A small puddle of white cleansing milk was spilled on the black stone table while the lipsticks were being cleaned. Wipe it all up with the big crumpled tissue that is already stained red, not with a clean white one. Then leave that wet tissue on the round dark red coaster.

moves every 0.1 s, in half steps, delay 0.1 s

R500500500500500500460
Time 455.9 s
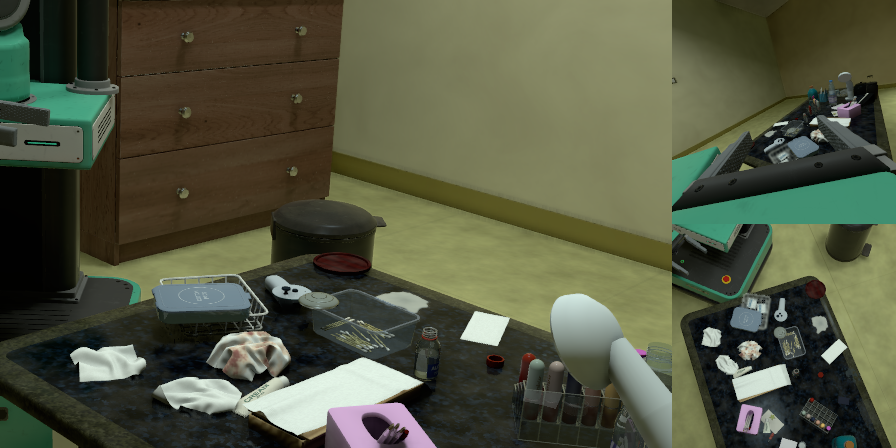C517 R403578599599507490489502401110e320495618

R508504497500500502460
R521512490501502508460
R538522479503504514500
R555534470504508520500
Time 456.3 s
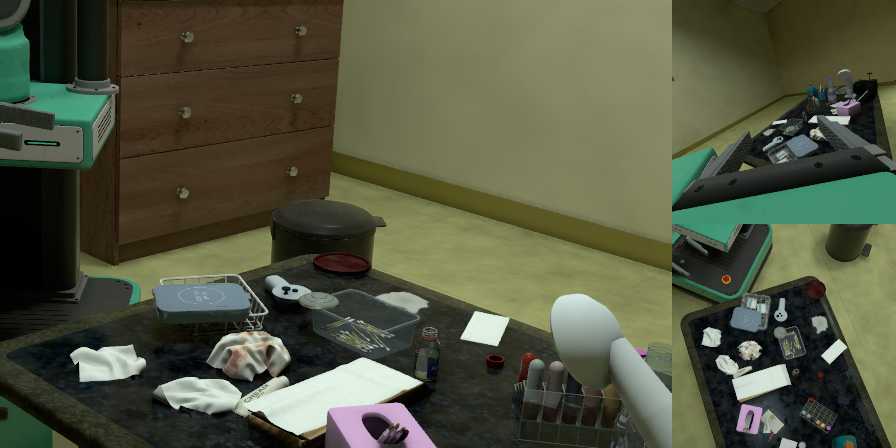C517 R407580597599512489488503401102e324494616

R571544462506510527460
R584550457508512531460
R588552453507512533460
R586554453507512535467
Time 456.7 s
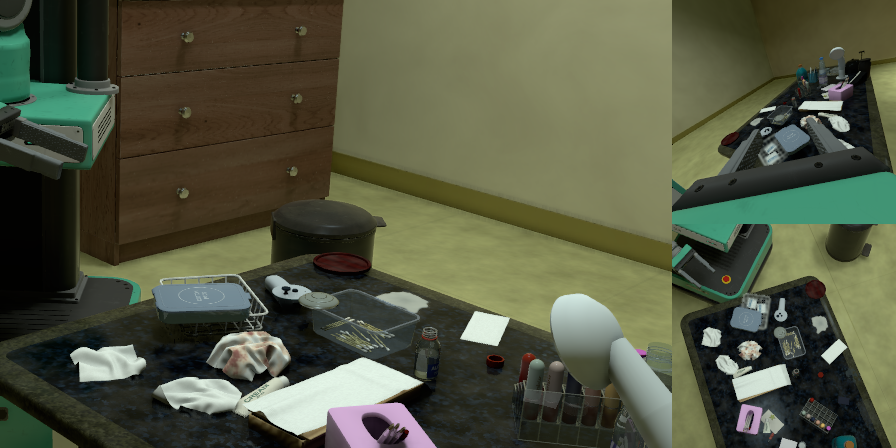C517 R426592588592534483480505402062e343488608

R586554453507512535500
R586552453507512535500
R588552451507512535500
R586550451507514533500
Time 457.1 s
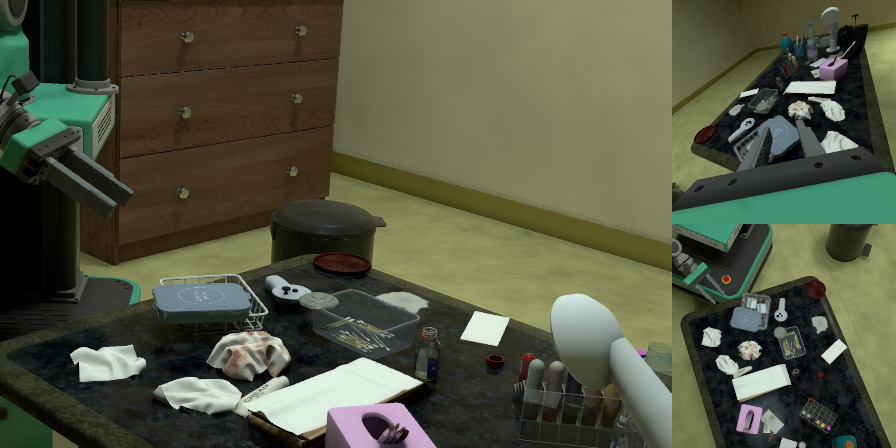C517 R443603578580556480473505404042e368482609

R586550451507514533500
R586548453507512535500
R582546454505512533500
R574542458506512531500
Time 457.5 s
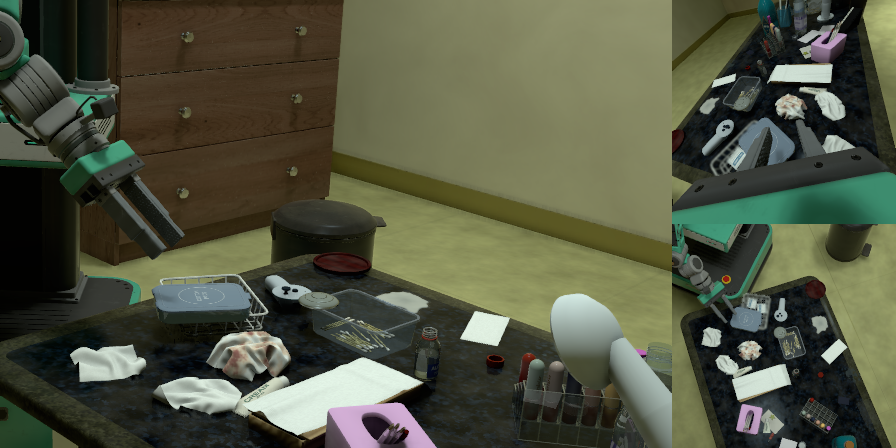C517 R459612570567571478466503406042e389480614

R559534467504510524500
R544522475503508518500
R523514486501504510500
hold
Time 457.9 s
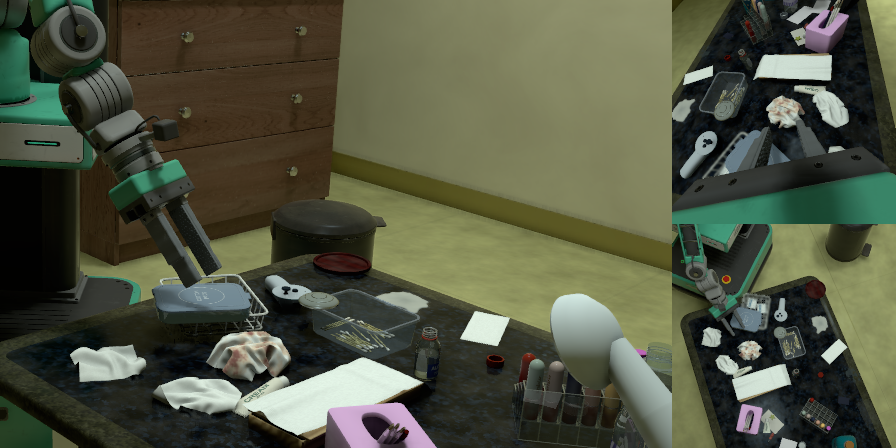C517 R468617565556580477461500408042e398483616

hold
hold
R500500500
R502502498
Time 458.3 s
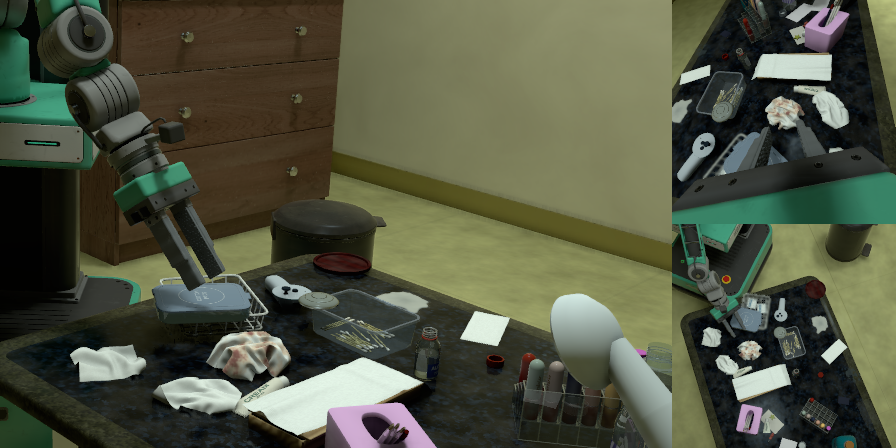C517 R468617565555580477461500408042e399483616

R510512495
R523524490
R537540485
R548548478
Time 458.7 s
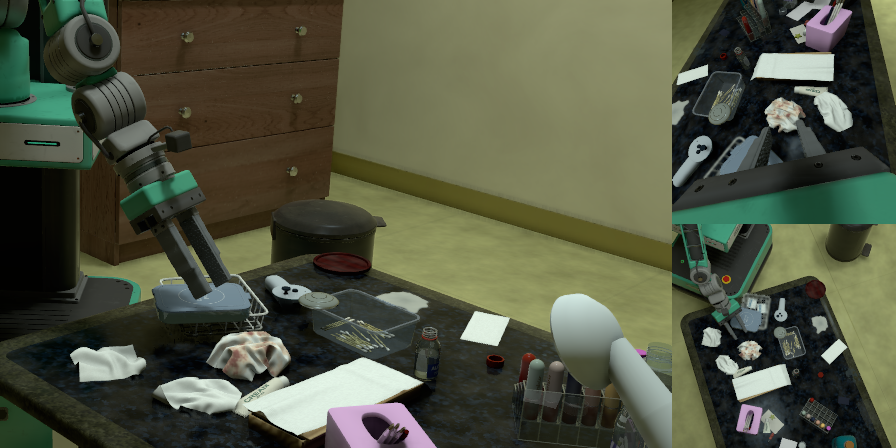C517 R473622563555580477461500408042e402488613

R548552480
R541548483
R531544486
R523542490
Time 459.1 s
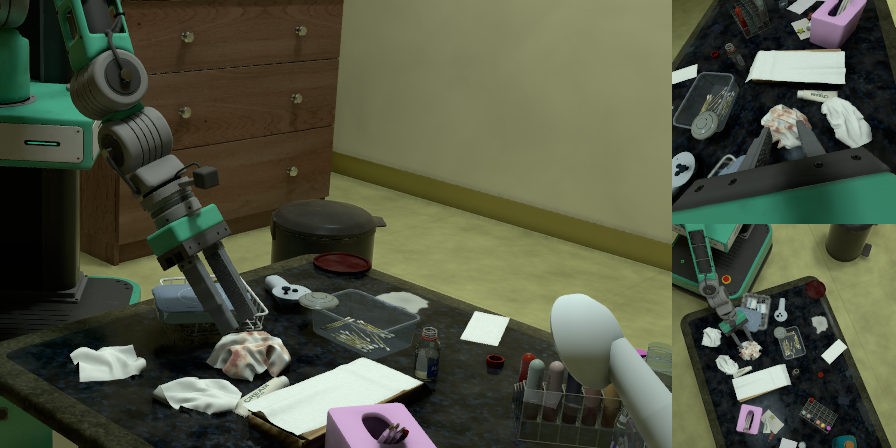C517 R481632559555580477461500408042e409498609

R515538493
R510530495
R506518496
hold
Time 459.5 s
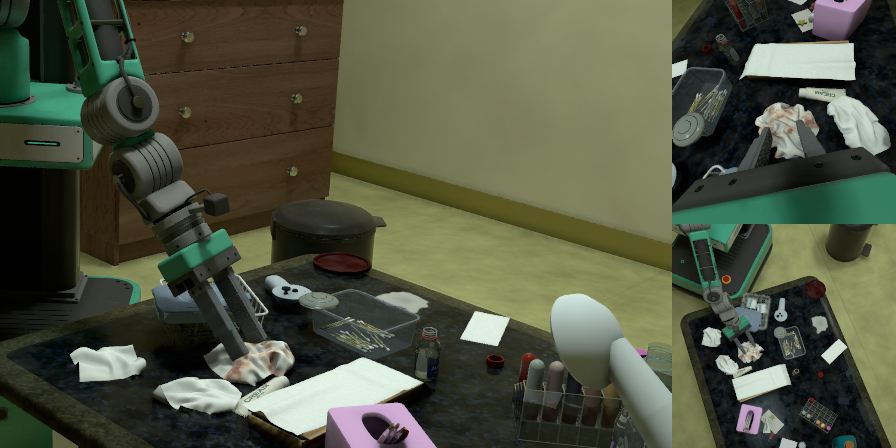C517 R484638558555580477461500408042e412504607

hold
R500498500500500500490
R500500500500500500490
R500500500500500500490
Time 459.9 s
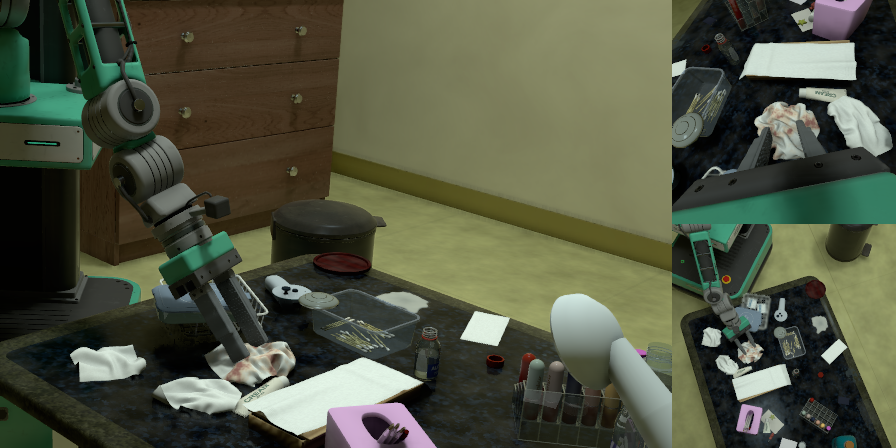C517 R484638558555580477461500408042e412504607

hold
R498498500500500500490
R498498500500500500490
R500500500500500500490
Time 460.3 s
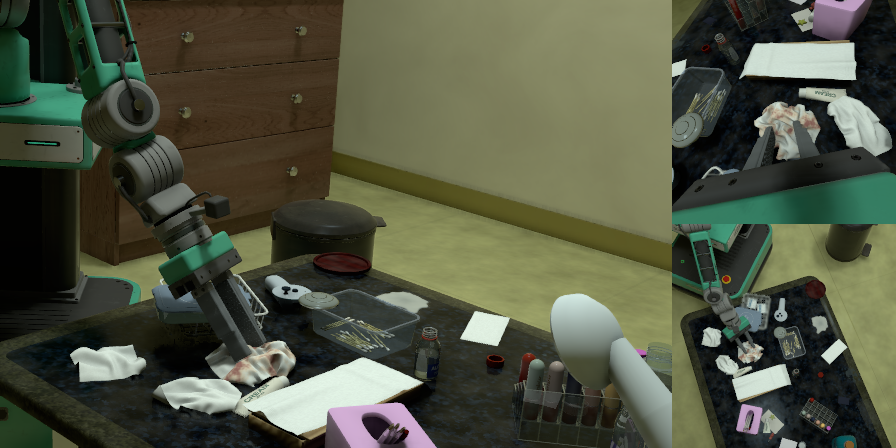C517 R484638558555580477461500408032e412504607

R500500500500500500490
R500500500
R500500500500500500490
R500500500500500500490
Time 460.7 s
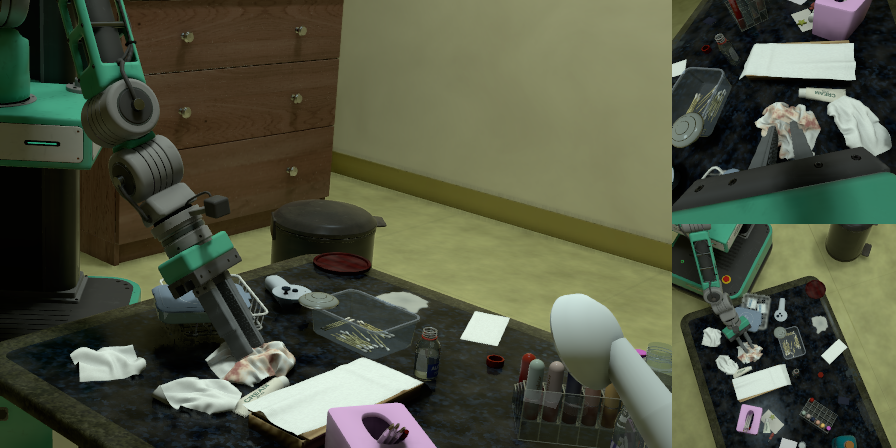C517 R484638558555580477461500408022e412504607

R500500500500500500490
R500500500500500500493
R500500500500500500494
hold
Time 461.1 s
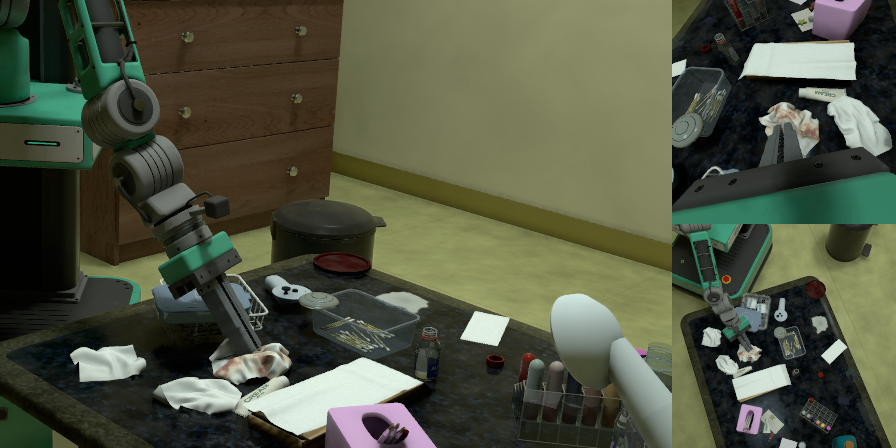C517 R484638558555580477461500408002e412504607

R500500500500500500495
R500500500
hold
R500496500
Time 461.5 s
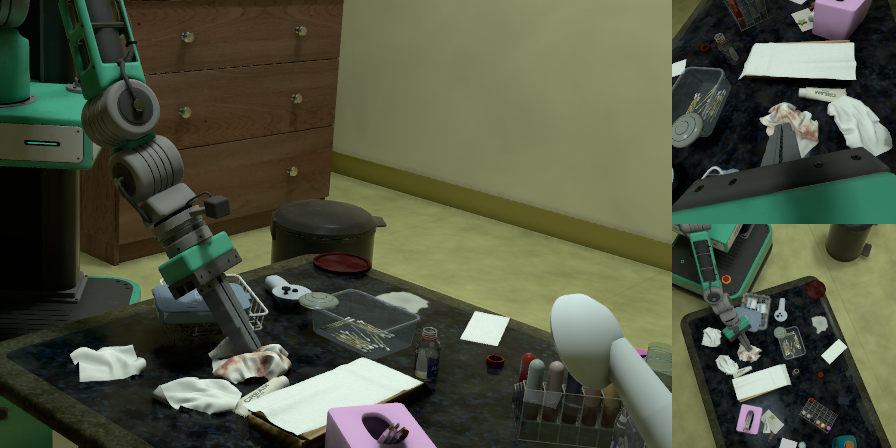C517 R484638558555580477461500408002e412504607

R500486500
R500470500
R500448500
R500434500
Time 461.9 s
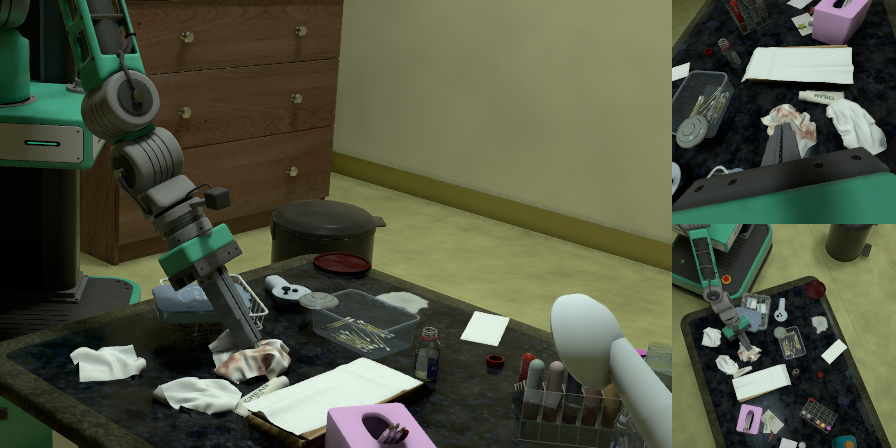C517 R484633558555580476461500408002e410500608

R500426500
R500430500
R500444500
R500464500
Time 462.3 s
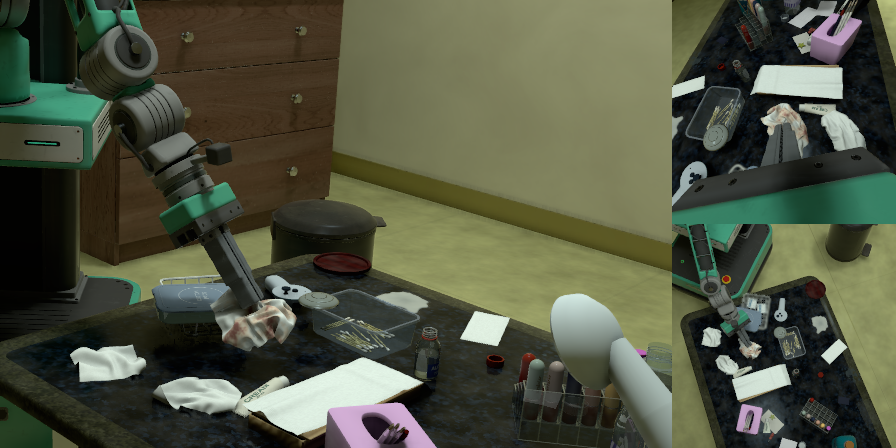C517 R484619558555580476461500408002e406490613

R500482500
hold
hold
hold
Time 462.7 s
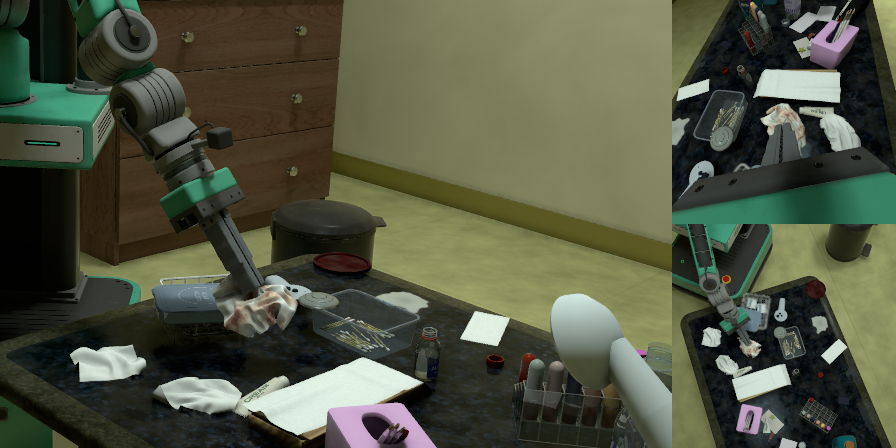C517 R484617558555580477461500408002e406489614

hold
R502500502
R509494511
R518486522
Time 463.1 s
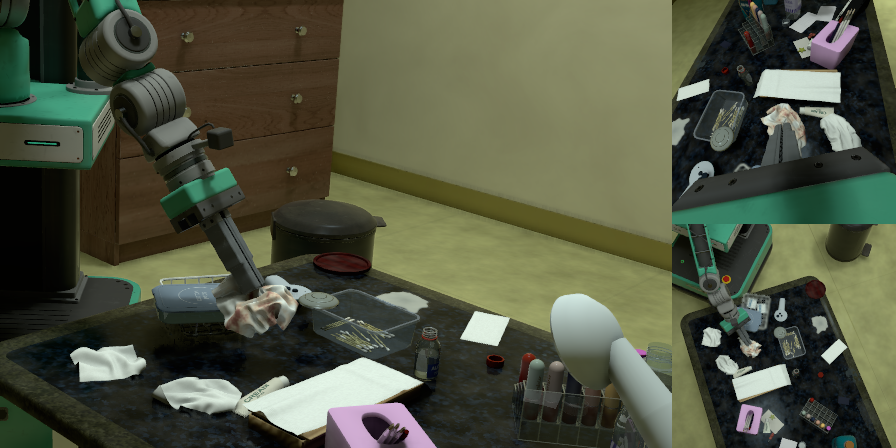C517 R484616559555580477461500408002e406489615

R533478539
R546474554
R560476571500492500500
R566484580500482500500
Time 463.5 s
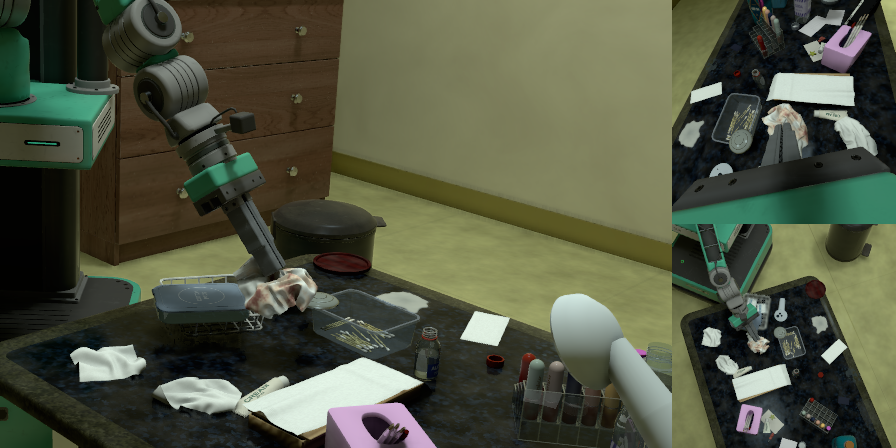C517 R493612569556580477462500407002e409485622

R571492584500476500500
R573498588500474498500
R573502588500474498500
R573500588500474498500
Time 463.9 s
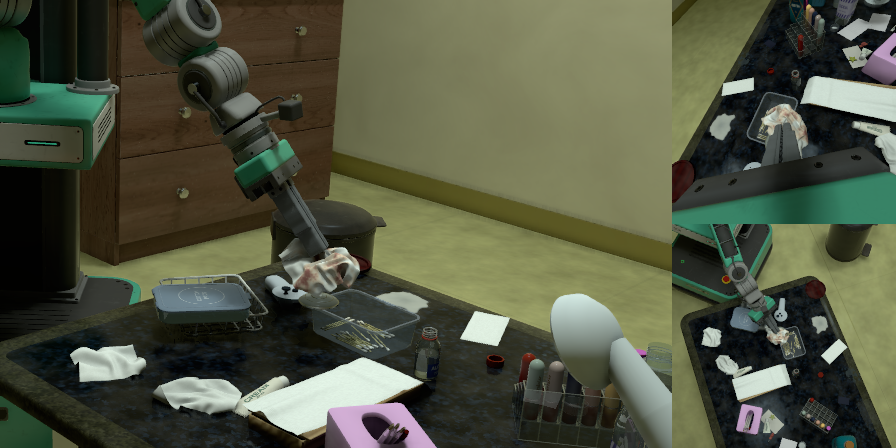C517 R510611589559580488481500402002e415487627

R573500590500472498500
R573498590500472498500
R571498588500474498500
R571500588502474498500
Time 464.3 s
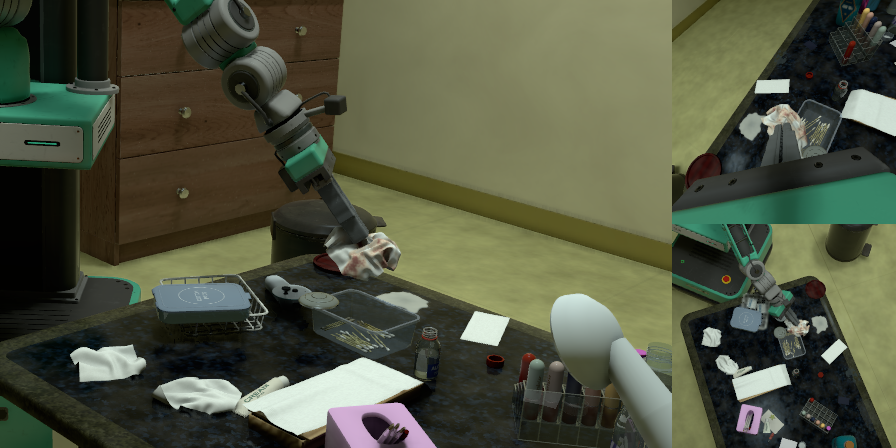C517 R523611605561579498497500400002e422490632

R566510582502476498500
R560524575500478498500
R547550560500486498500
R536572545
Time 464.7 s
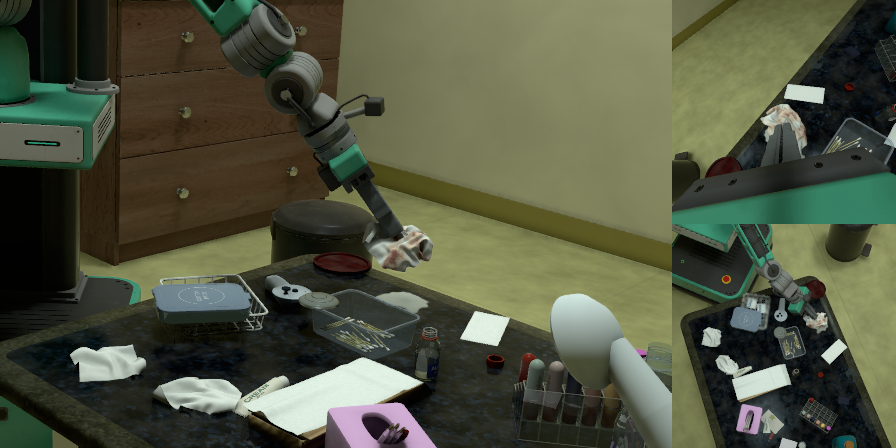C517 R536618622561579508512500401002e429498635

R524580528
R515576517
R505568506
R502564500
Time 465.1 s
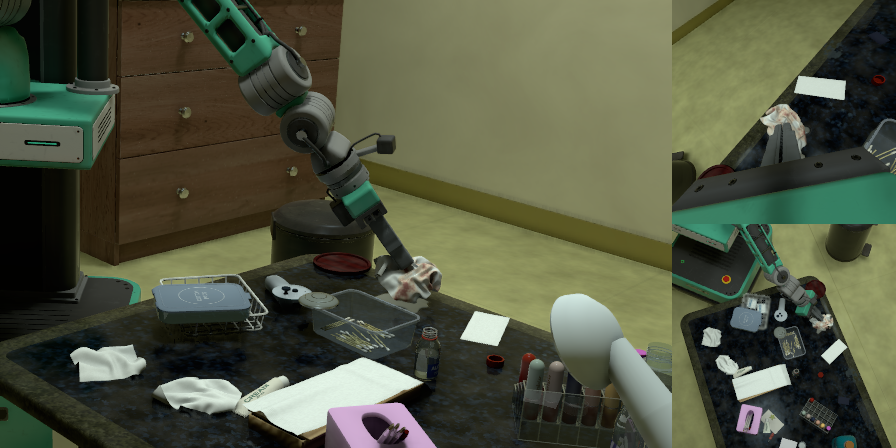C517 R539632625561579508512500401002e436510636

R500550498
R498540500
R498530500
R500526500
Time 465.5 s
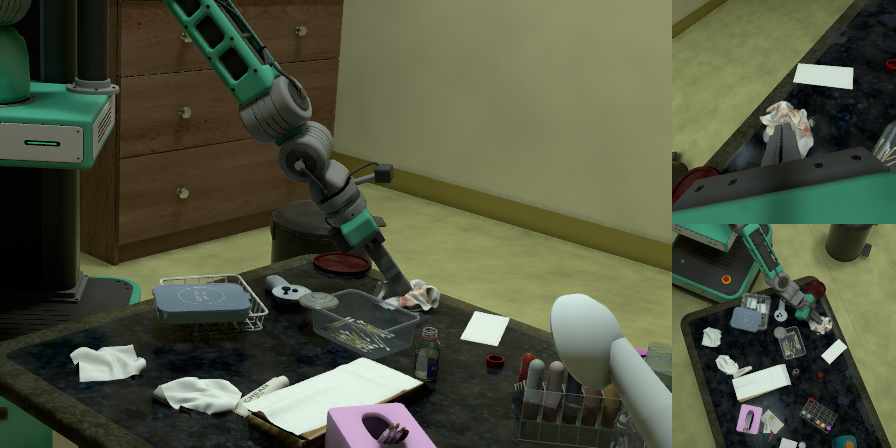C517 R539640625561579508512500401002e438517635

R500514498
R498510500
hold
hold
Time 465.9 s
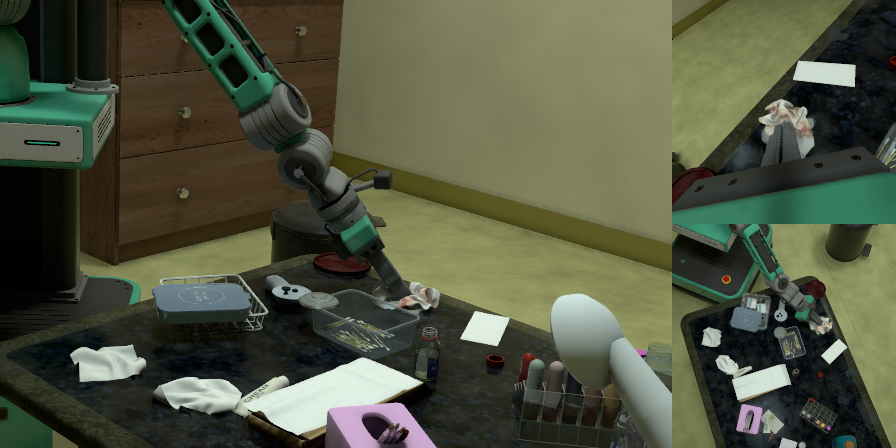C517 R539641625562578508512500401002e438518635

R487504511
R480500520
R478500528
R484500527500498502500
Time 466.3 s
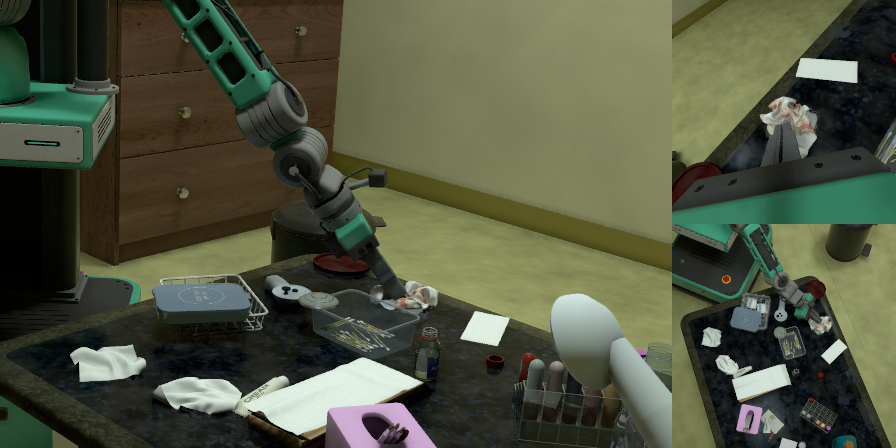C517 R536641628562578507512500401002e438515637

R488500525
R492500525
R494500526
R498500526
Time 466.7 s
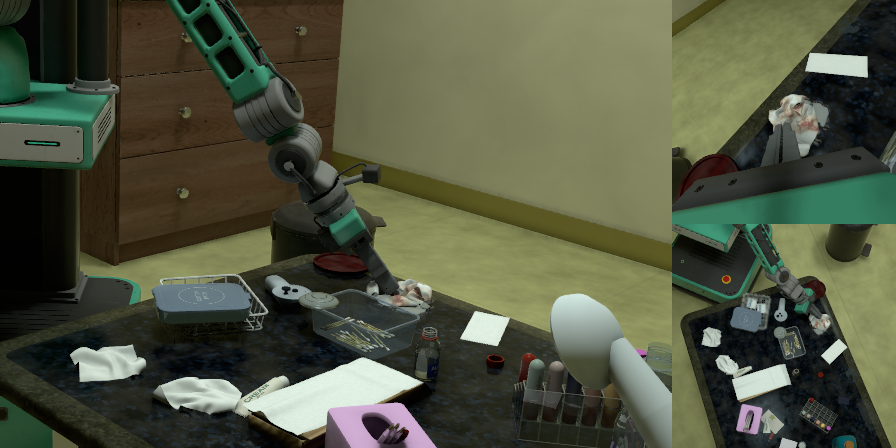C517 R534641633561579508513500401002e438514639

R502500524
R508500523
R515500517
R519500508
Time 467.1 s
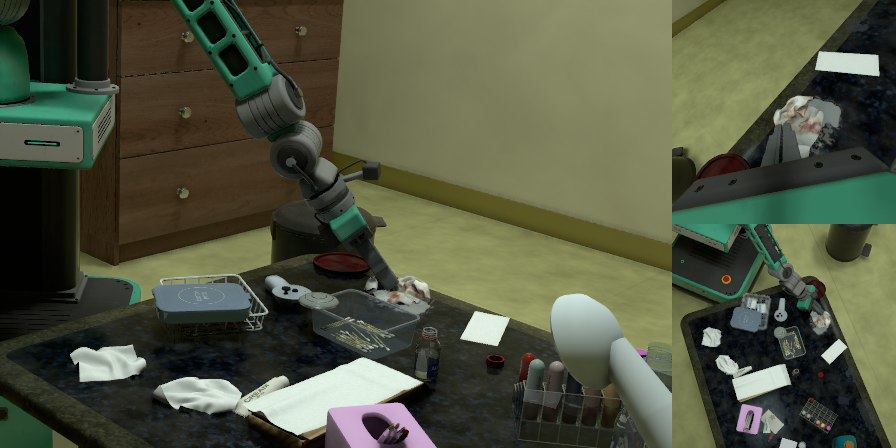C517 R536641638561579508513500401002e439514642

R522500496
R523500488
R522500482
R518500481
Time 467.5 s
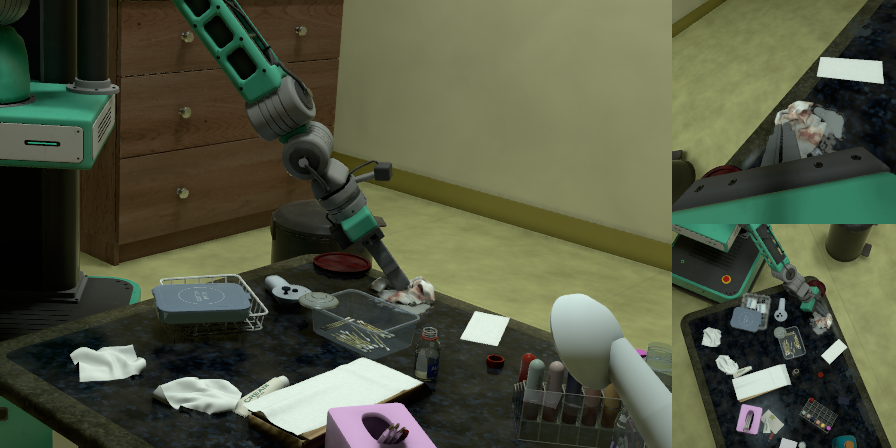C517 R540641636561579508513500401002e440517641

R518500479
R518500479
R518500479
R516500477
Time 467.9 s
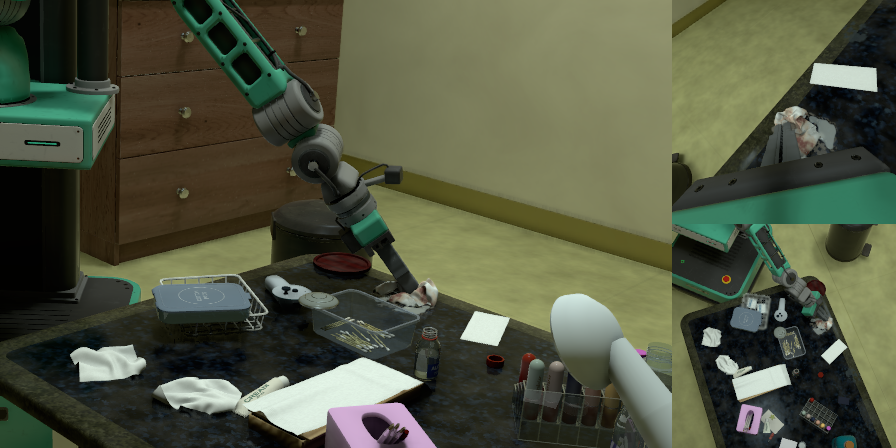C517 R544641631561579508513500401002e440520639

R516500475
R516500475
R516500475
R514500475
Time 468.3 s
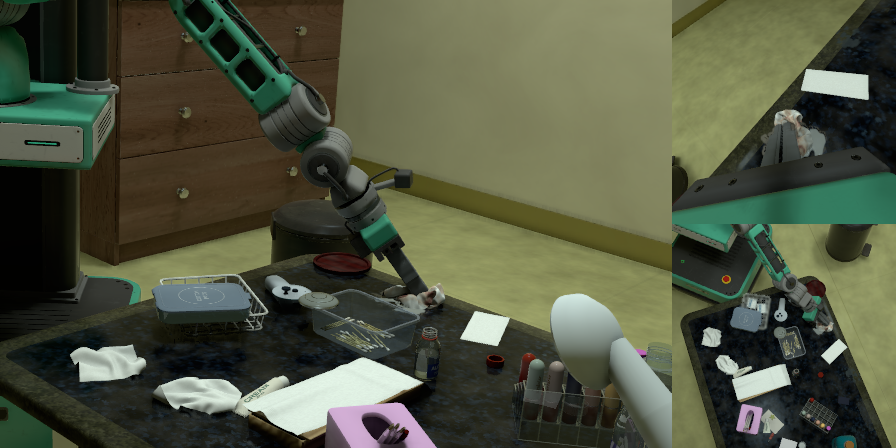C517 R547641627561579508513500401002e440523637

R512500475
R512500475
R510500475
R508500475
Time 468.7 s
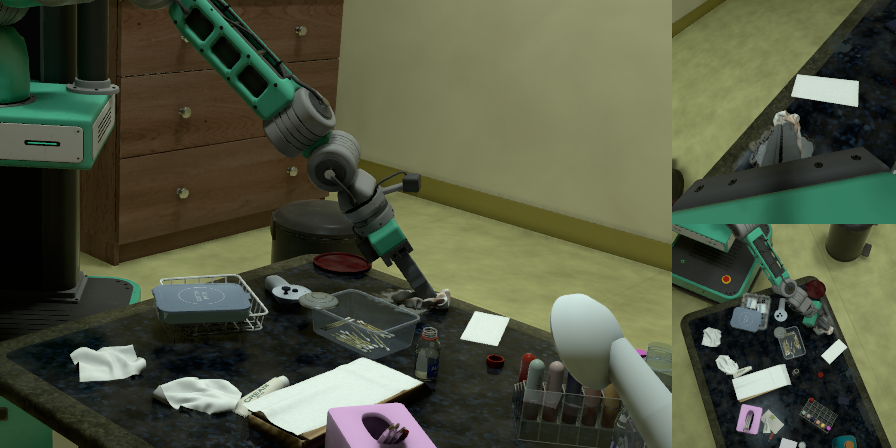C517 R550641622561579508513500401002e440527634

R506500474
R506500472
R502500472
R498500474
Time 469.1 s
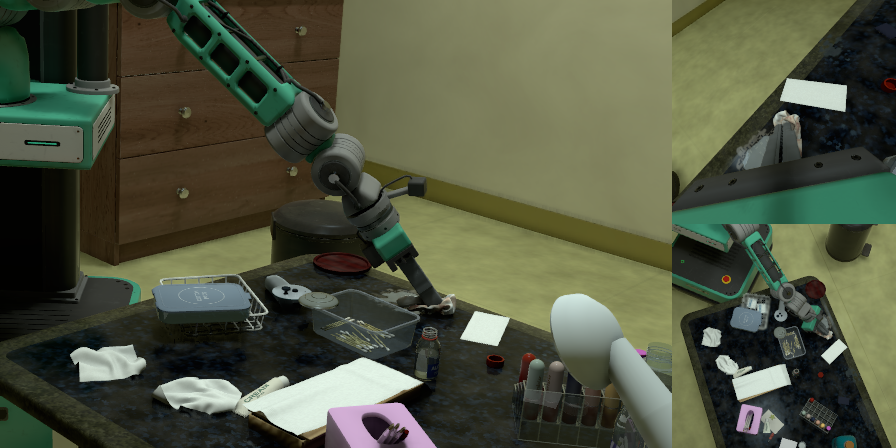C517 R551641616561579508513500401002e440530632

R494500477
R489500483
R481500492
R476500500
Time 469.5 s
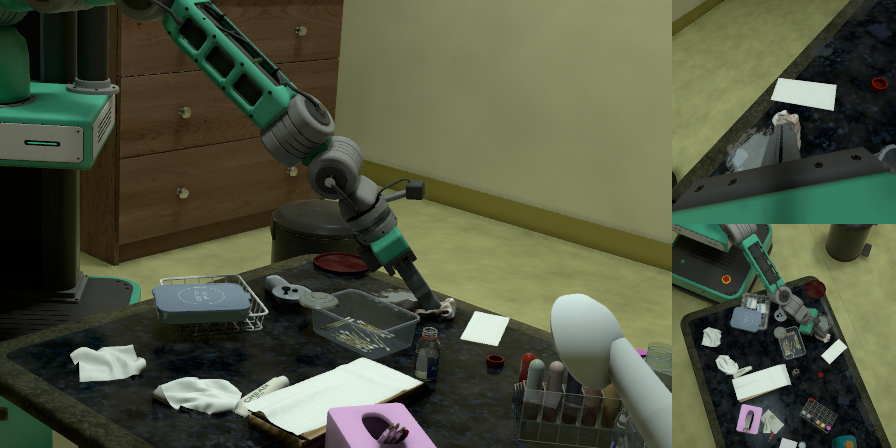C517 R548641613561579508513500401002e439529630

R477500506
R481500511
R485500515
R484500521
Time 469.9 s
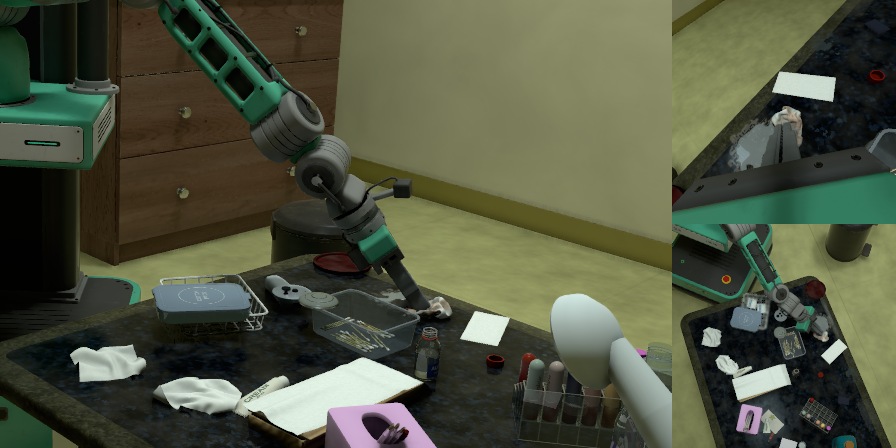C517 R544641615561579508513500401002e438525630

R486500525
R488500527
R490500529
R489500531
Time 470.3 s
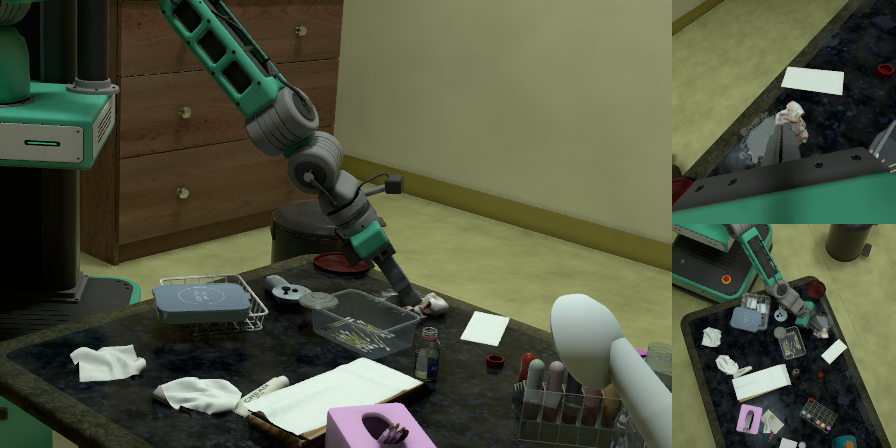C517 R542641620561579508513500401002e438521633

R489500533
R489500533
R489500531
R489500531
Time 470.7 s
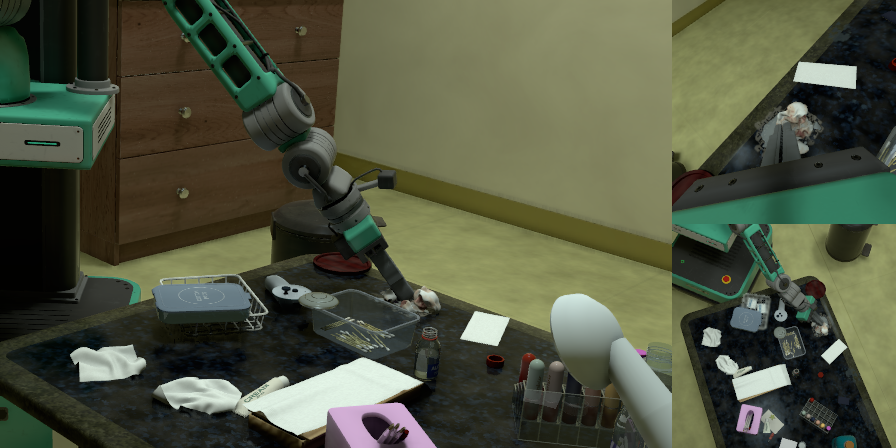C517 R540641626561579508512500401002e438518636

R487500531
R488500529
R488500525
R486500523
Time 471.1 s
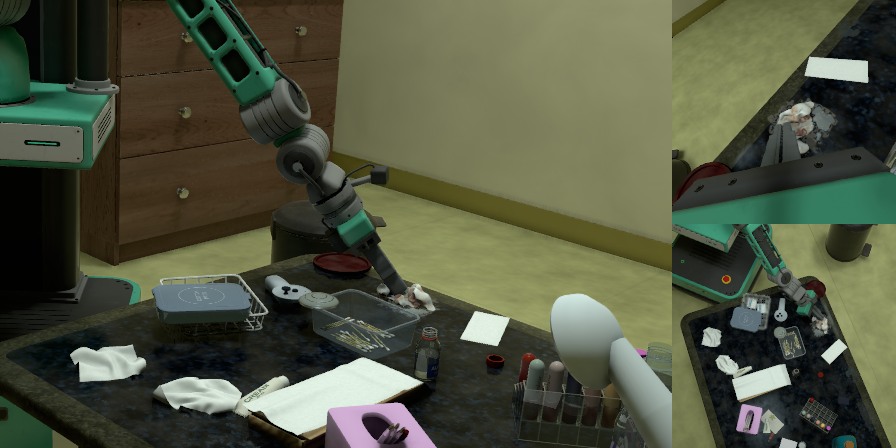C517 R537641632561579508513500401002e438515639

R485500517
R483500513
R481500509
R478500504
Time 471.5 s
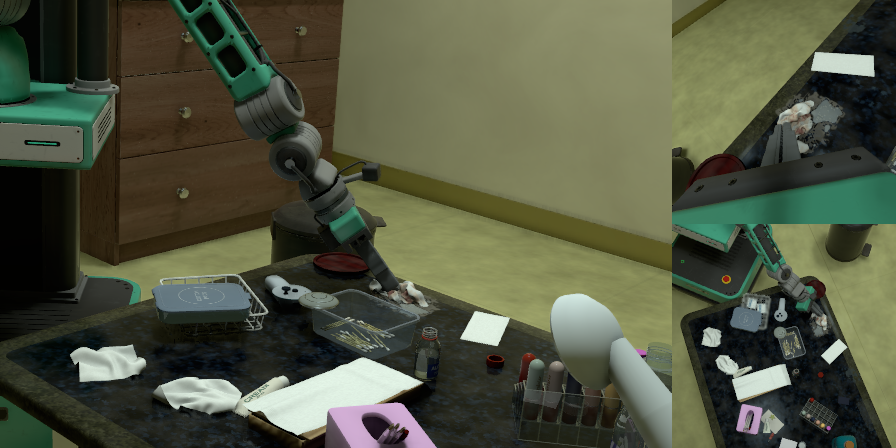C517 R533641635561579508513500401002e438513640

R478500496
R481500488
R488500481
R494500475
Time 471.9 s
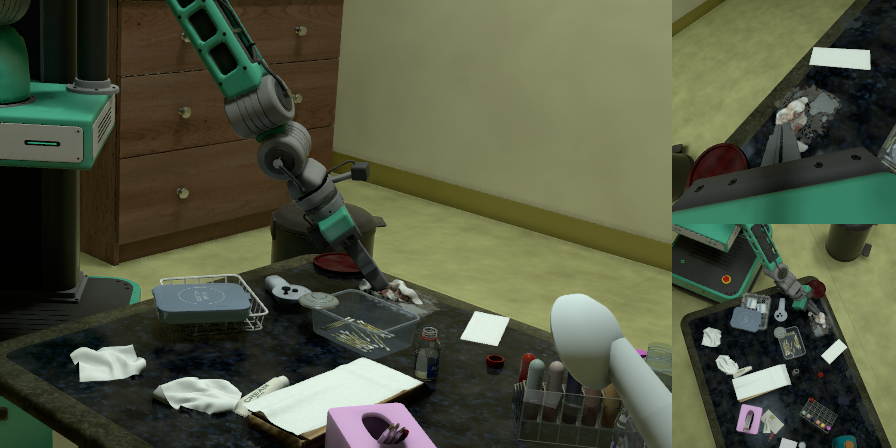C517 R530641633561579508512500401002e436511639

R502500474
R508500475
R510500475
R512500477
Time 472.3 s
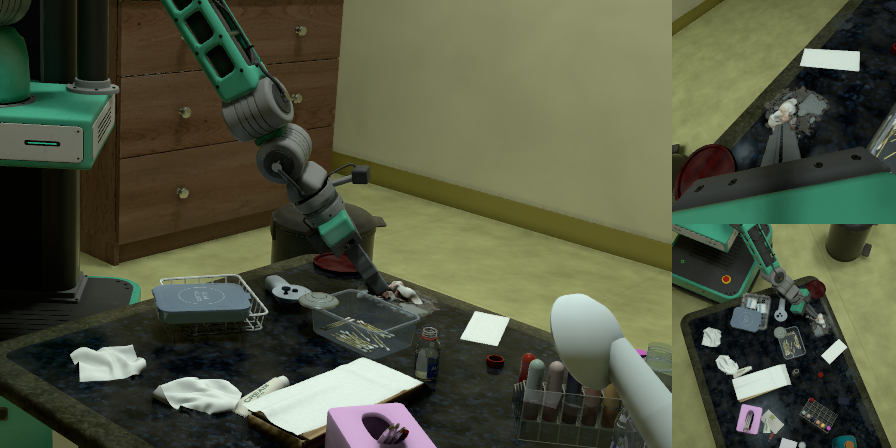C517 R531641628561579508513500401002e436513636

R514500475
R516500475
R518500477
R518500479
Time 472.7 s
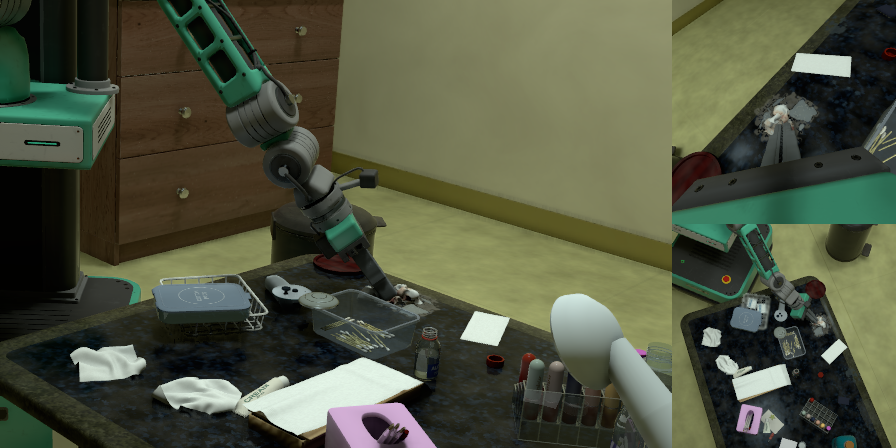C517 R535641623561579508513500401002e436516634

R518500477
R518500475
R518500475
R516500477
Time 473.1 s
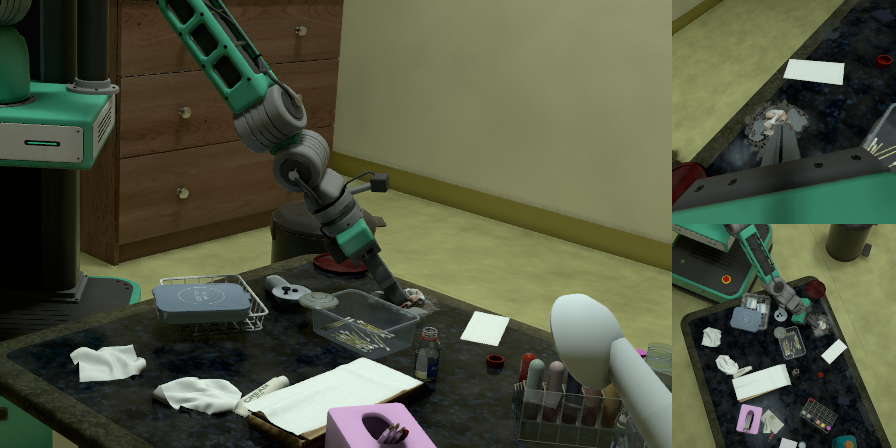C517 R538641619561579508513500401002e437519631

R514500477
R512500477
R510500475
R508500475
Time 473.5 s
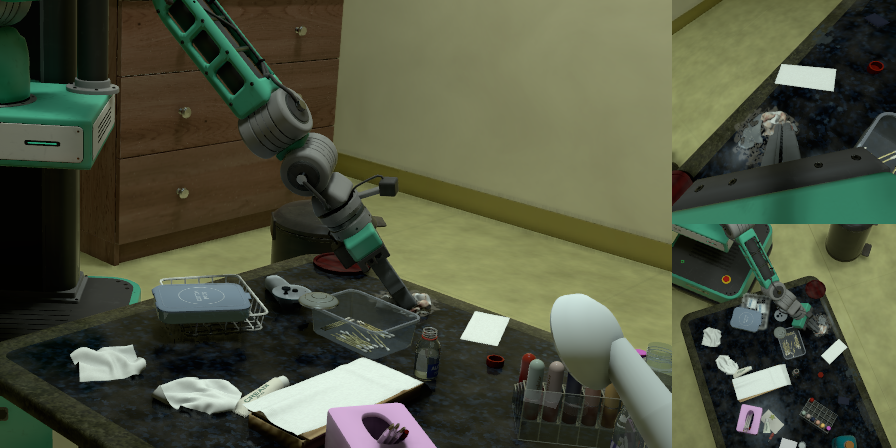C517 R541641614561579508513500401002e437522629

R502500474
R500500476
R494500473
R494500473
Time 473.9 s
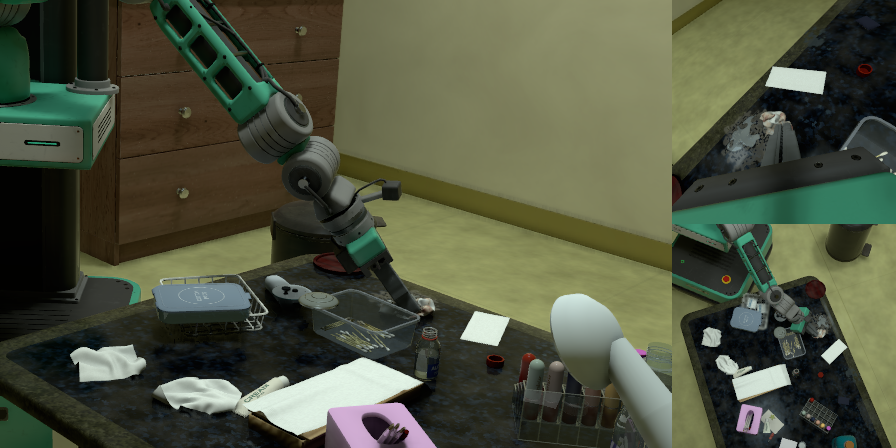C517 R541641609561579508513500401002e436524627

R495500484
hold
hold
R505500510
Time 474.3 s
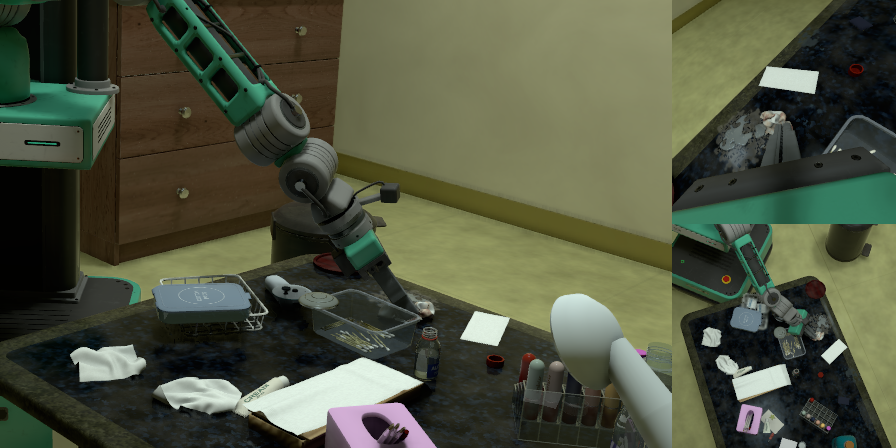C517 R540641607561579508513500401002e436524626

R510500521
R510500525
R508500525
R504500526
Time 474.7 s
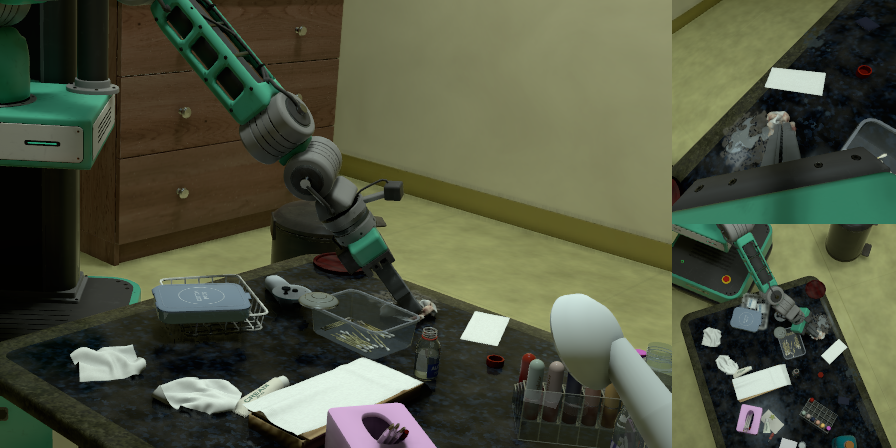C517 R542641611561579508513500401002e437524628

R500500528
R498500528
R498500526
R498500526
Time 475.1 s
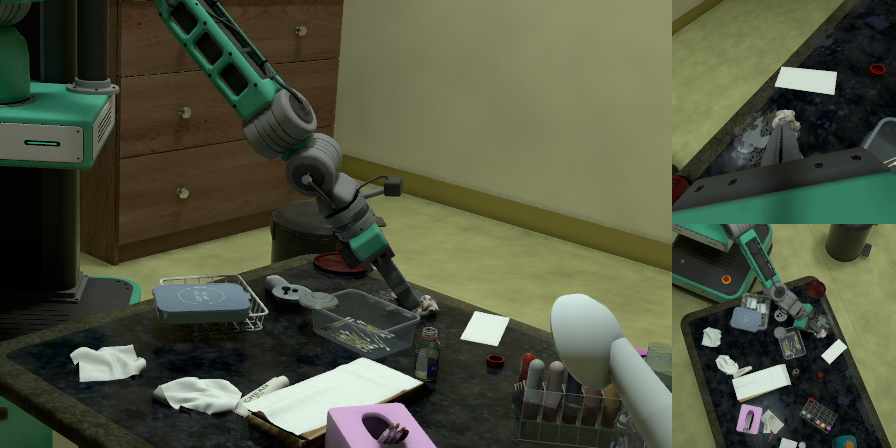C517 R542641616561579508513500401002e437522631

R498500528
R498500528
R498500528
R498500530
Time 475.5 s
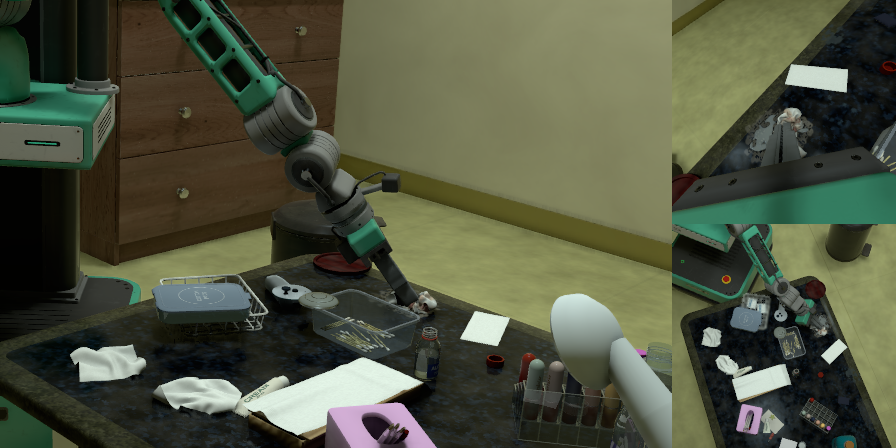C517 R541641622561579508512500401002e438520634

R498500530
R498500528
R498500528
R498500528
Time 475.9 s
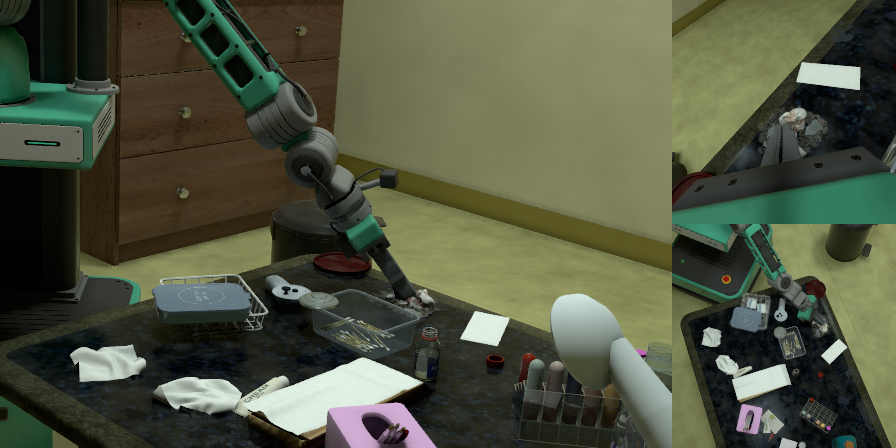C517 R541641628561579508513500401002e439519637

R498500528
R498500528
R498500526
R498500524
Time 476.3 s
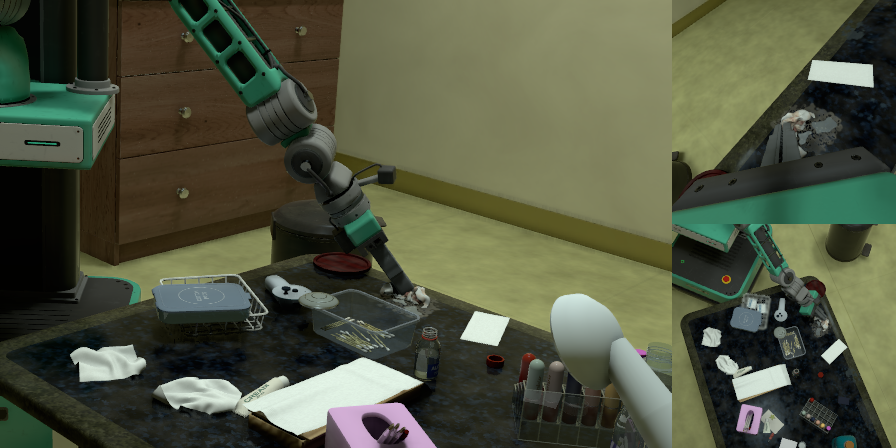C517 R540641633561579508513500401002e439517640

R500500526
R504500526
R511500519
R516500503
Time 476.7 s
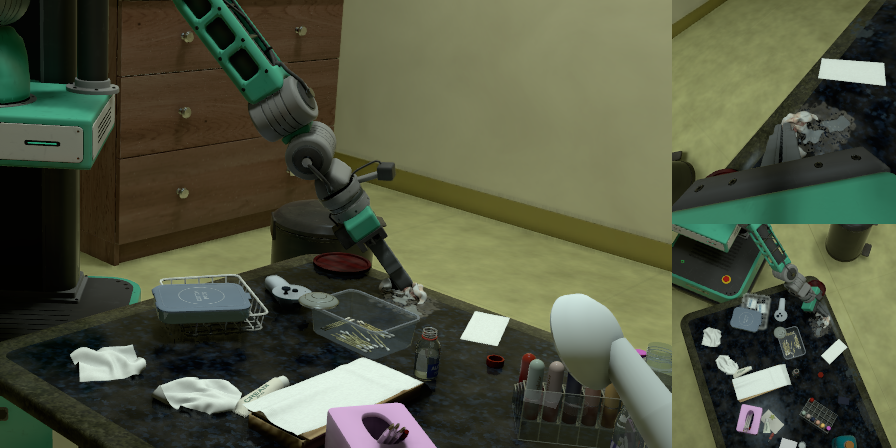C517 R541641638561579508513500401002e440517643

R521500490
R520500482
R518500479
R518500475
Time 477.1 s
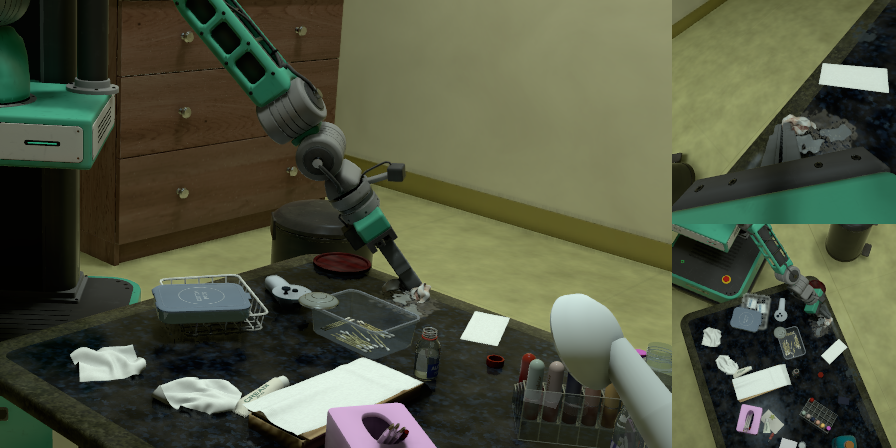C517 R545641635561579508512500401002e440520642

R516500477
R514500475
R512500475
R510500475
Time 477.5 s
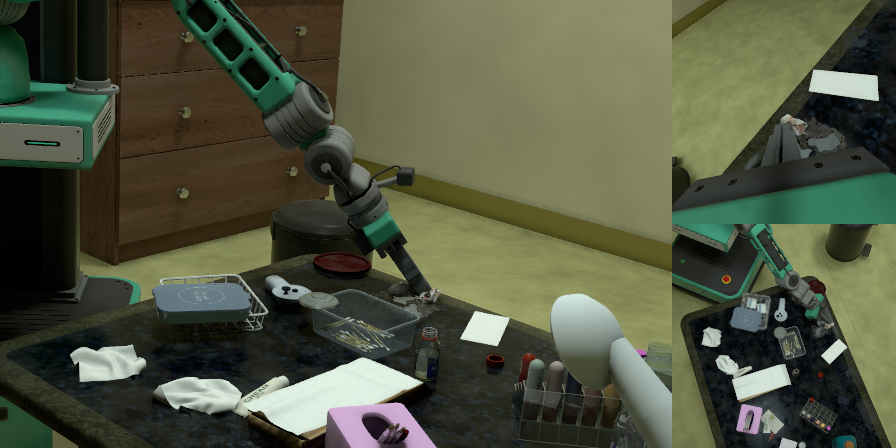C517 R548641630561579508513500401002e441524639

R508500475
R508500475
R508500475
R506500474
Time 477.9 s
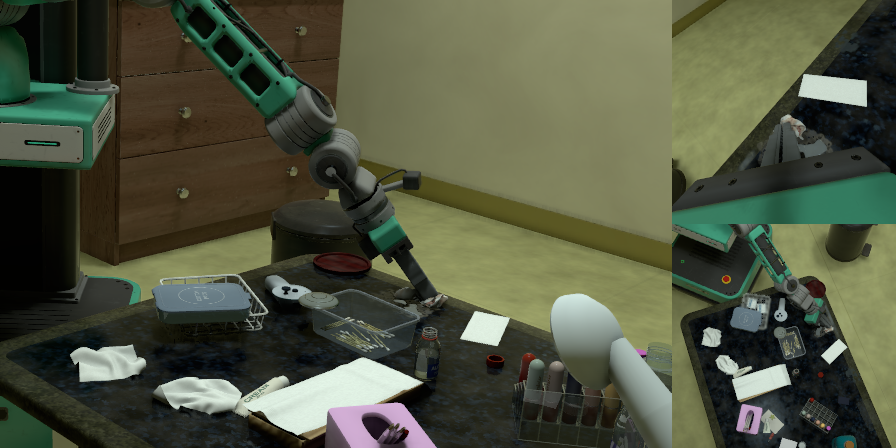C517 R550641625561579508513500401002e441526636

R504500472
R504500472
R502500474
R498500480
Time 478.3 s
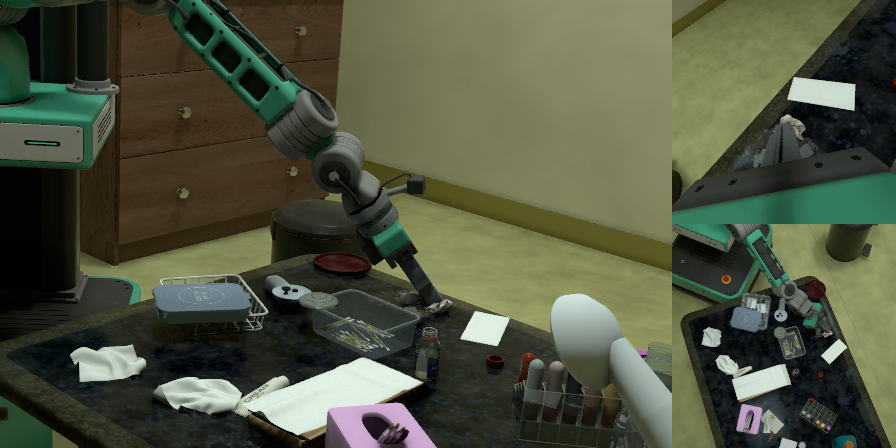C517 R551641620561579508513500401002e440529634

R491500489
R488500505
R486500519
R488500527
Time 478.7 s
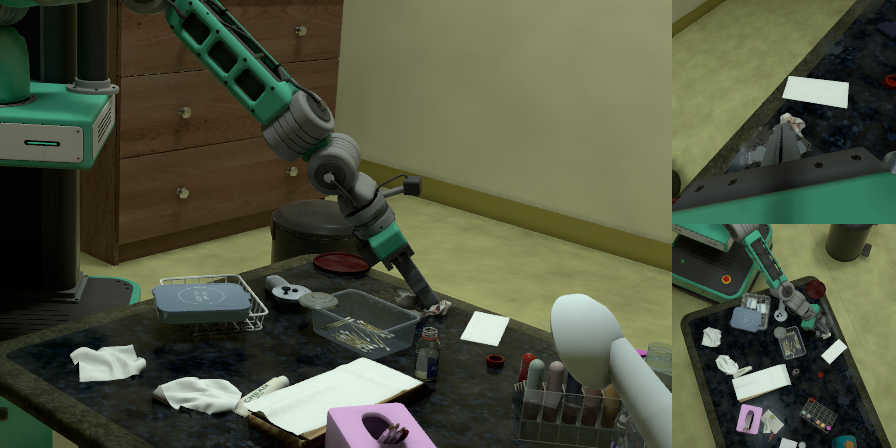C517 R548641621561579508513500401002e440527633

R490500527
R492500525
R492500527
R492500529
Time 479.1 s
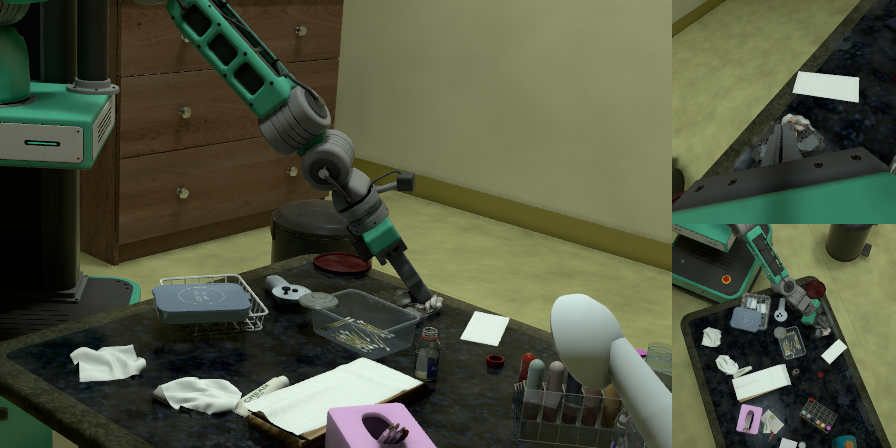C517 R547641625561579508513500401002e440524636

R492500527
R492500527
R492500525
R490500525
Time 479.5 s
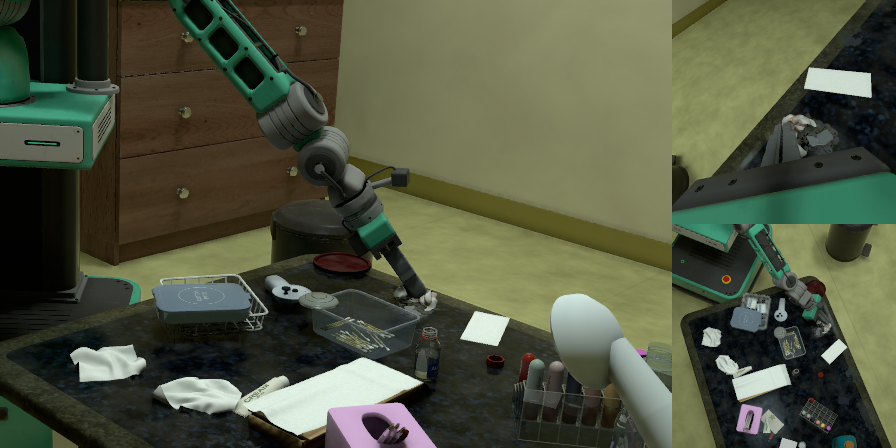C517 R545641631561579508513500401002e440521639

R488500523
R488500525
R486500525
R484500521
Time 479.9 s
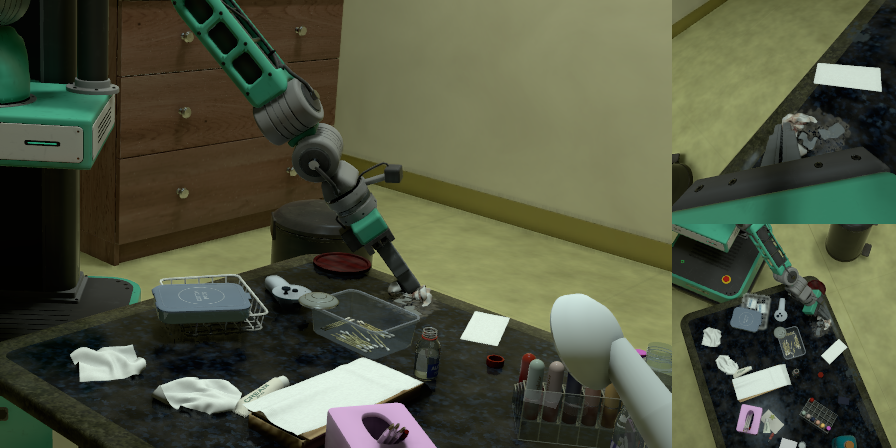C517 R542641636561579508513500401002e440518642

R483500515
R484500501
R487500485
R494500475
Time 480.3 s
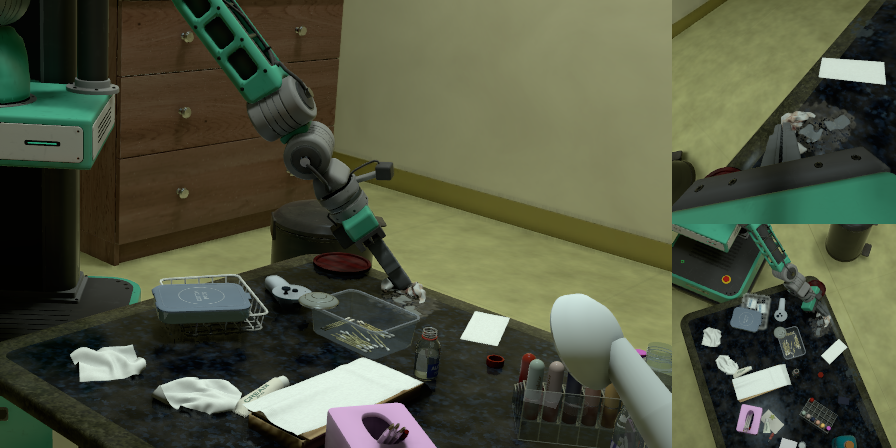C517 R539641636561579508512500401002e439516642

R500500474
R502500474
R502500474
R502500474
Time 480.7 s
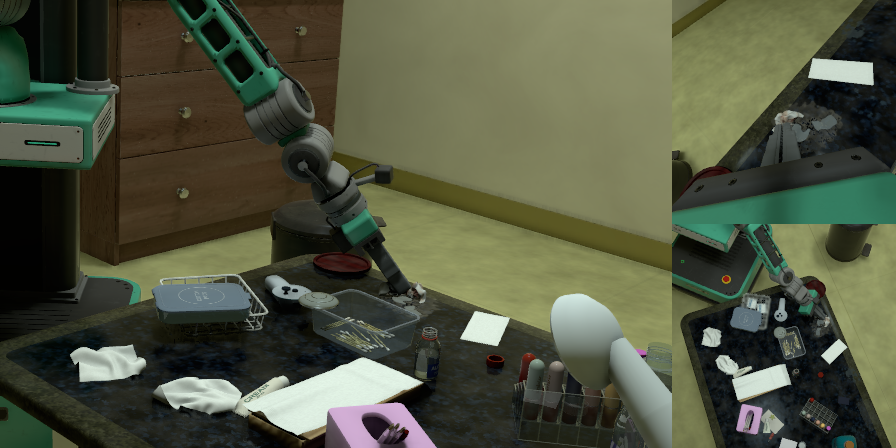C517 R539641631561579508513500401002e438517639

R502500472
R504500472
R504500472
R504500472
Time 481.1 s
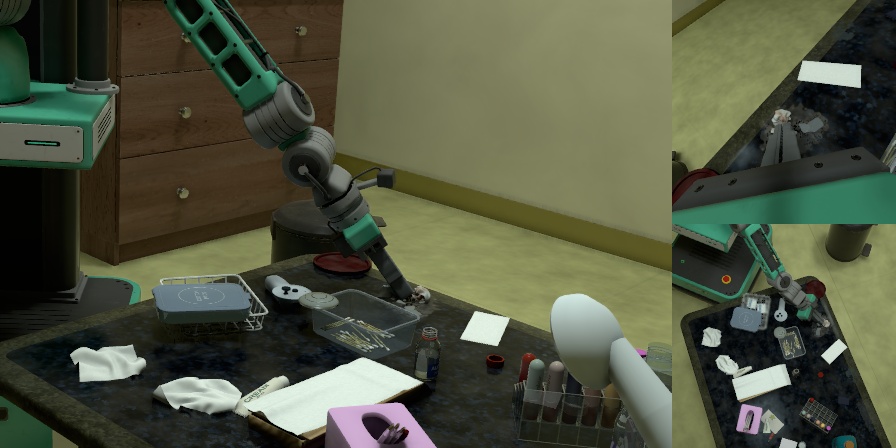C517 R540641626561579508513500401002e438519636

R502500472
R502500472
R504500470
R504500472
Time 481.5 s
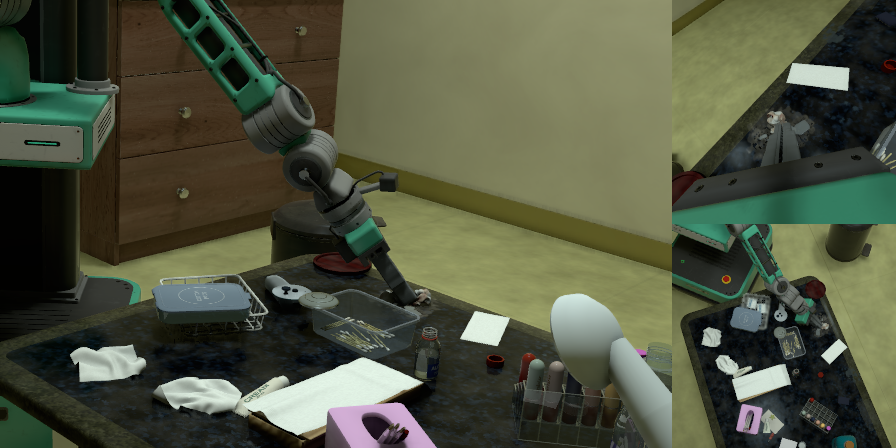C517 R541641619561579508513500401002e437521633

R504500472
R504500472
R504500472
R504500474
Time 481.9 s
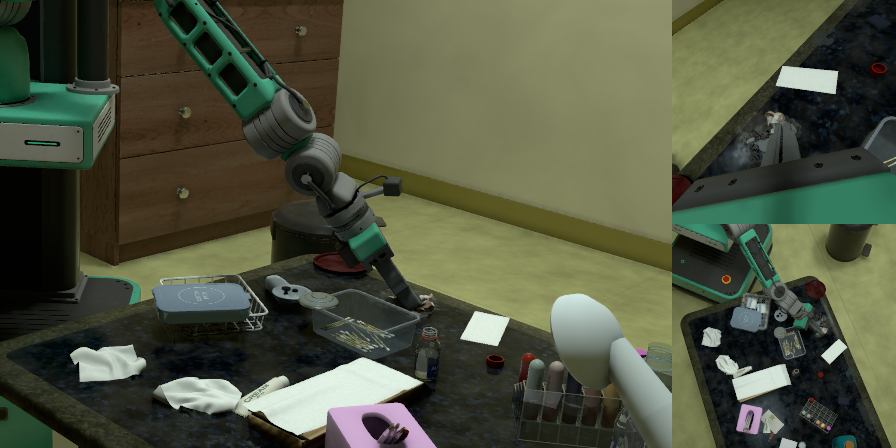C517 R542641614561579508513500401002e437523630

R506500472
R506500474
R506500476
R503500482
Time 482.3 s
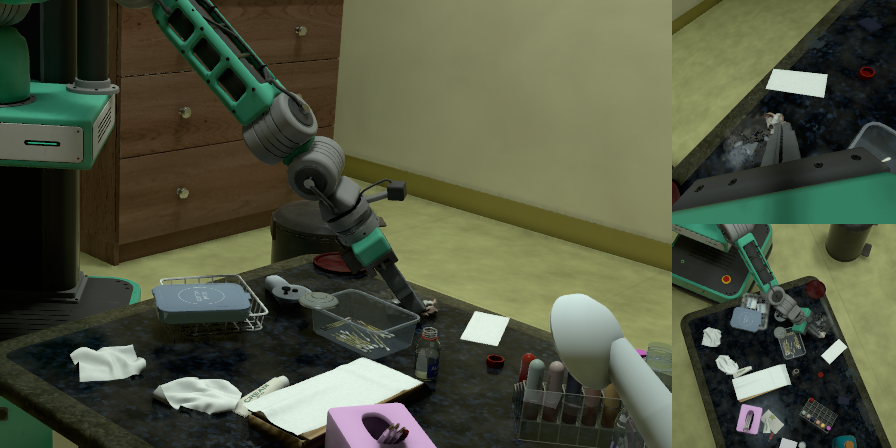C517 R543641609561579508513500401002e437526627

hold
hold
hold
R490500501
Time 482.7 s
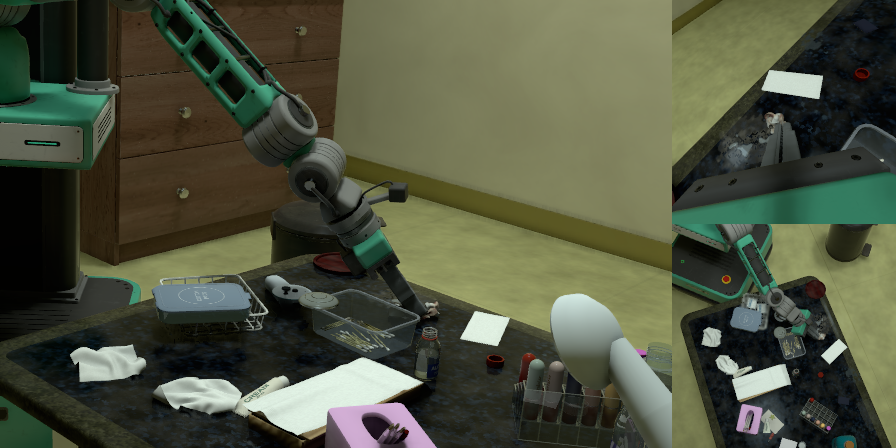C517 R543641608561579508513500401002e436527627

R480500502
R475500506
R479500510
R483500515
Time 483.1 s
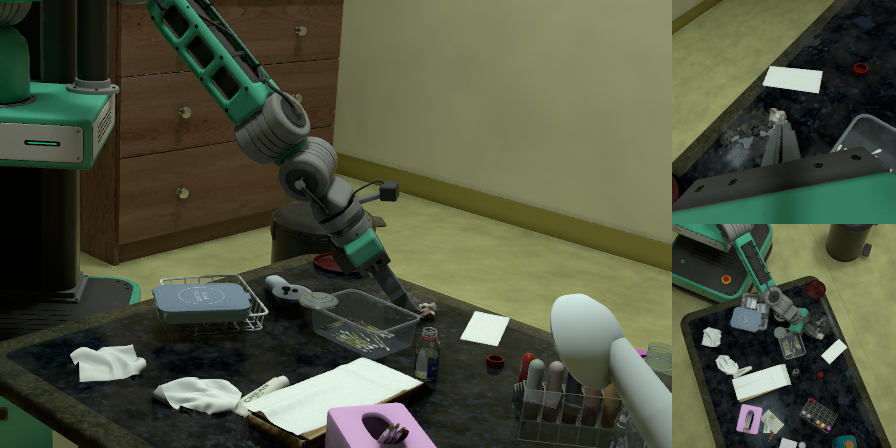C517 R539641609561579508512500401002e435523627

R486500521
R492500523
R496500524
R498500524
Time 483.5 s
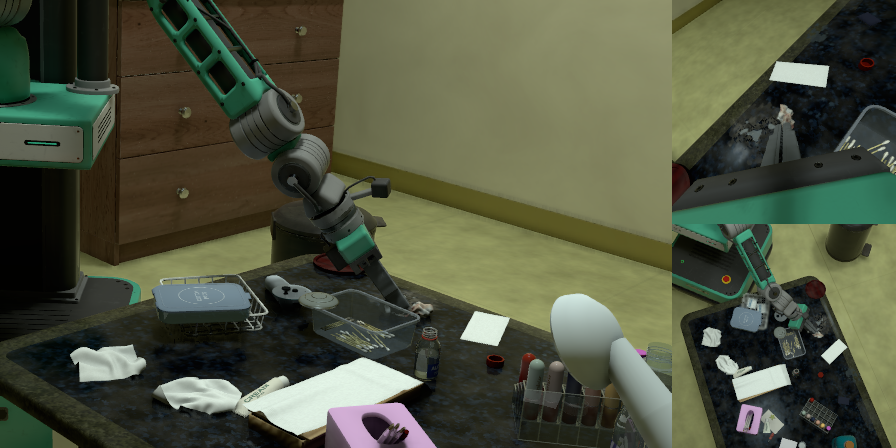C517 R537641613561579508512500401002e435520629

R498500526
R498500528
R496500528
R496500526
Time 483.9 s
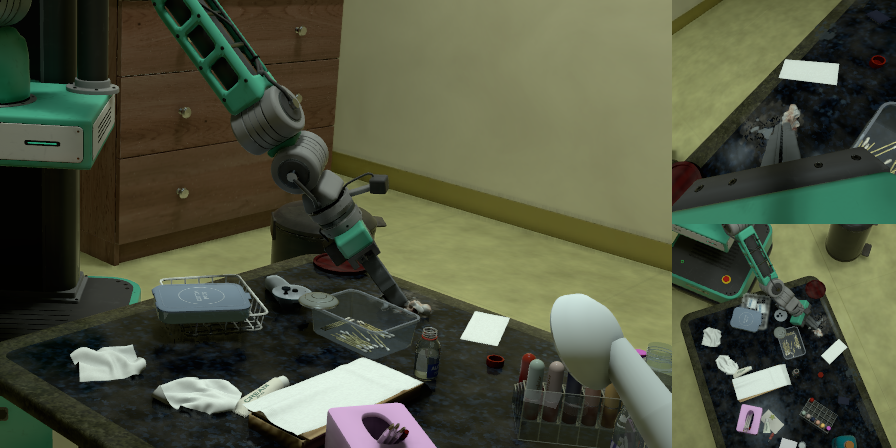C517 R536641619561579508513500401002e436518632

R498500526
R498500528
R498500528
R498500526
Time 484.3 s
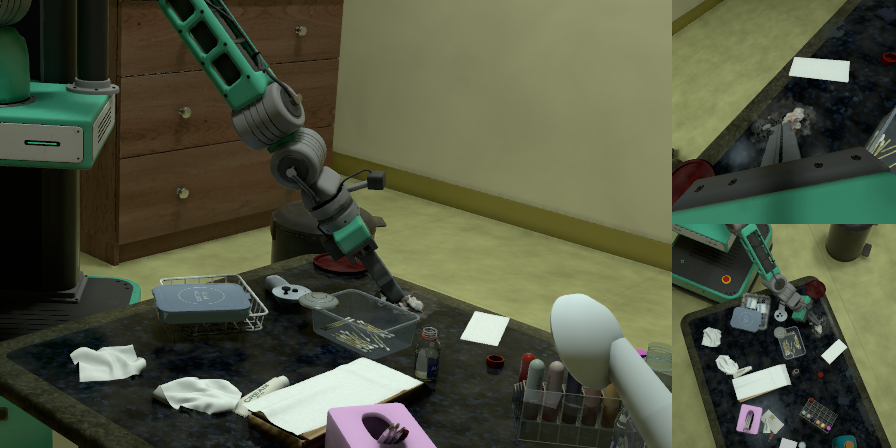C517 R536641624561579508513500401002e437517635

R498500526
R496500526
R498500526
R498500524
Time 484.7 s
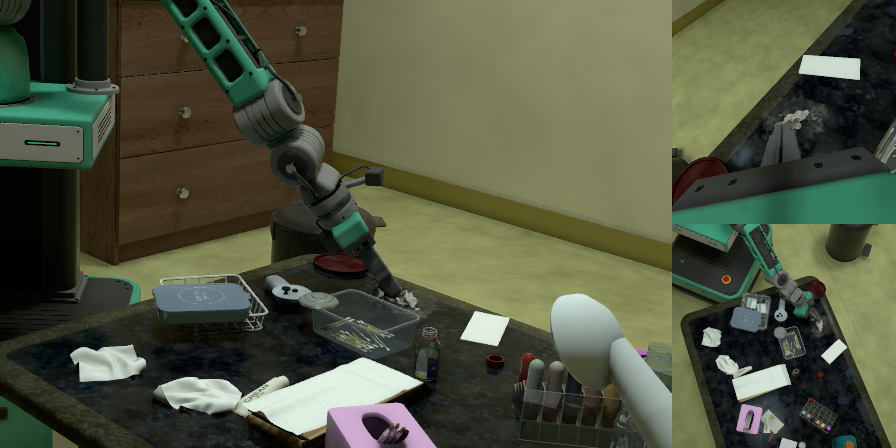C517 R535641629561579508513500401002e437515637

R498500524
R500500524
R506500523
R513500517
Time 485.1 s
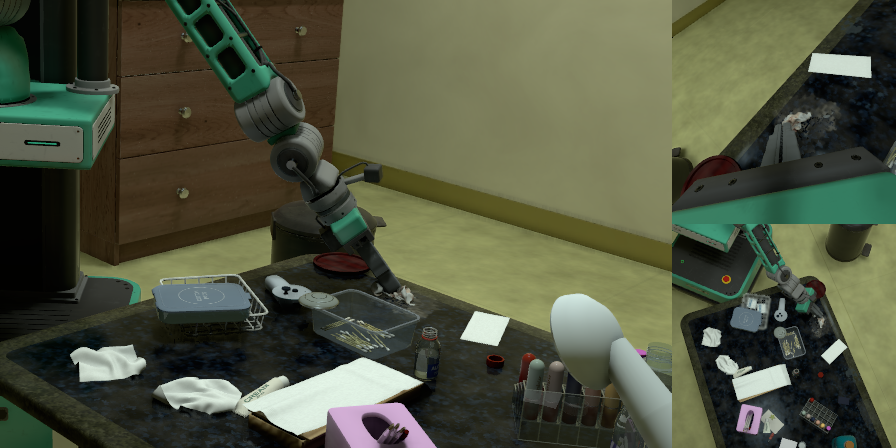C517 R536641635561579508513500401002e437515640

R519500514
R523500510
R524500504
R524500496
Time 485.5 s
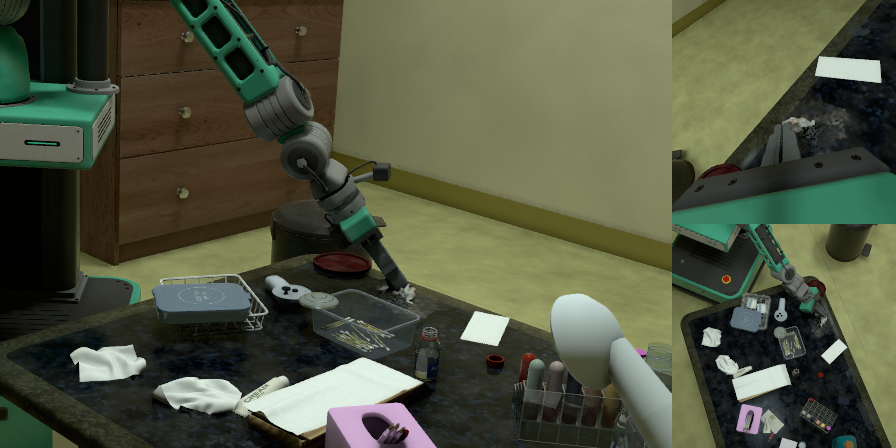C517 R540641636561579508513500401002e439517642

R521500490
R515500483
R512500479
R508500477
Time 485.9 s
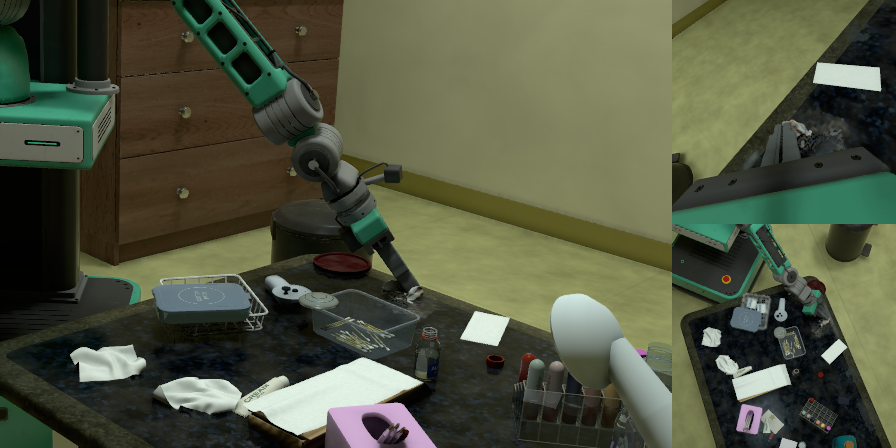C517 R543641633561579508513500401002e440520640

R504500476
R502500472
R502500476
R504500476
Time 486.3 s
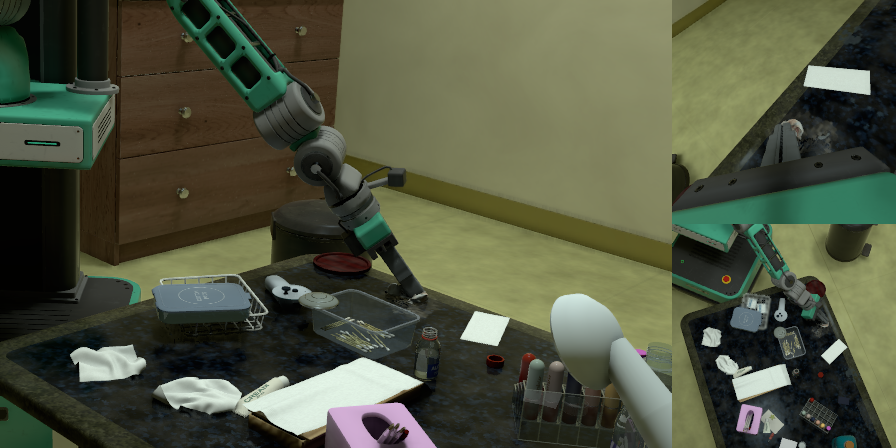C517 R544641628561579508513500401002e439521638

R504500476
R502500474
R502500472
R502500474
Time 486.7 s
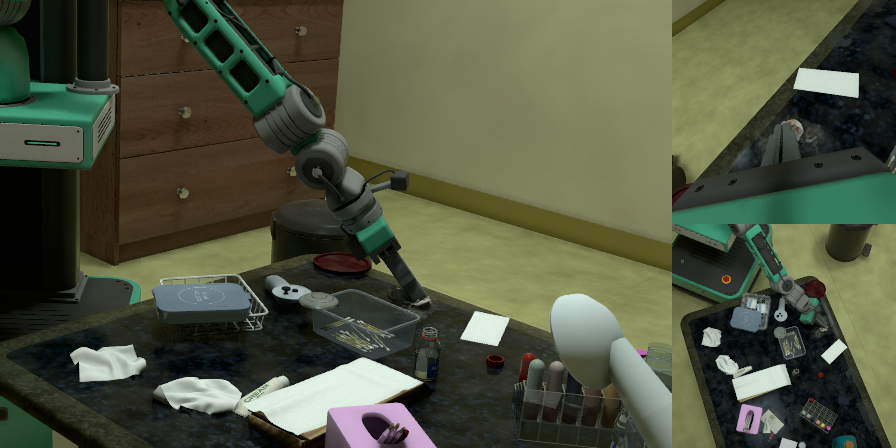C517 R545641623561579508513500401002e439523635

R502500474
R502500472
R502500474
R502500476
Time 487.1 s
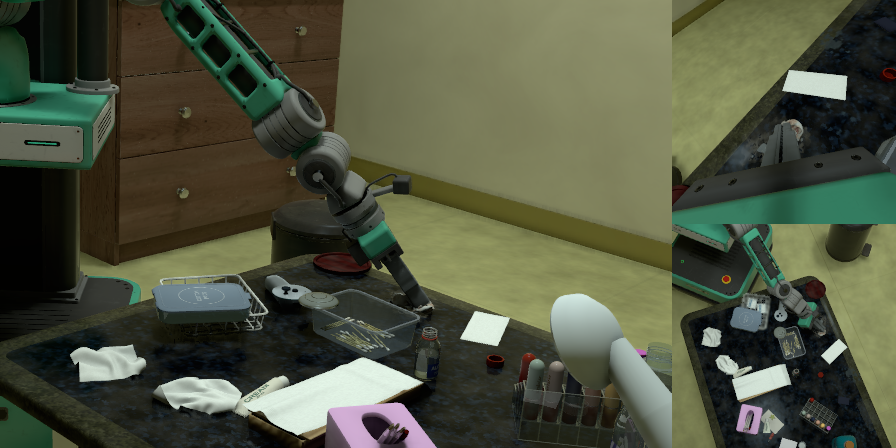C517 R545641618561579508513500401002e438525632

R502500474
R502500474
R502500474
R498500476
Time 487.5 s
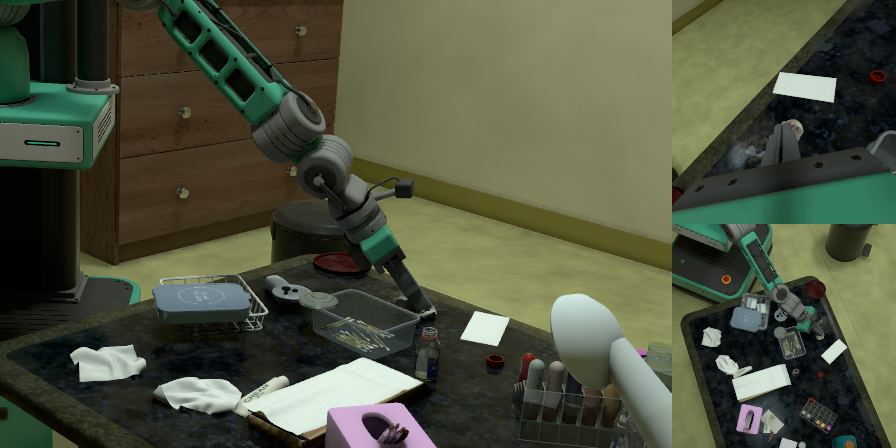C517 R546641612561579508513500401002e438527630

R494500477
R491500489
R490500503
R491500515
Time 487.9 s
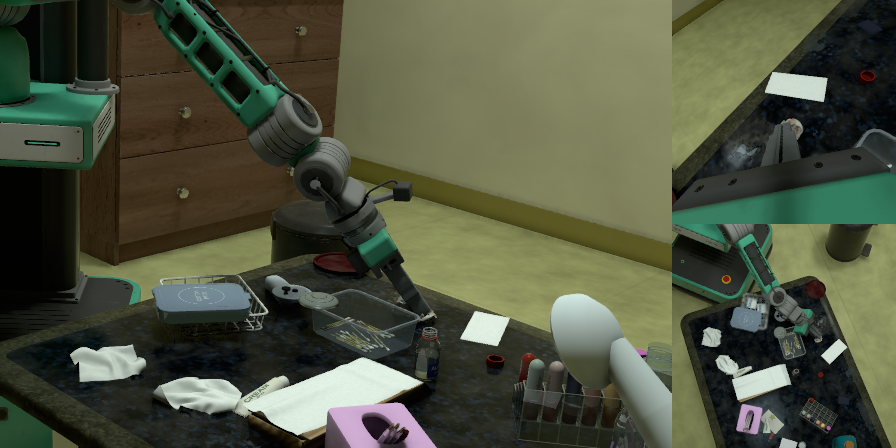C517 R544641610561579508513500401002e437527628

R492500523
R496500526
R498500526
R498500524
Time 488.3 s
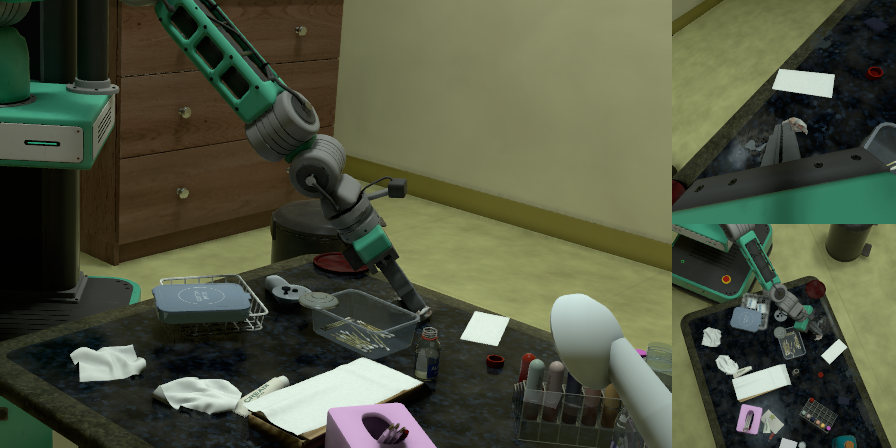C517 R543641615561579508513500401002e437524630

R496500526
R496500526
R498500526
R498500526
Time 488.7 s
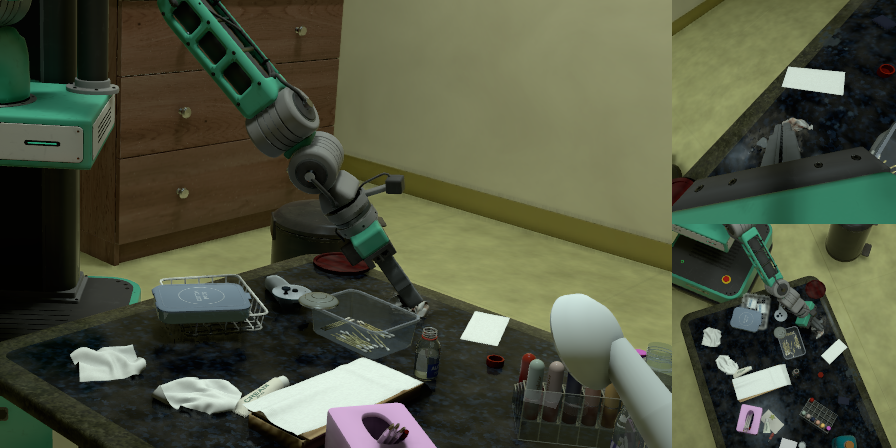C517 R543641620561579508512500401002e438522633

R498500526
R498500526
R498500526
R496500526
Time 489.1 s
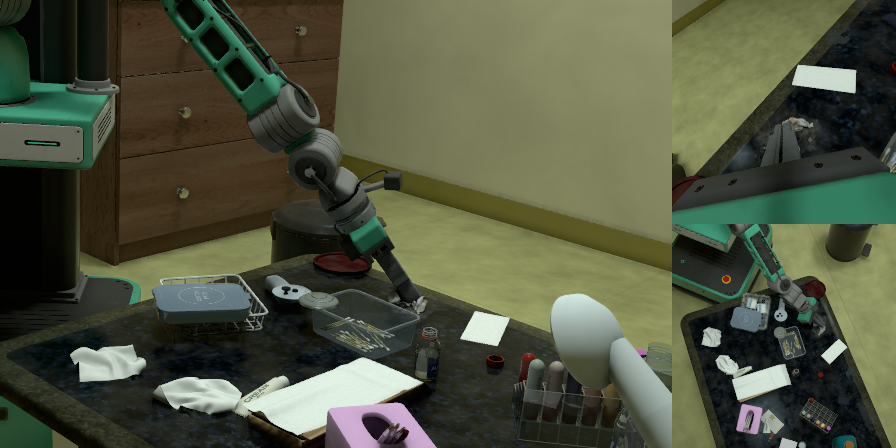C517 R542641625561579508513500401002e438521636

R498500526
R498500526
R498500526
R496500526
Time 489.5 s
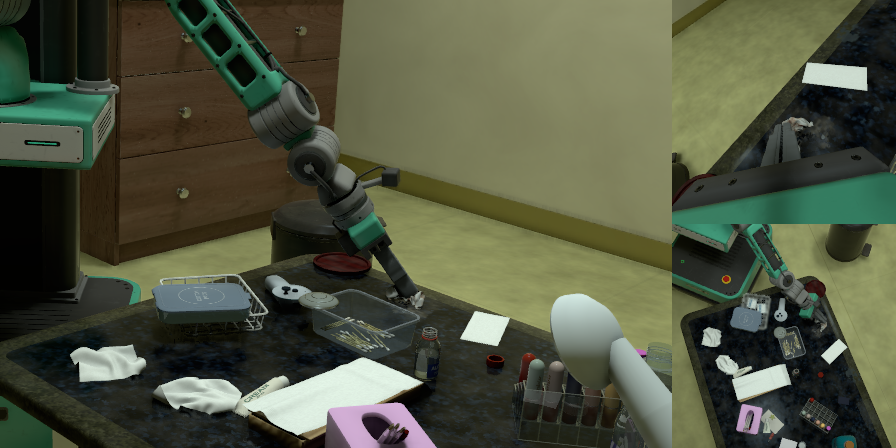C517 R542641631561579508513500401002e439519639

R496500524
R494500524
R494500524
R492500525
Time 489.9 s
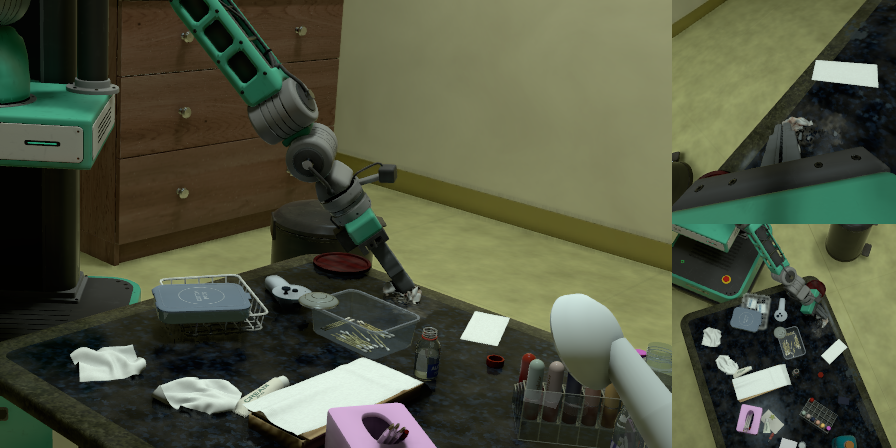C517 R541641635561579508512500401002e439518641

R490500521
R493500513
hold
hold
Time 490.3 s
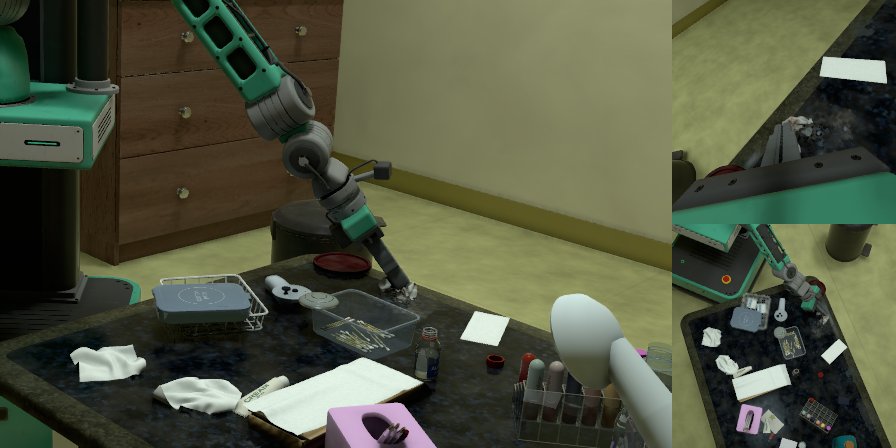C517 R539641638561579508513500401002e439516643

hold
R493500493
R487500485
R488500479
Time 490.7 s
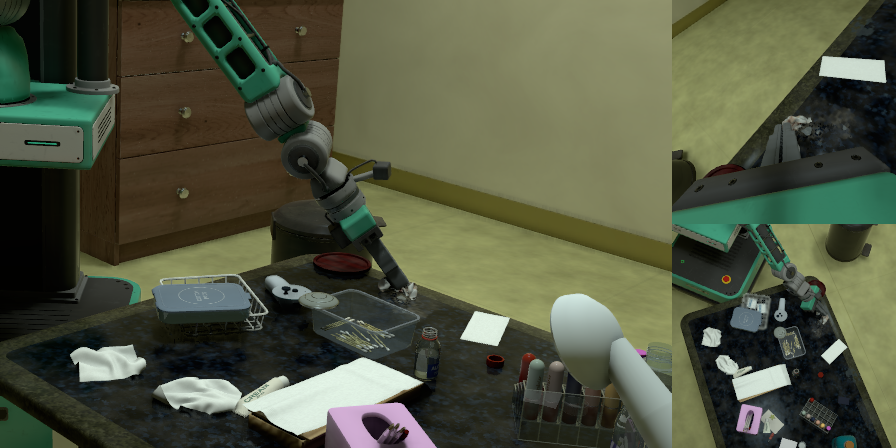C517 R538641637561579508513500401002e438516642

R492500479
R496500478
R498500476
R500500474
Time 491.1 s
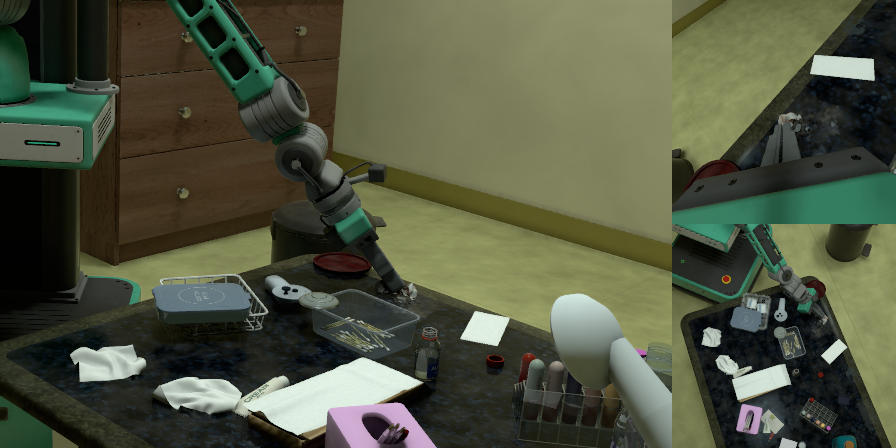C517 R537641633561579508513500401002e437516639

R500500474
R502500476
R502500476
R500500476
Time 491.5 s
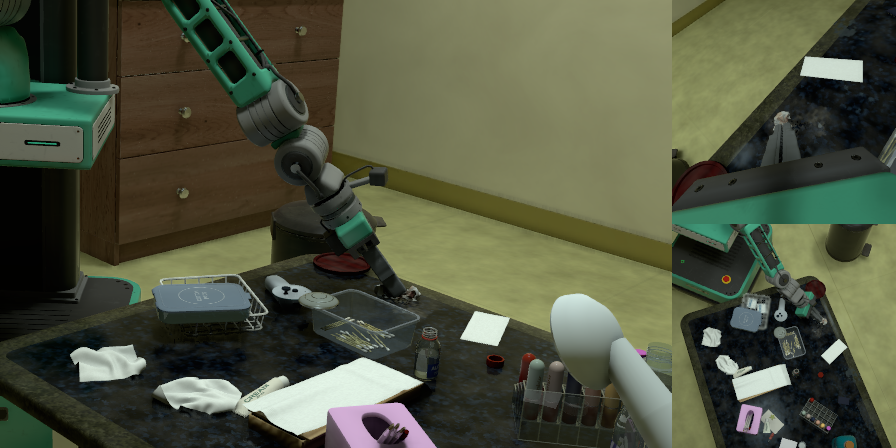C517 R537641627561579508513500401002e437517637

R500500476
R500500476
R502500476
R502500476
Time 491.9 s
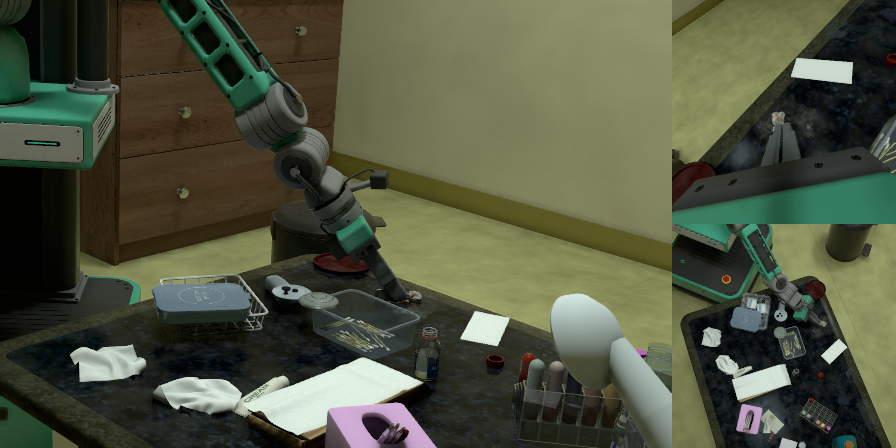C517 R537641622561579508513500401002e436518634

R502500476
R500500476
R502500476
R502500476
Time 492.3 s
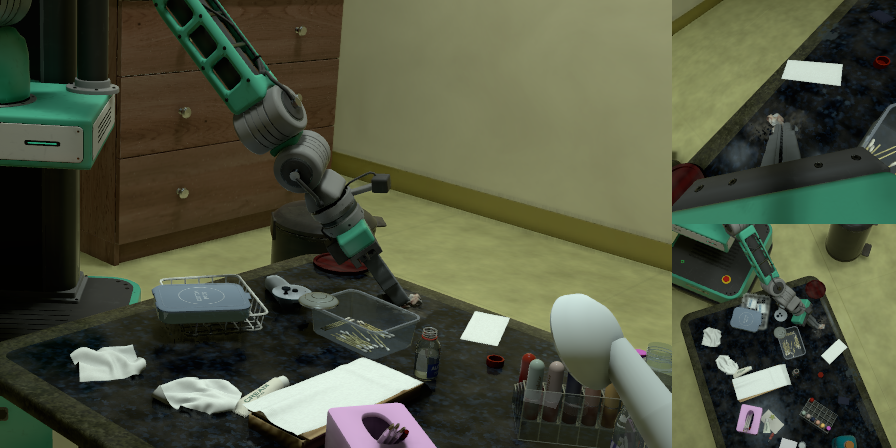C517 R538641618561579508513500401002e436520631

R502500476
R500500476
R502500476
R502500476
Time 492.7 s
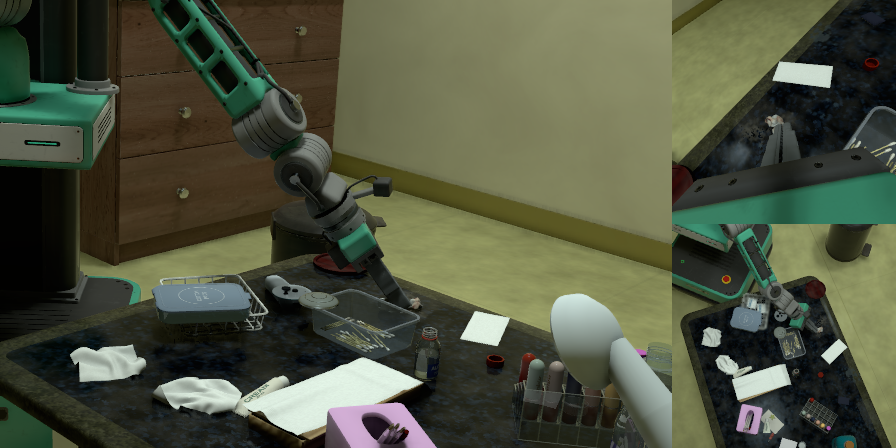C517 R538641613561579508513500401002e435521629

R502500476
R502500476
R501500482
R496500494
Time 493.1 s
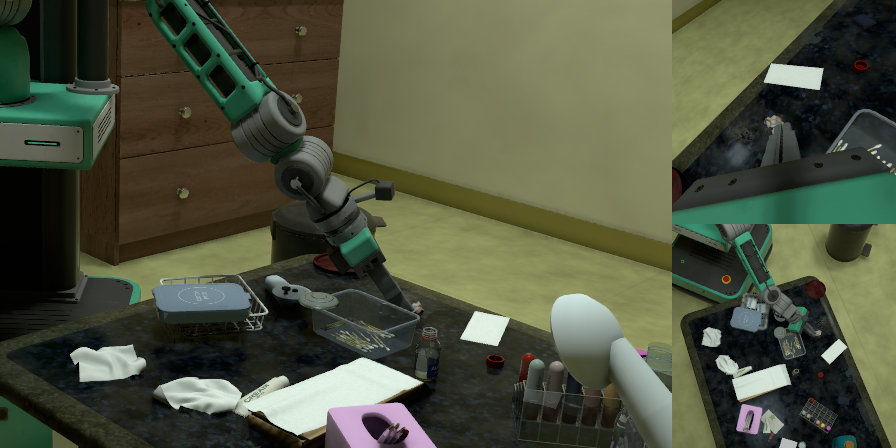C517 R538641608561579508513500401002e435523626

R492500505
R491500515
R494500522
R498500524
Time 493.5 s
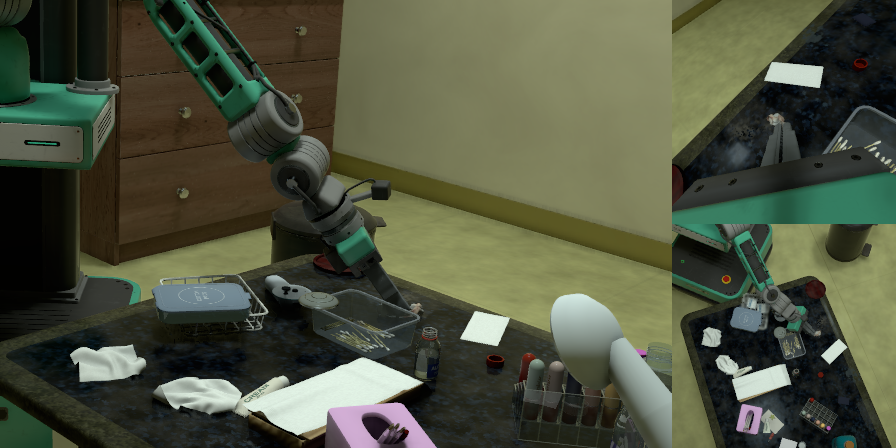C517 R537641611561579508513500401002e435521627

R498500524
R498500524
R498500524
R500500524
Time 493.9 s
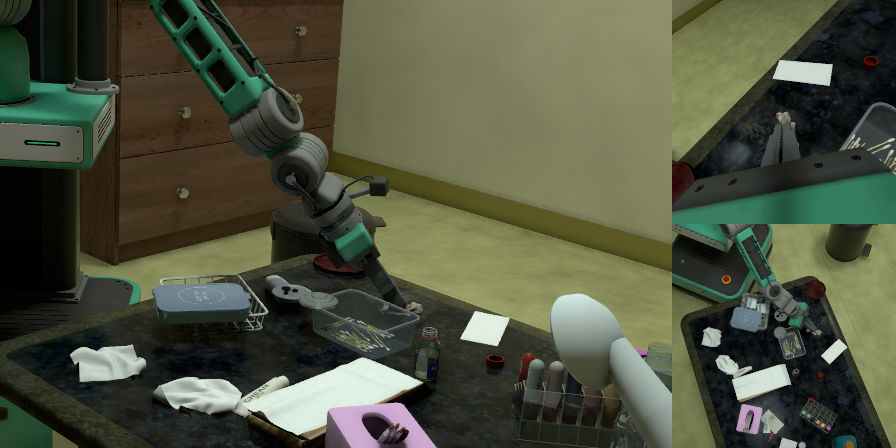C517 R537641615561579508513500401002e435520630

R498500524
R500500524
R500500524
R500500524
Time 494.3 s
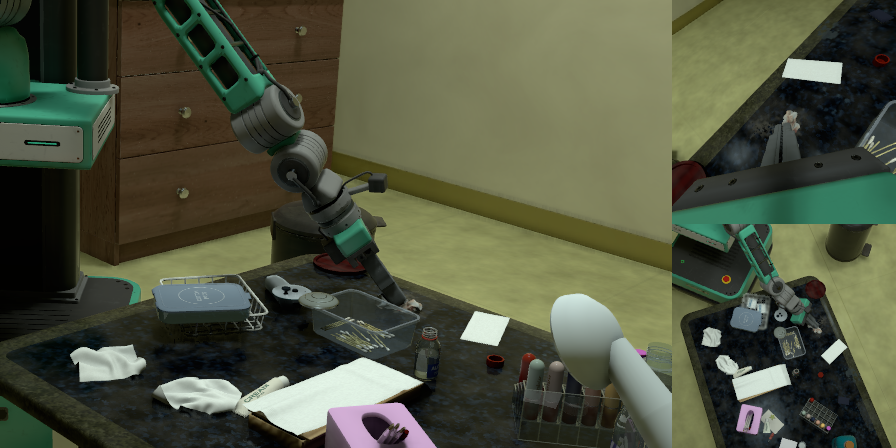C517 R537641620561579508513500401002e436518633

R498500524
R500500524
R502500524
R502500524
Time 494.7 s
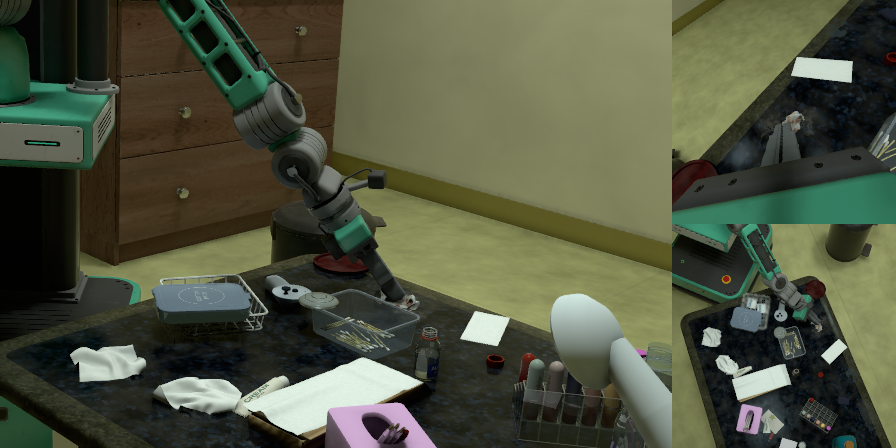C517 R537641625561579508513500401002e436517635

R500500524
R500500524
R500500524
R498500524
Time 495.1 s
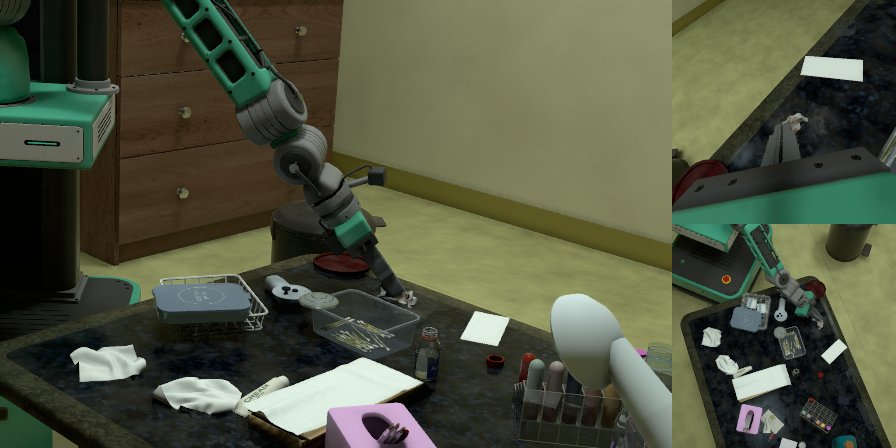C517 R537641630561579508513500401002e437516638

R498500524
R498500524
R498500524
R498500524
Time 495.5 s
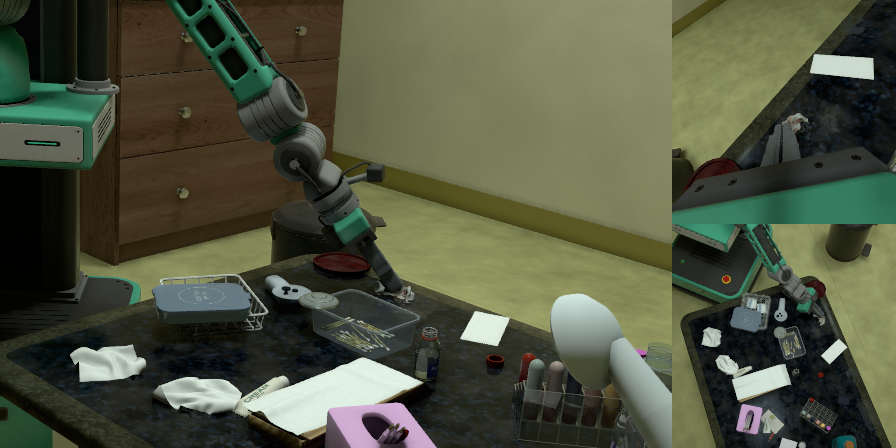C517 R536641636561579508513500401002e437515641

R498500524
R498500524
R496500522
R497500516
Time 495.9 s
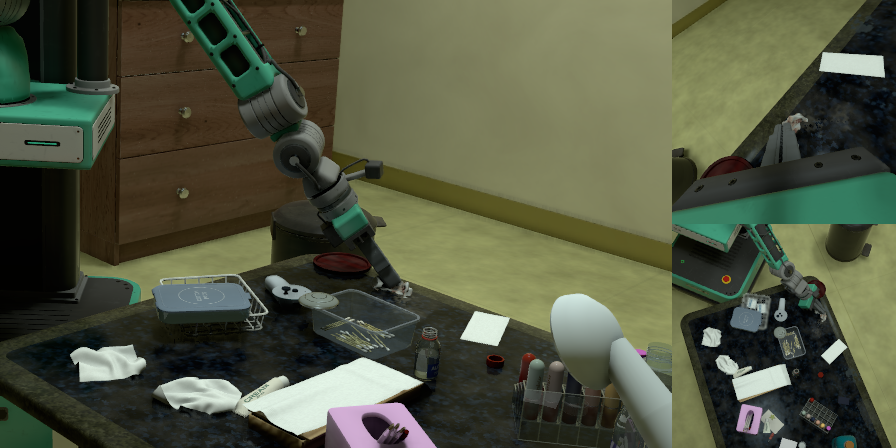C517 R536641640561579508513500401002e438514644

hold
hold
hold
R498484502
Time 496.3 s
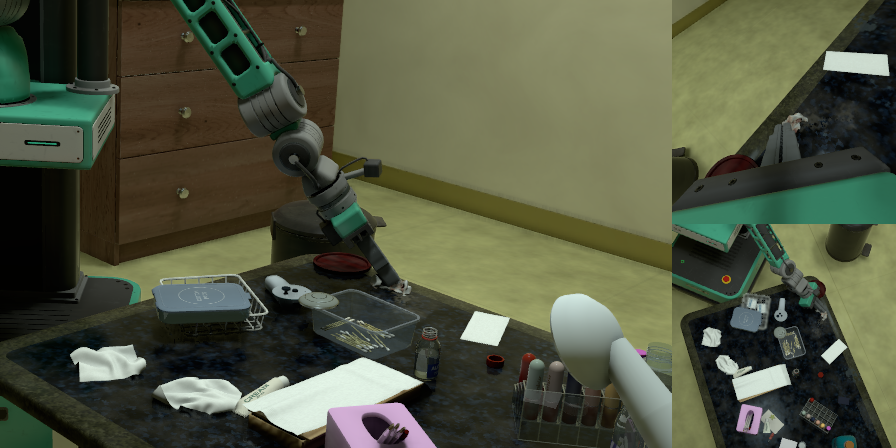C517 R535641641561579508513500401002e438514644

R494466505
R489442511
R480430518
R467432535500494502500
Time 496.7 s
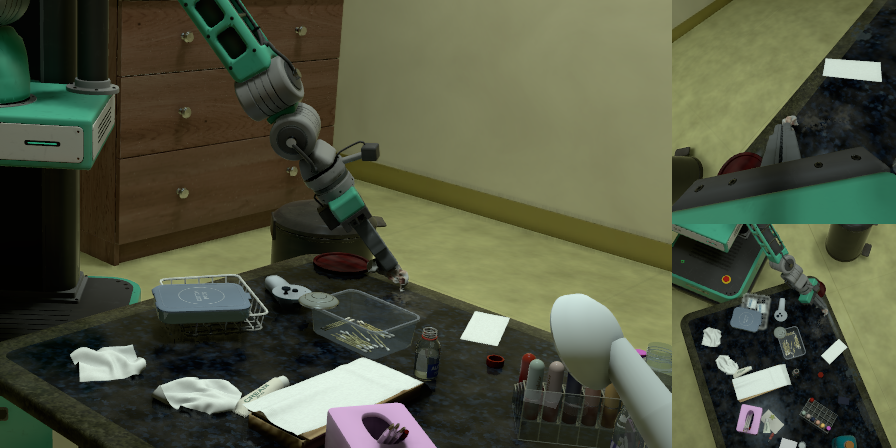C517 R532629643561579508513500401002e434505646

R452450552500486504500
R436474567500478504500
R432496571500476504500
R441518559500480504500
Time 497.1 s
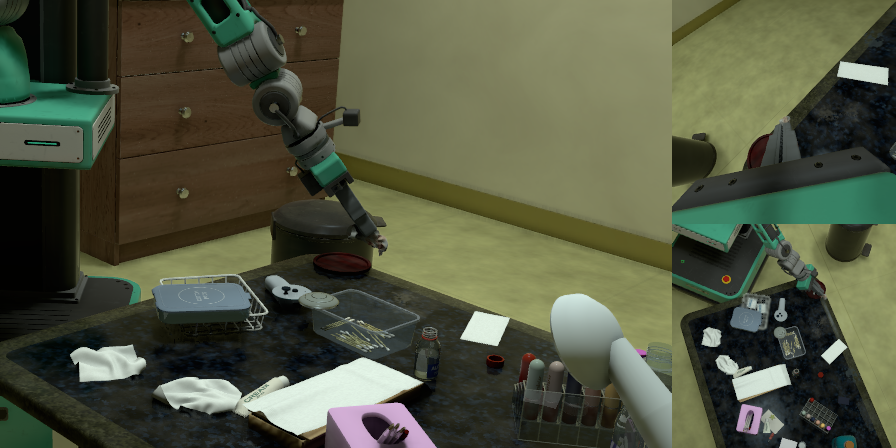C517 R521624655558580514524500403002e428495650

R460532543500486504500
R478544522
R491552509
R498550502
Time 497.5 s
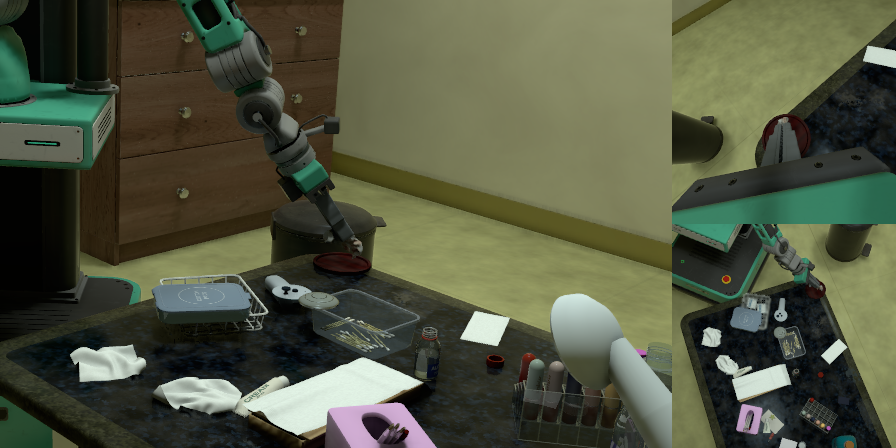C517 R516633661556581518530500405002e430498651

R500540500
R498522500
R500508500
hold
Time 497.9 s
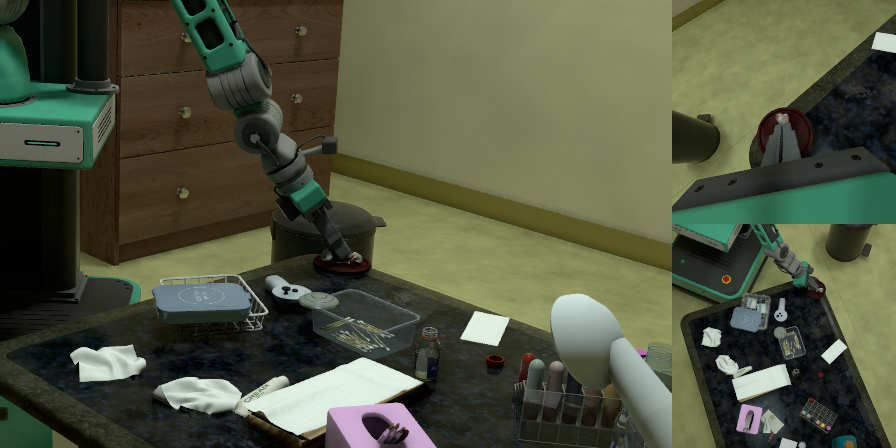C517 R516638661556581518530500405002e432502650

hold
hold
R500498500500498500533
hold
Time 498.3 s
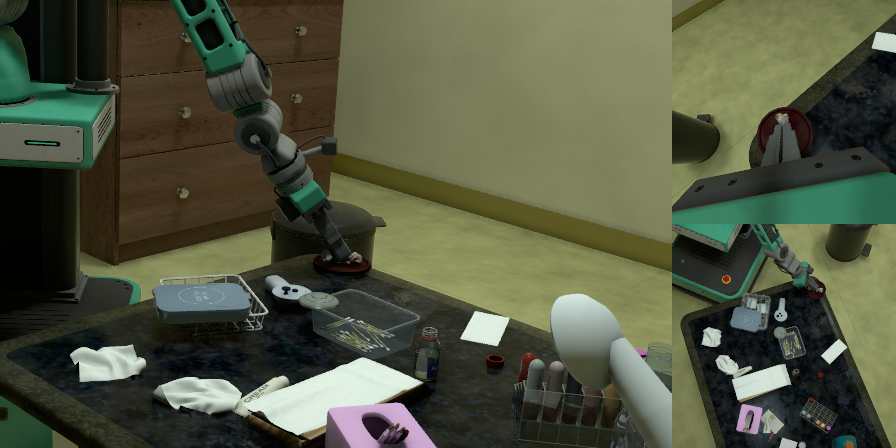C517 R516638661556581518531500405002e432502650

hold
hold
hold
hold
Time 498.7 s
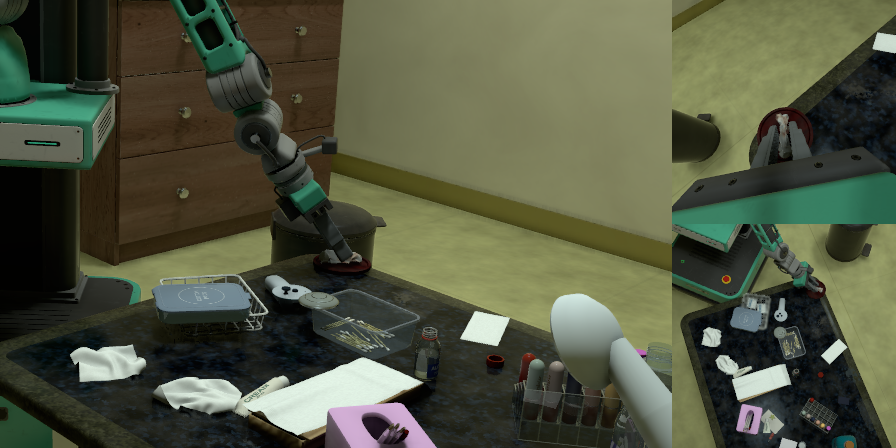C517 R516638661556581518531500405029e432502650

hold
hold
R496494498
R492484497
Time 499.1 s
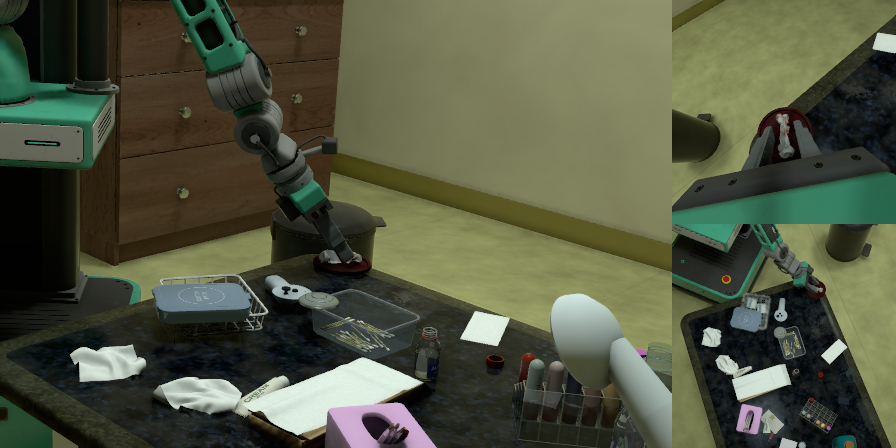C517 R516638661556581518531500405035e432502650

R484470495500500500535
R475456492
R467442489
R461430487
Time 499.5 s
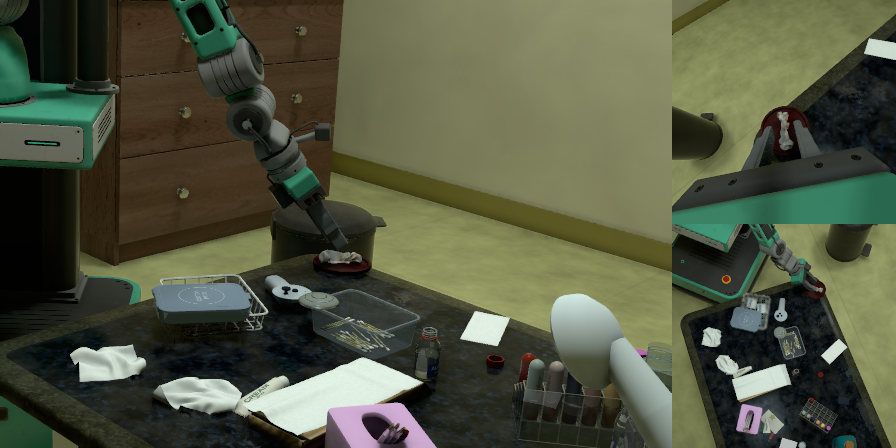C517 R511629659556581518531500405035e426494650

R459428487
R461434487
R469450491
R478462494
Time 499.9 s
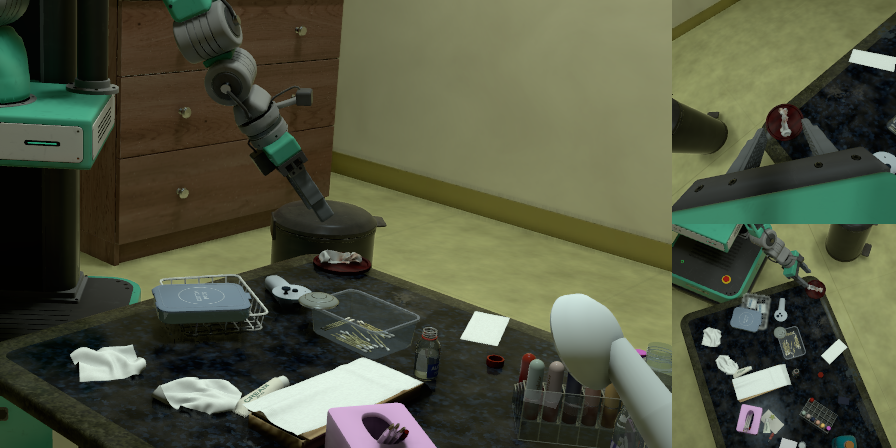C517 R503616657556581518531500405069e416483649

R486478497
R496490498
hold
hold
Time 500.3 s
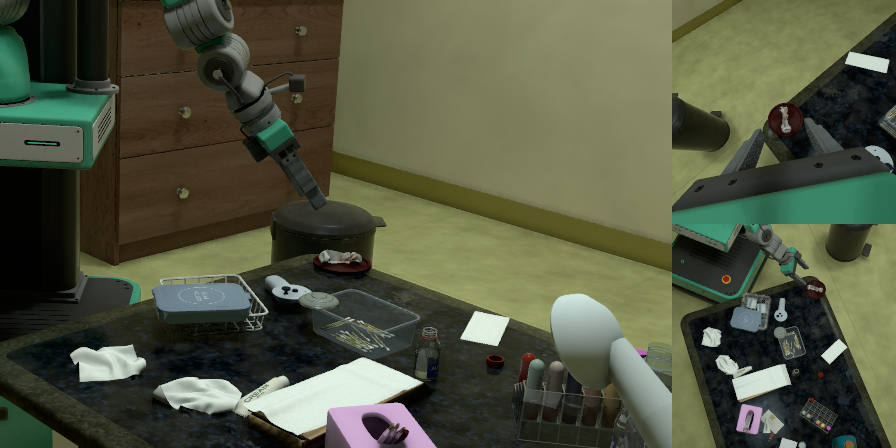C517 R502613656556581518531500405070e413480650

hold
Re504498500
hold
hold
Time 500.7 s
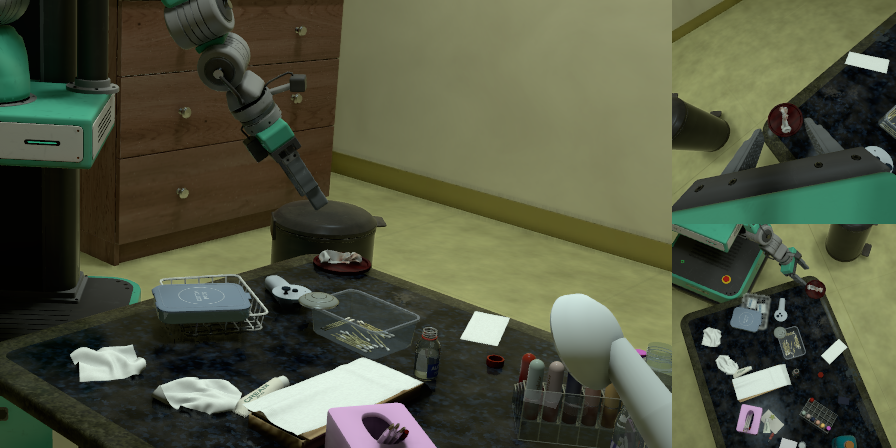C517 R502613656556581518531500405070e414480649

hold
hold
hold
hold
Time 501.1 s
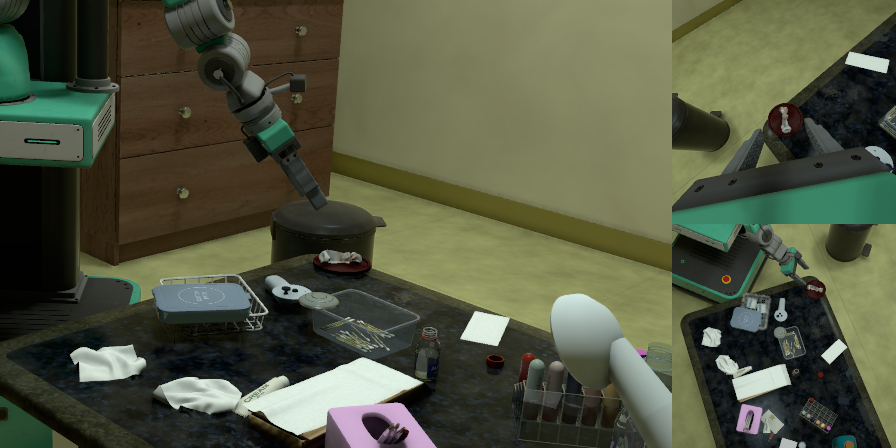C517 R502613656556581518531500405070e414480649

hold
hold
hold
hold
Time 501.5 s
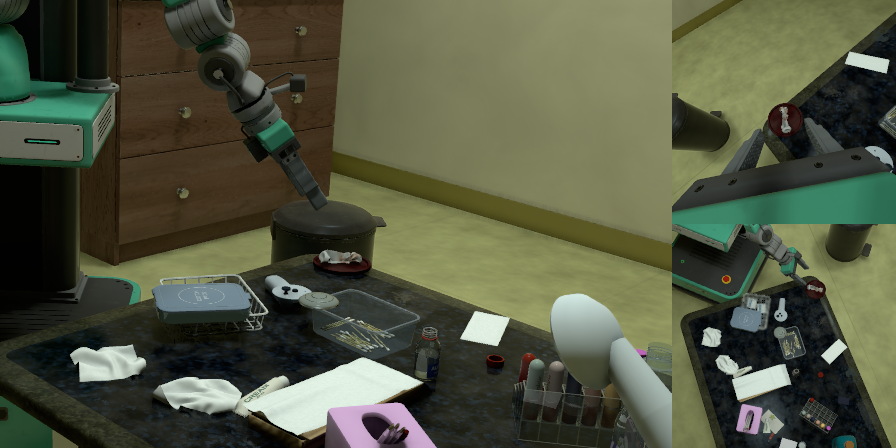C517 R502613656556581518531500405070e414480649

hold
hold
hold
hold
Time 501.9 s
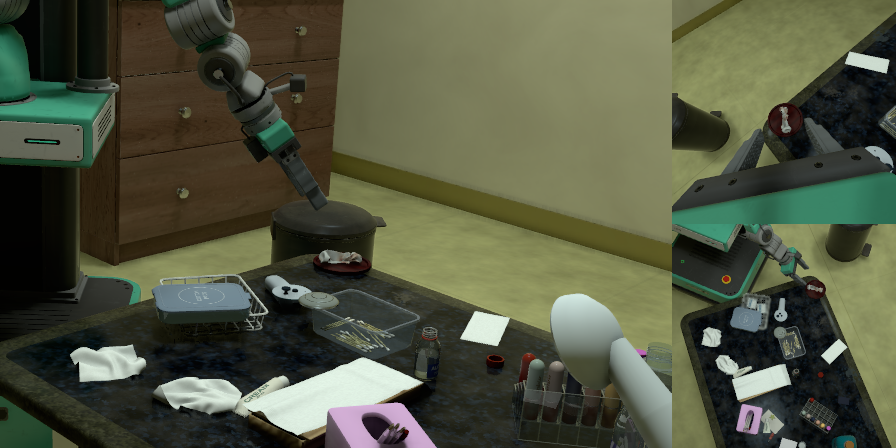C517 R502613656556581518531500405070e414480649

done
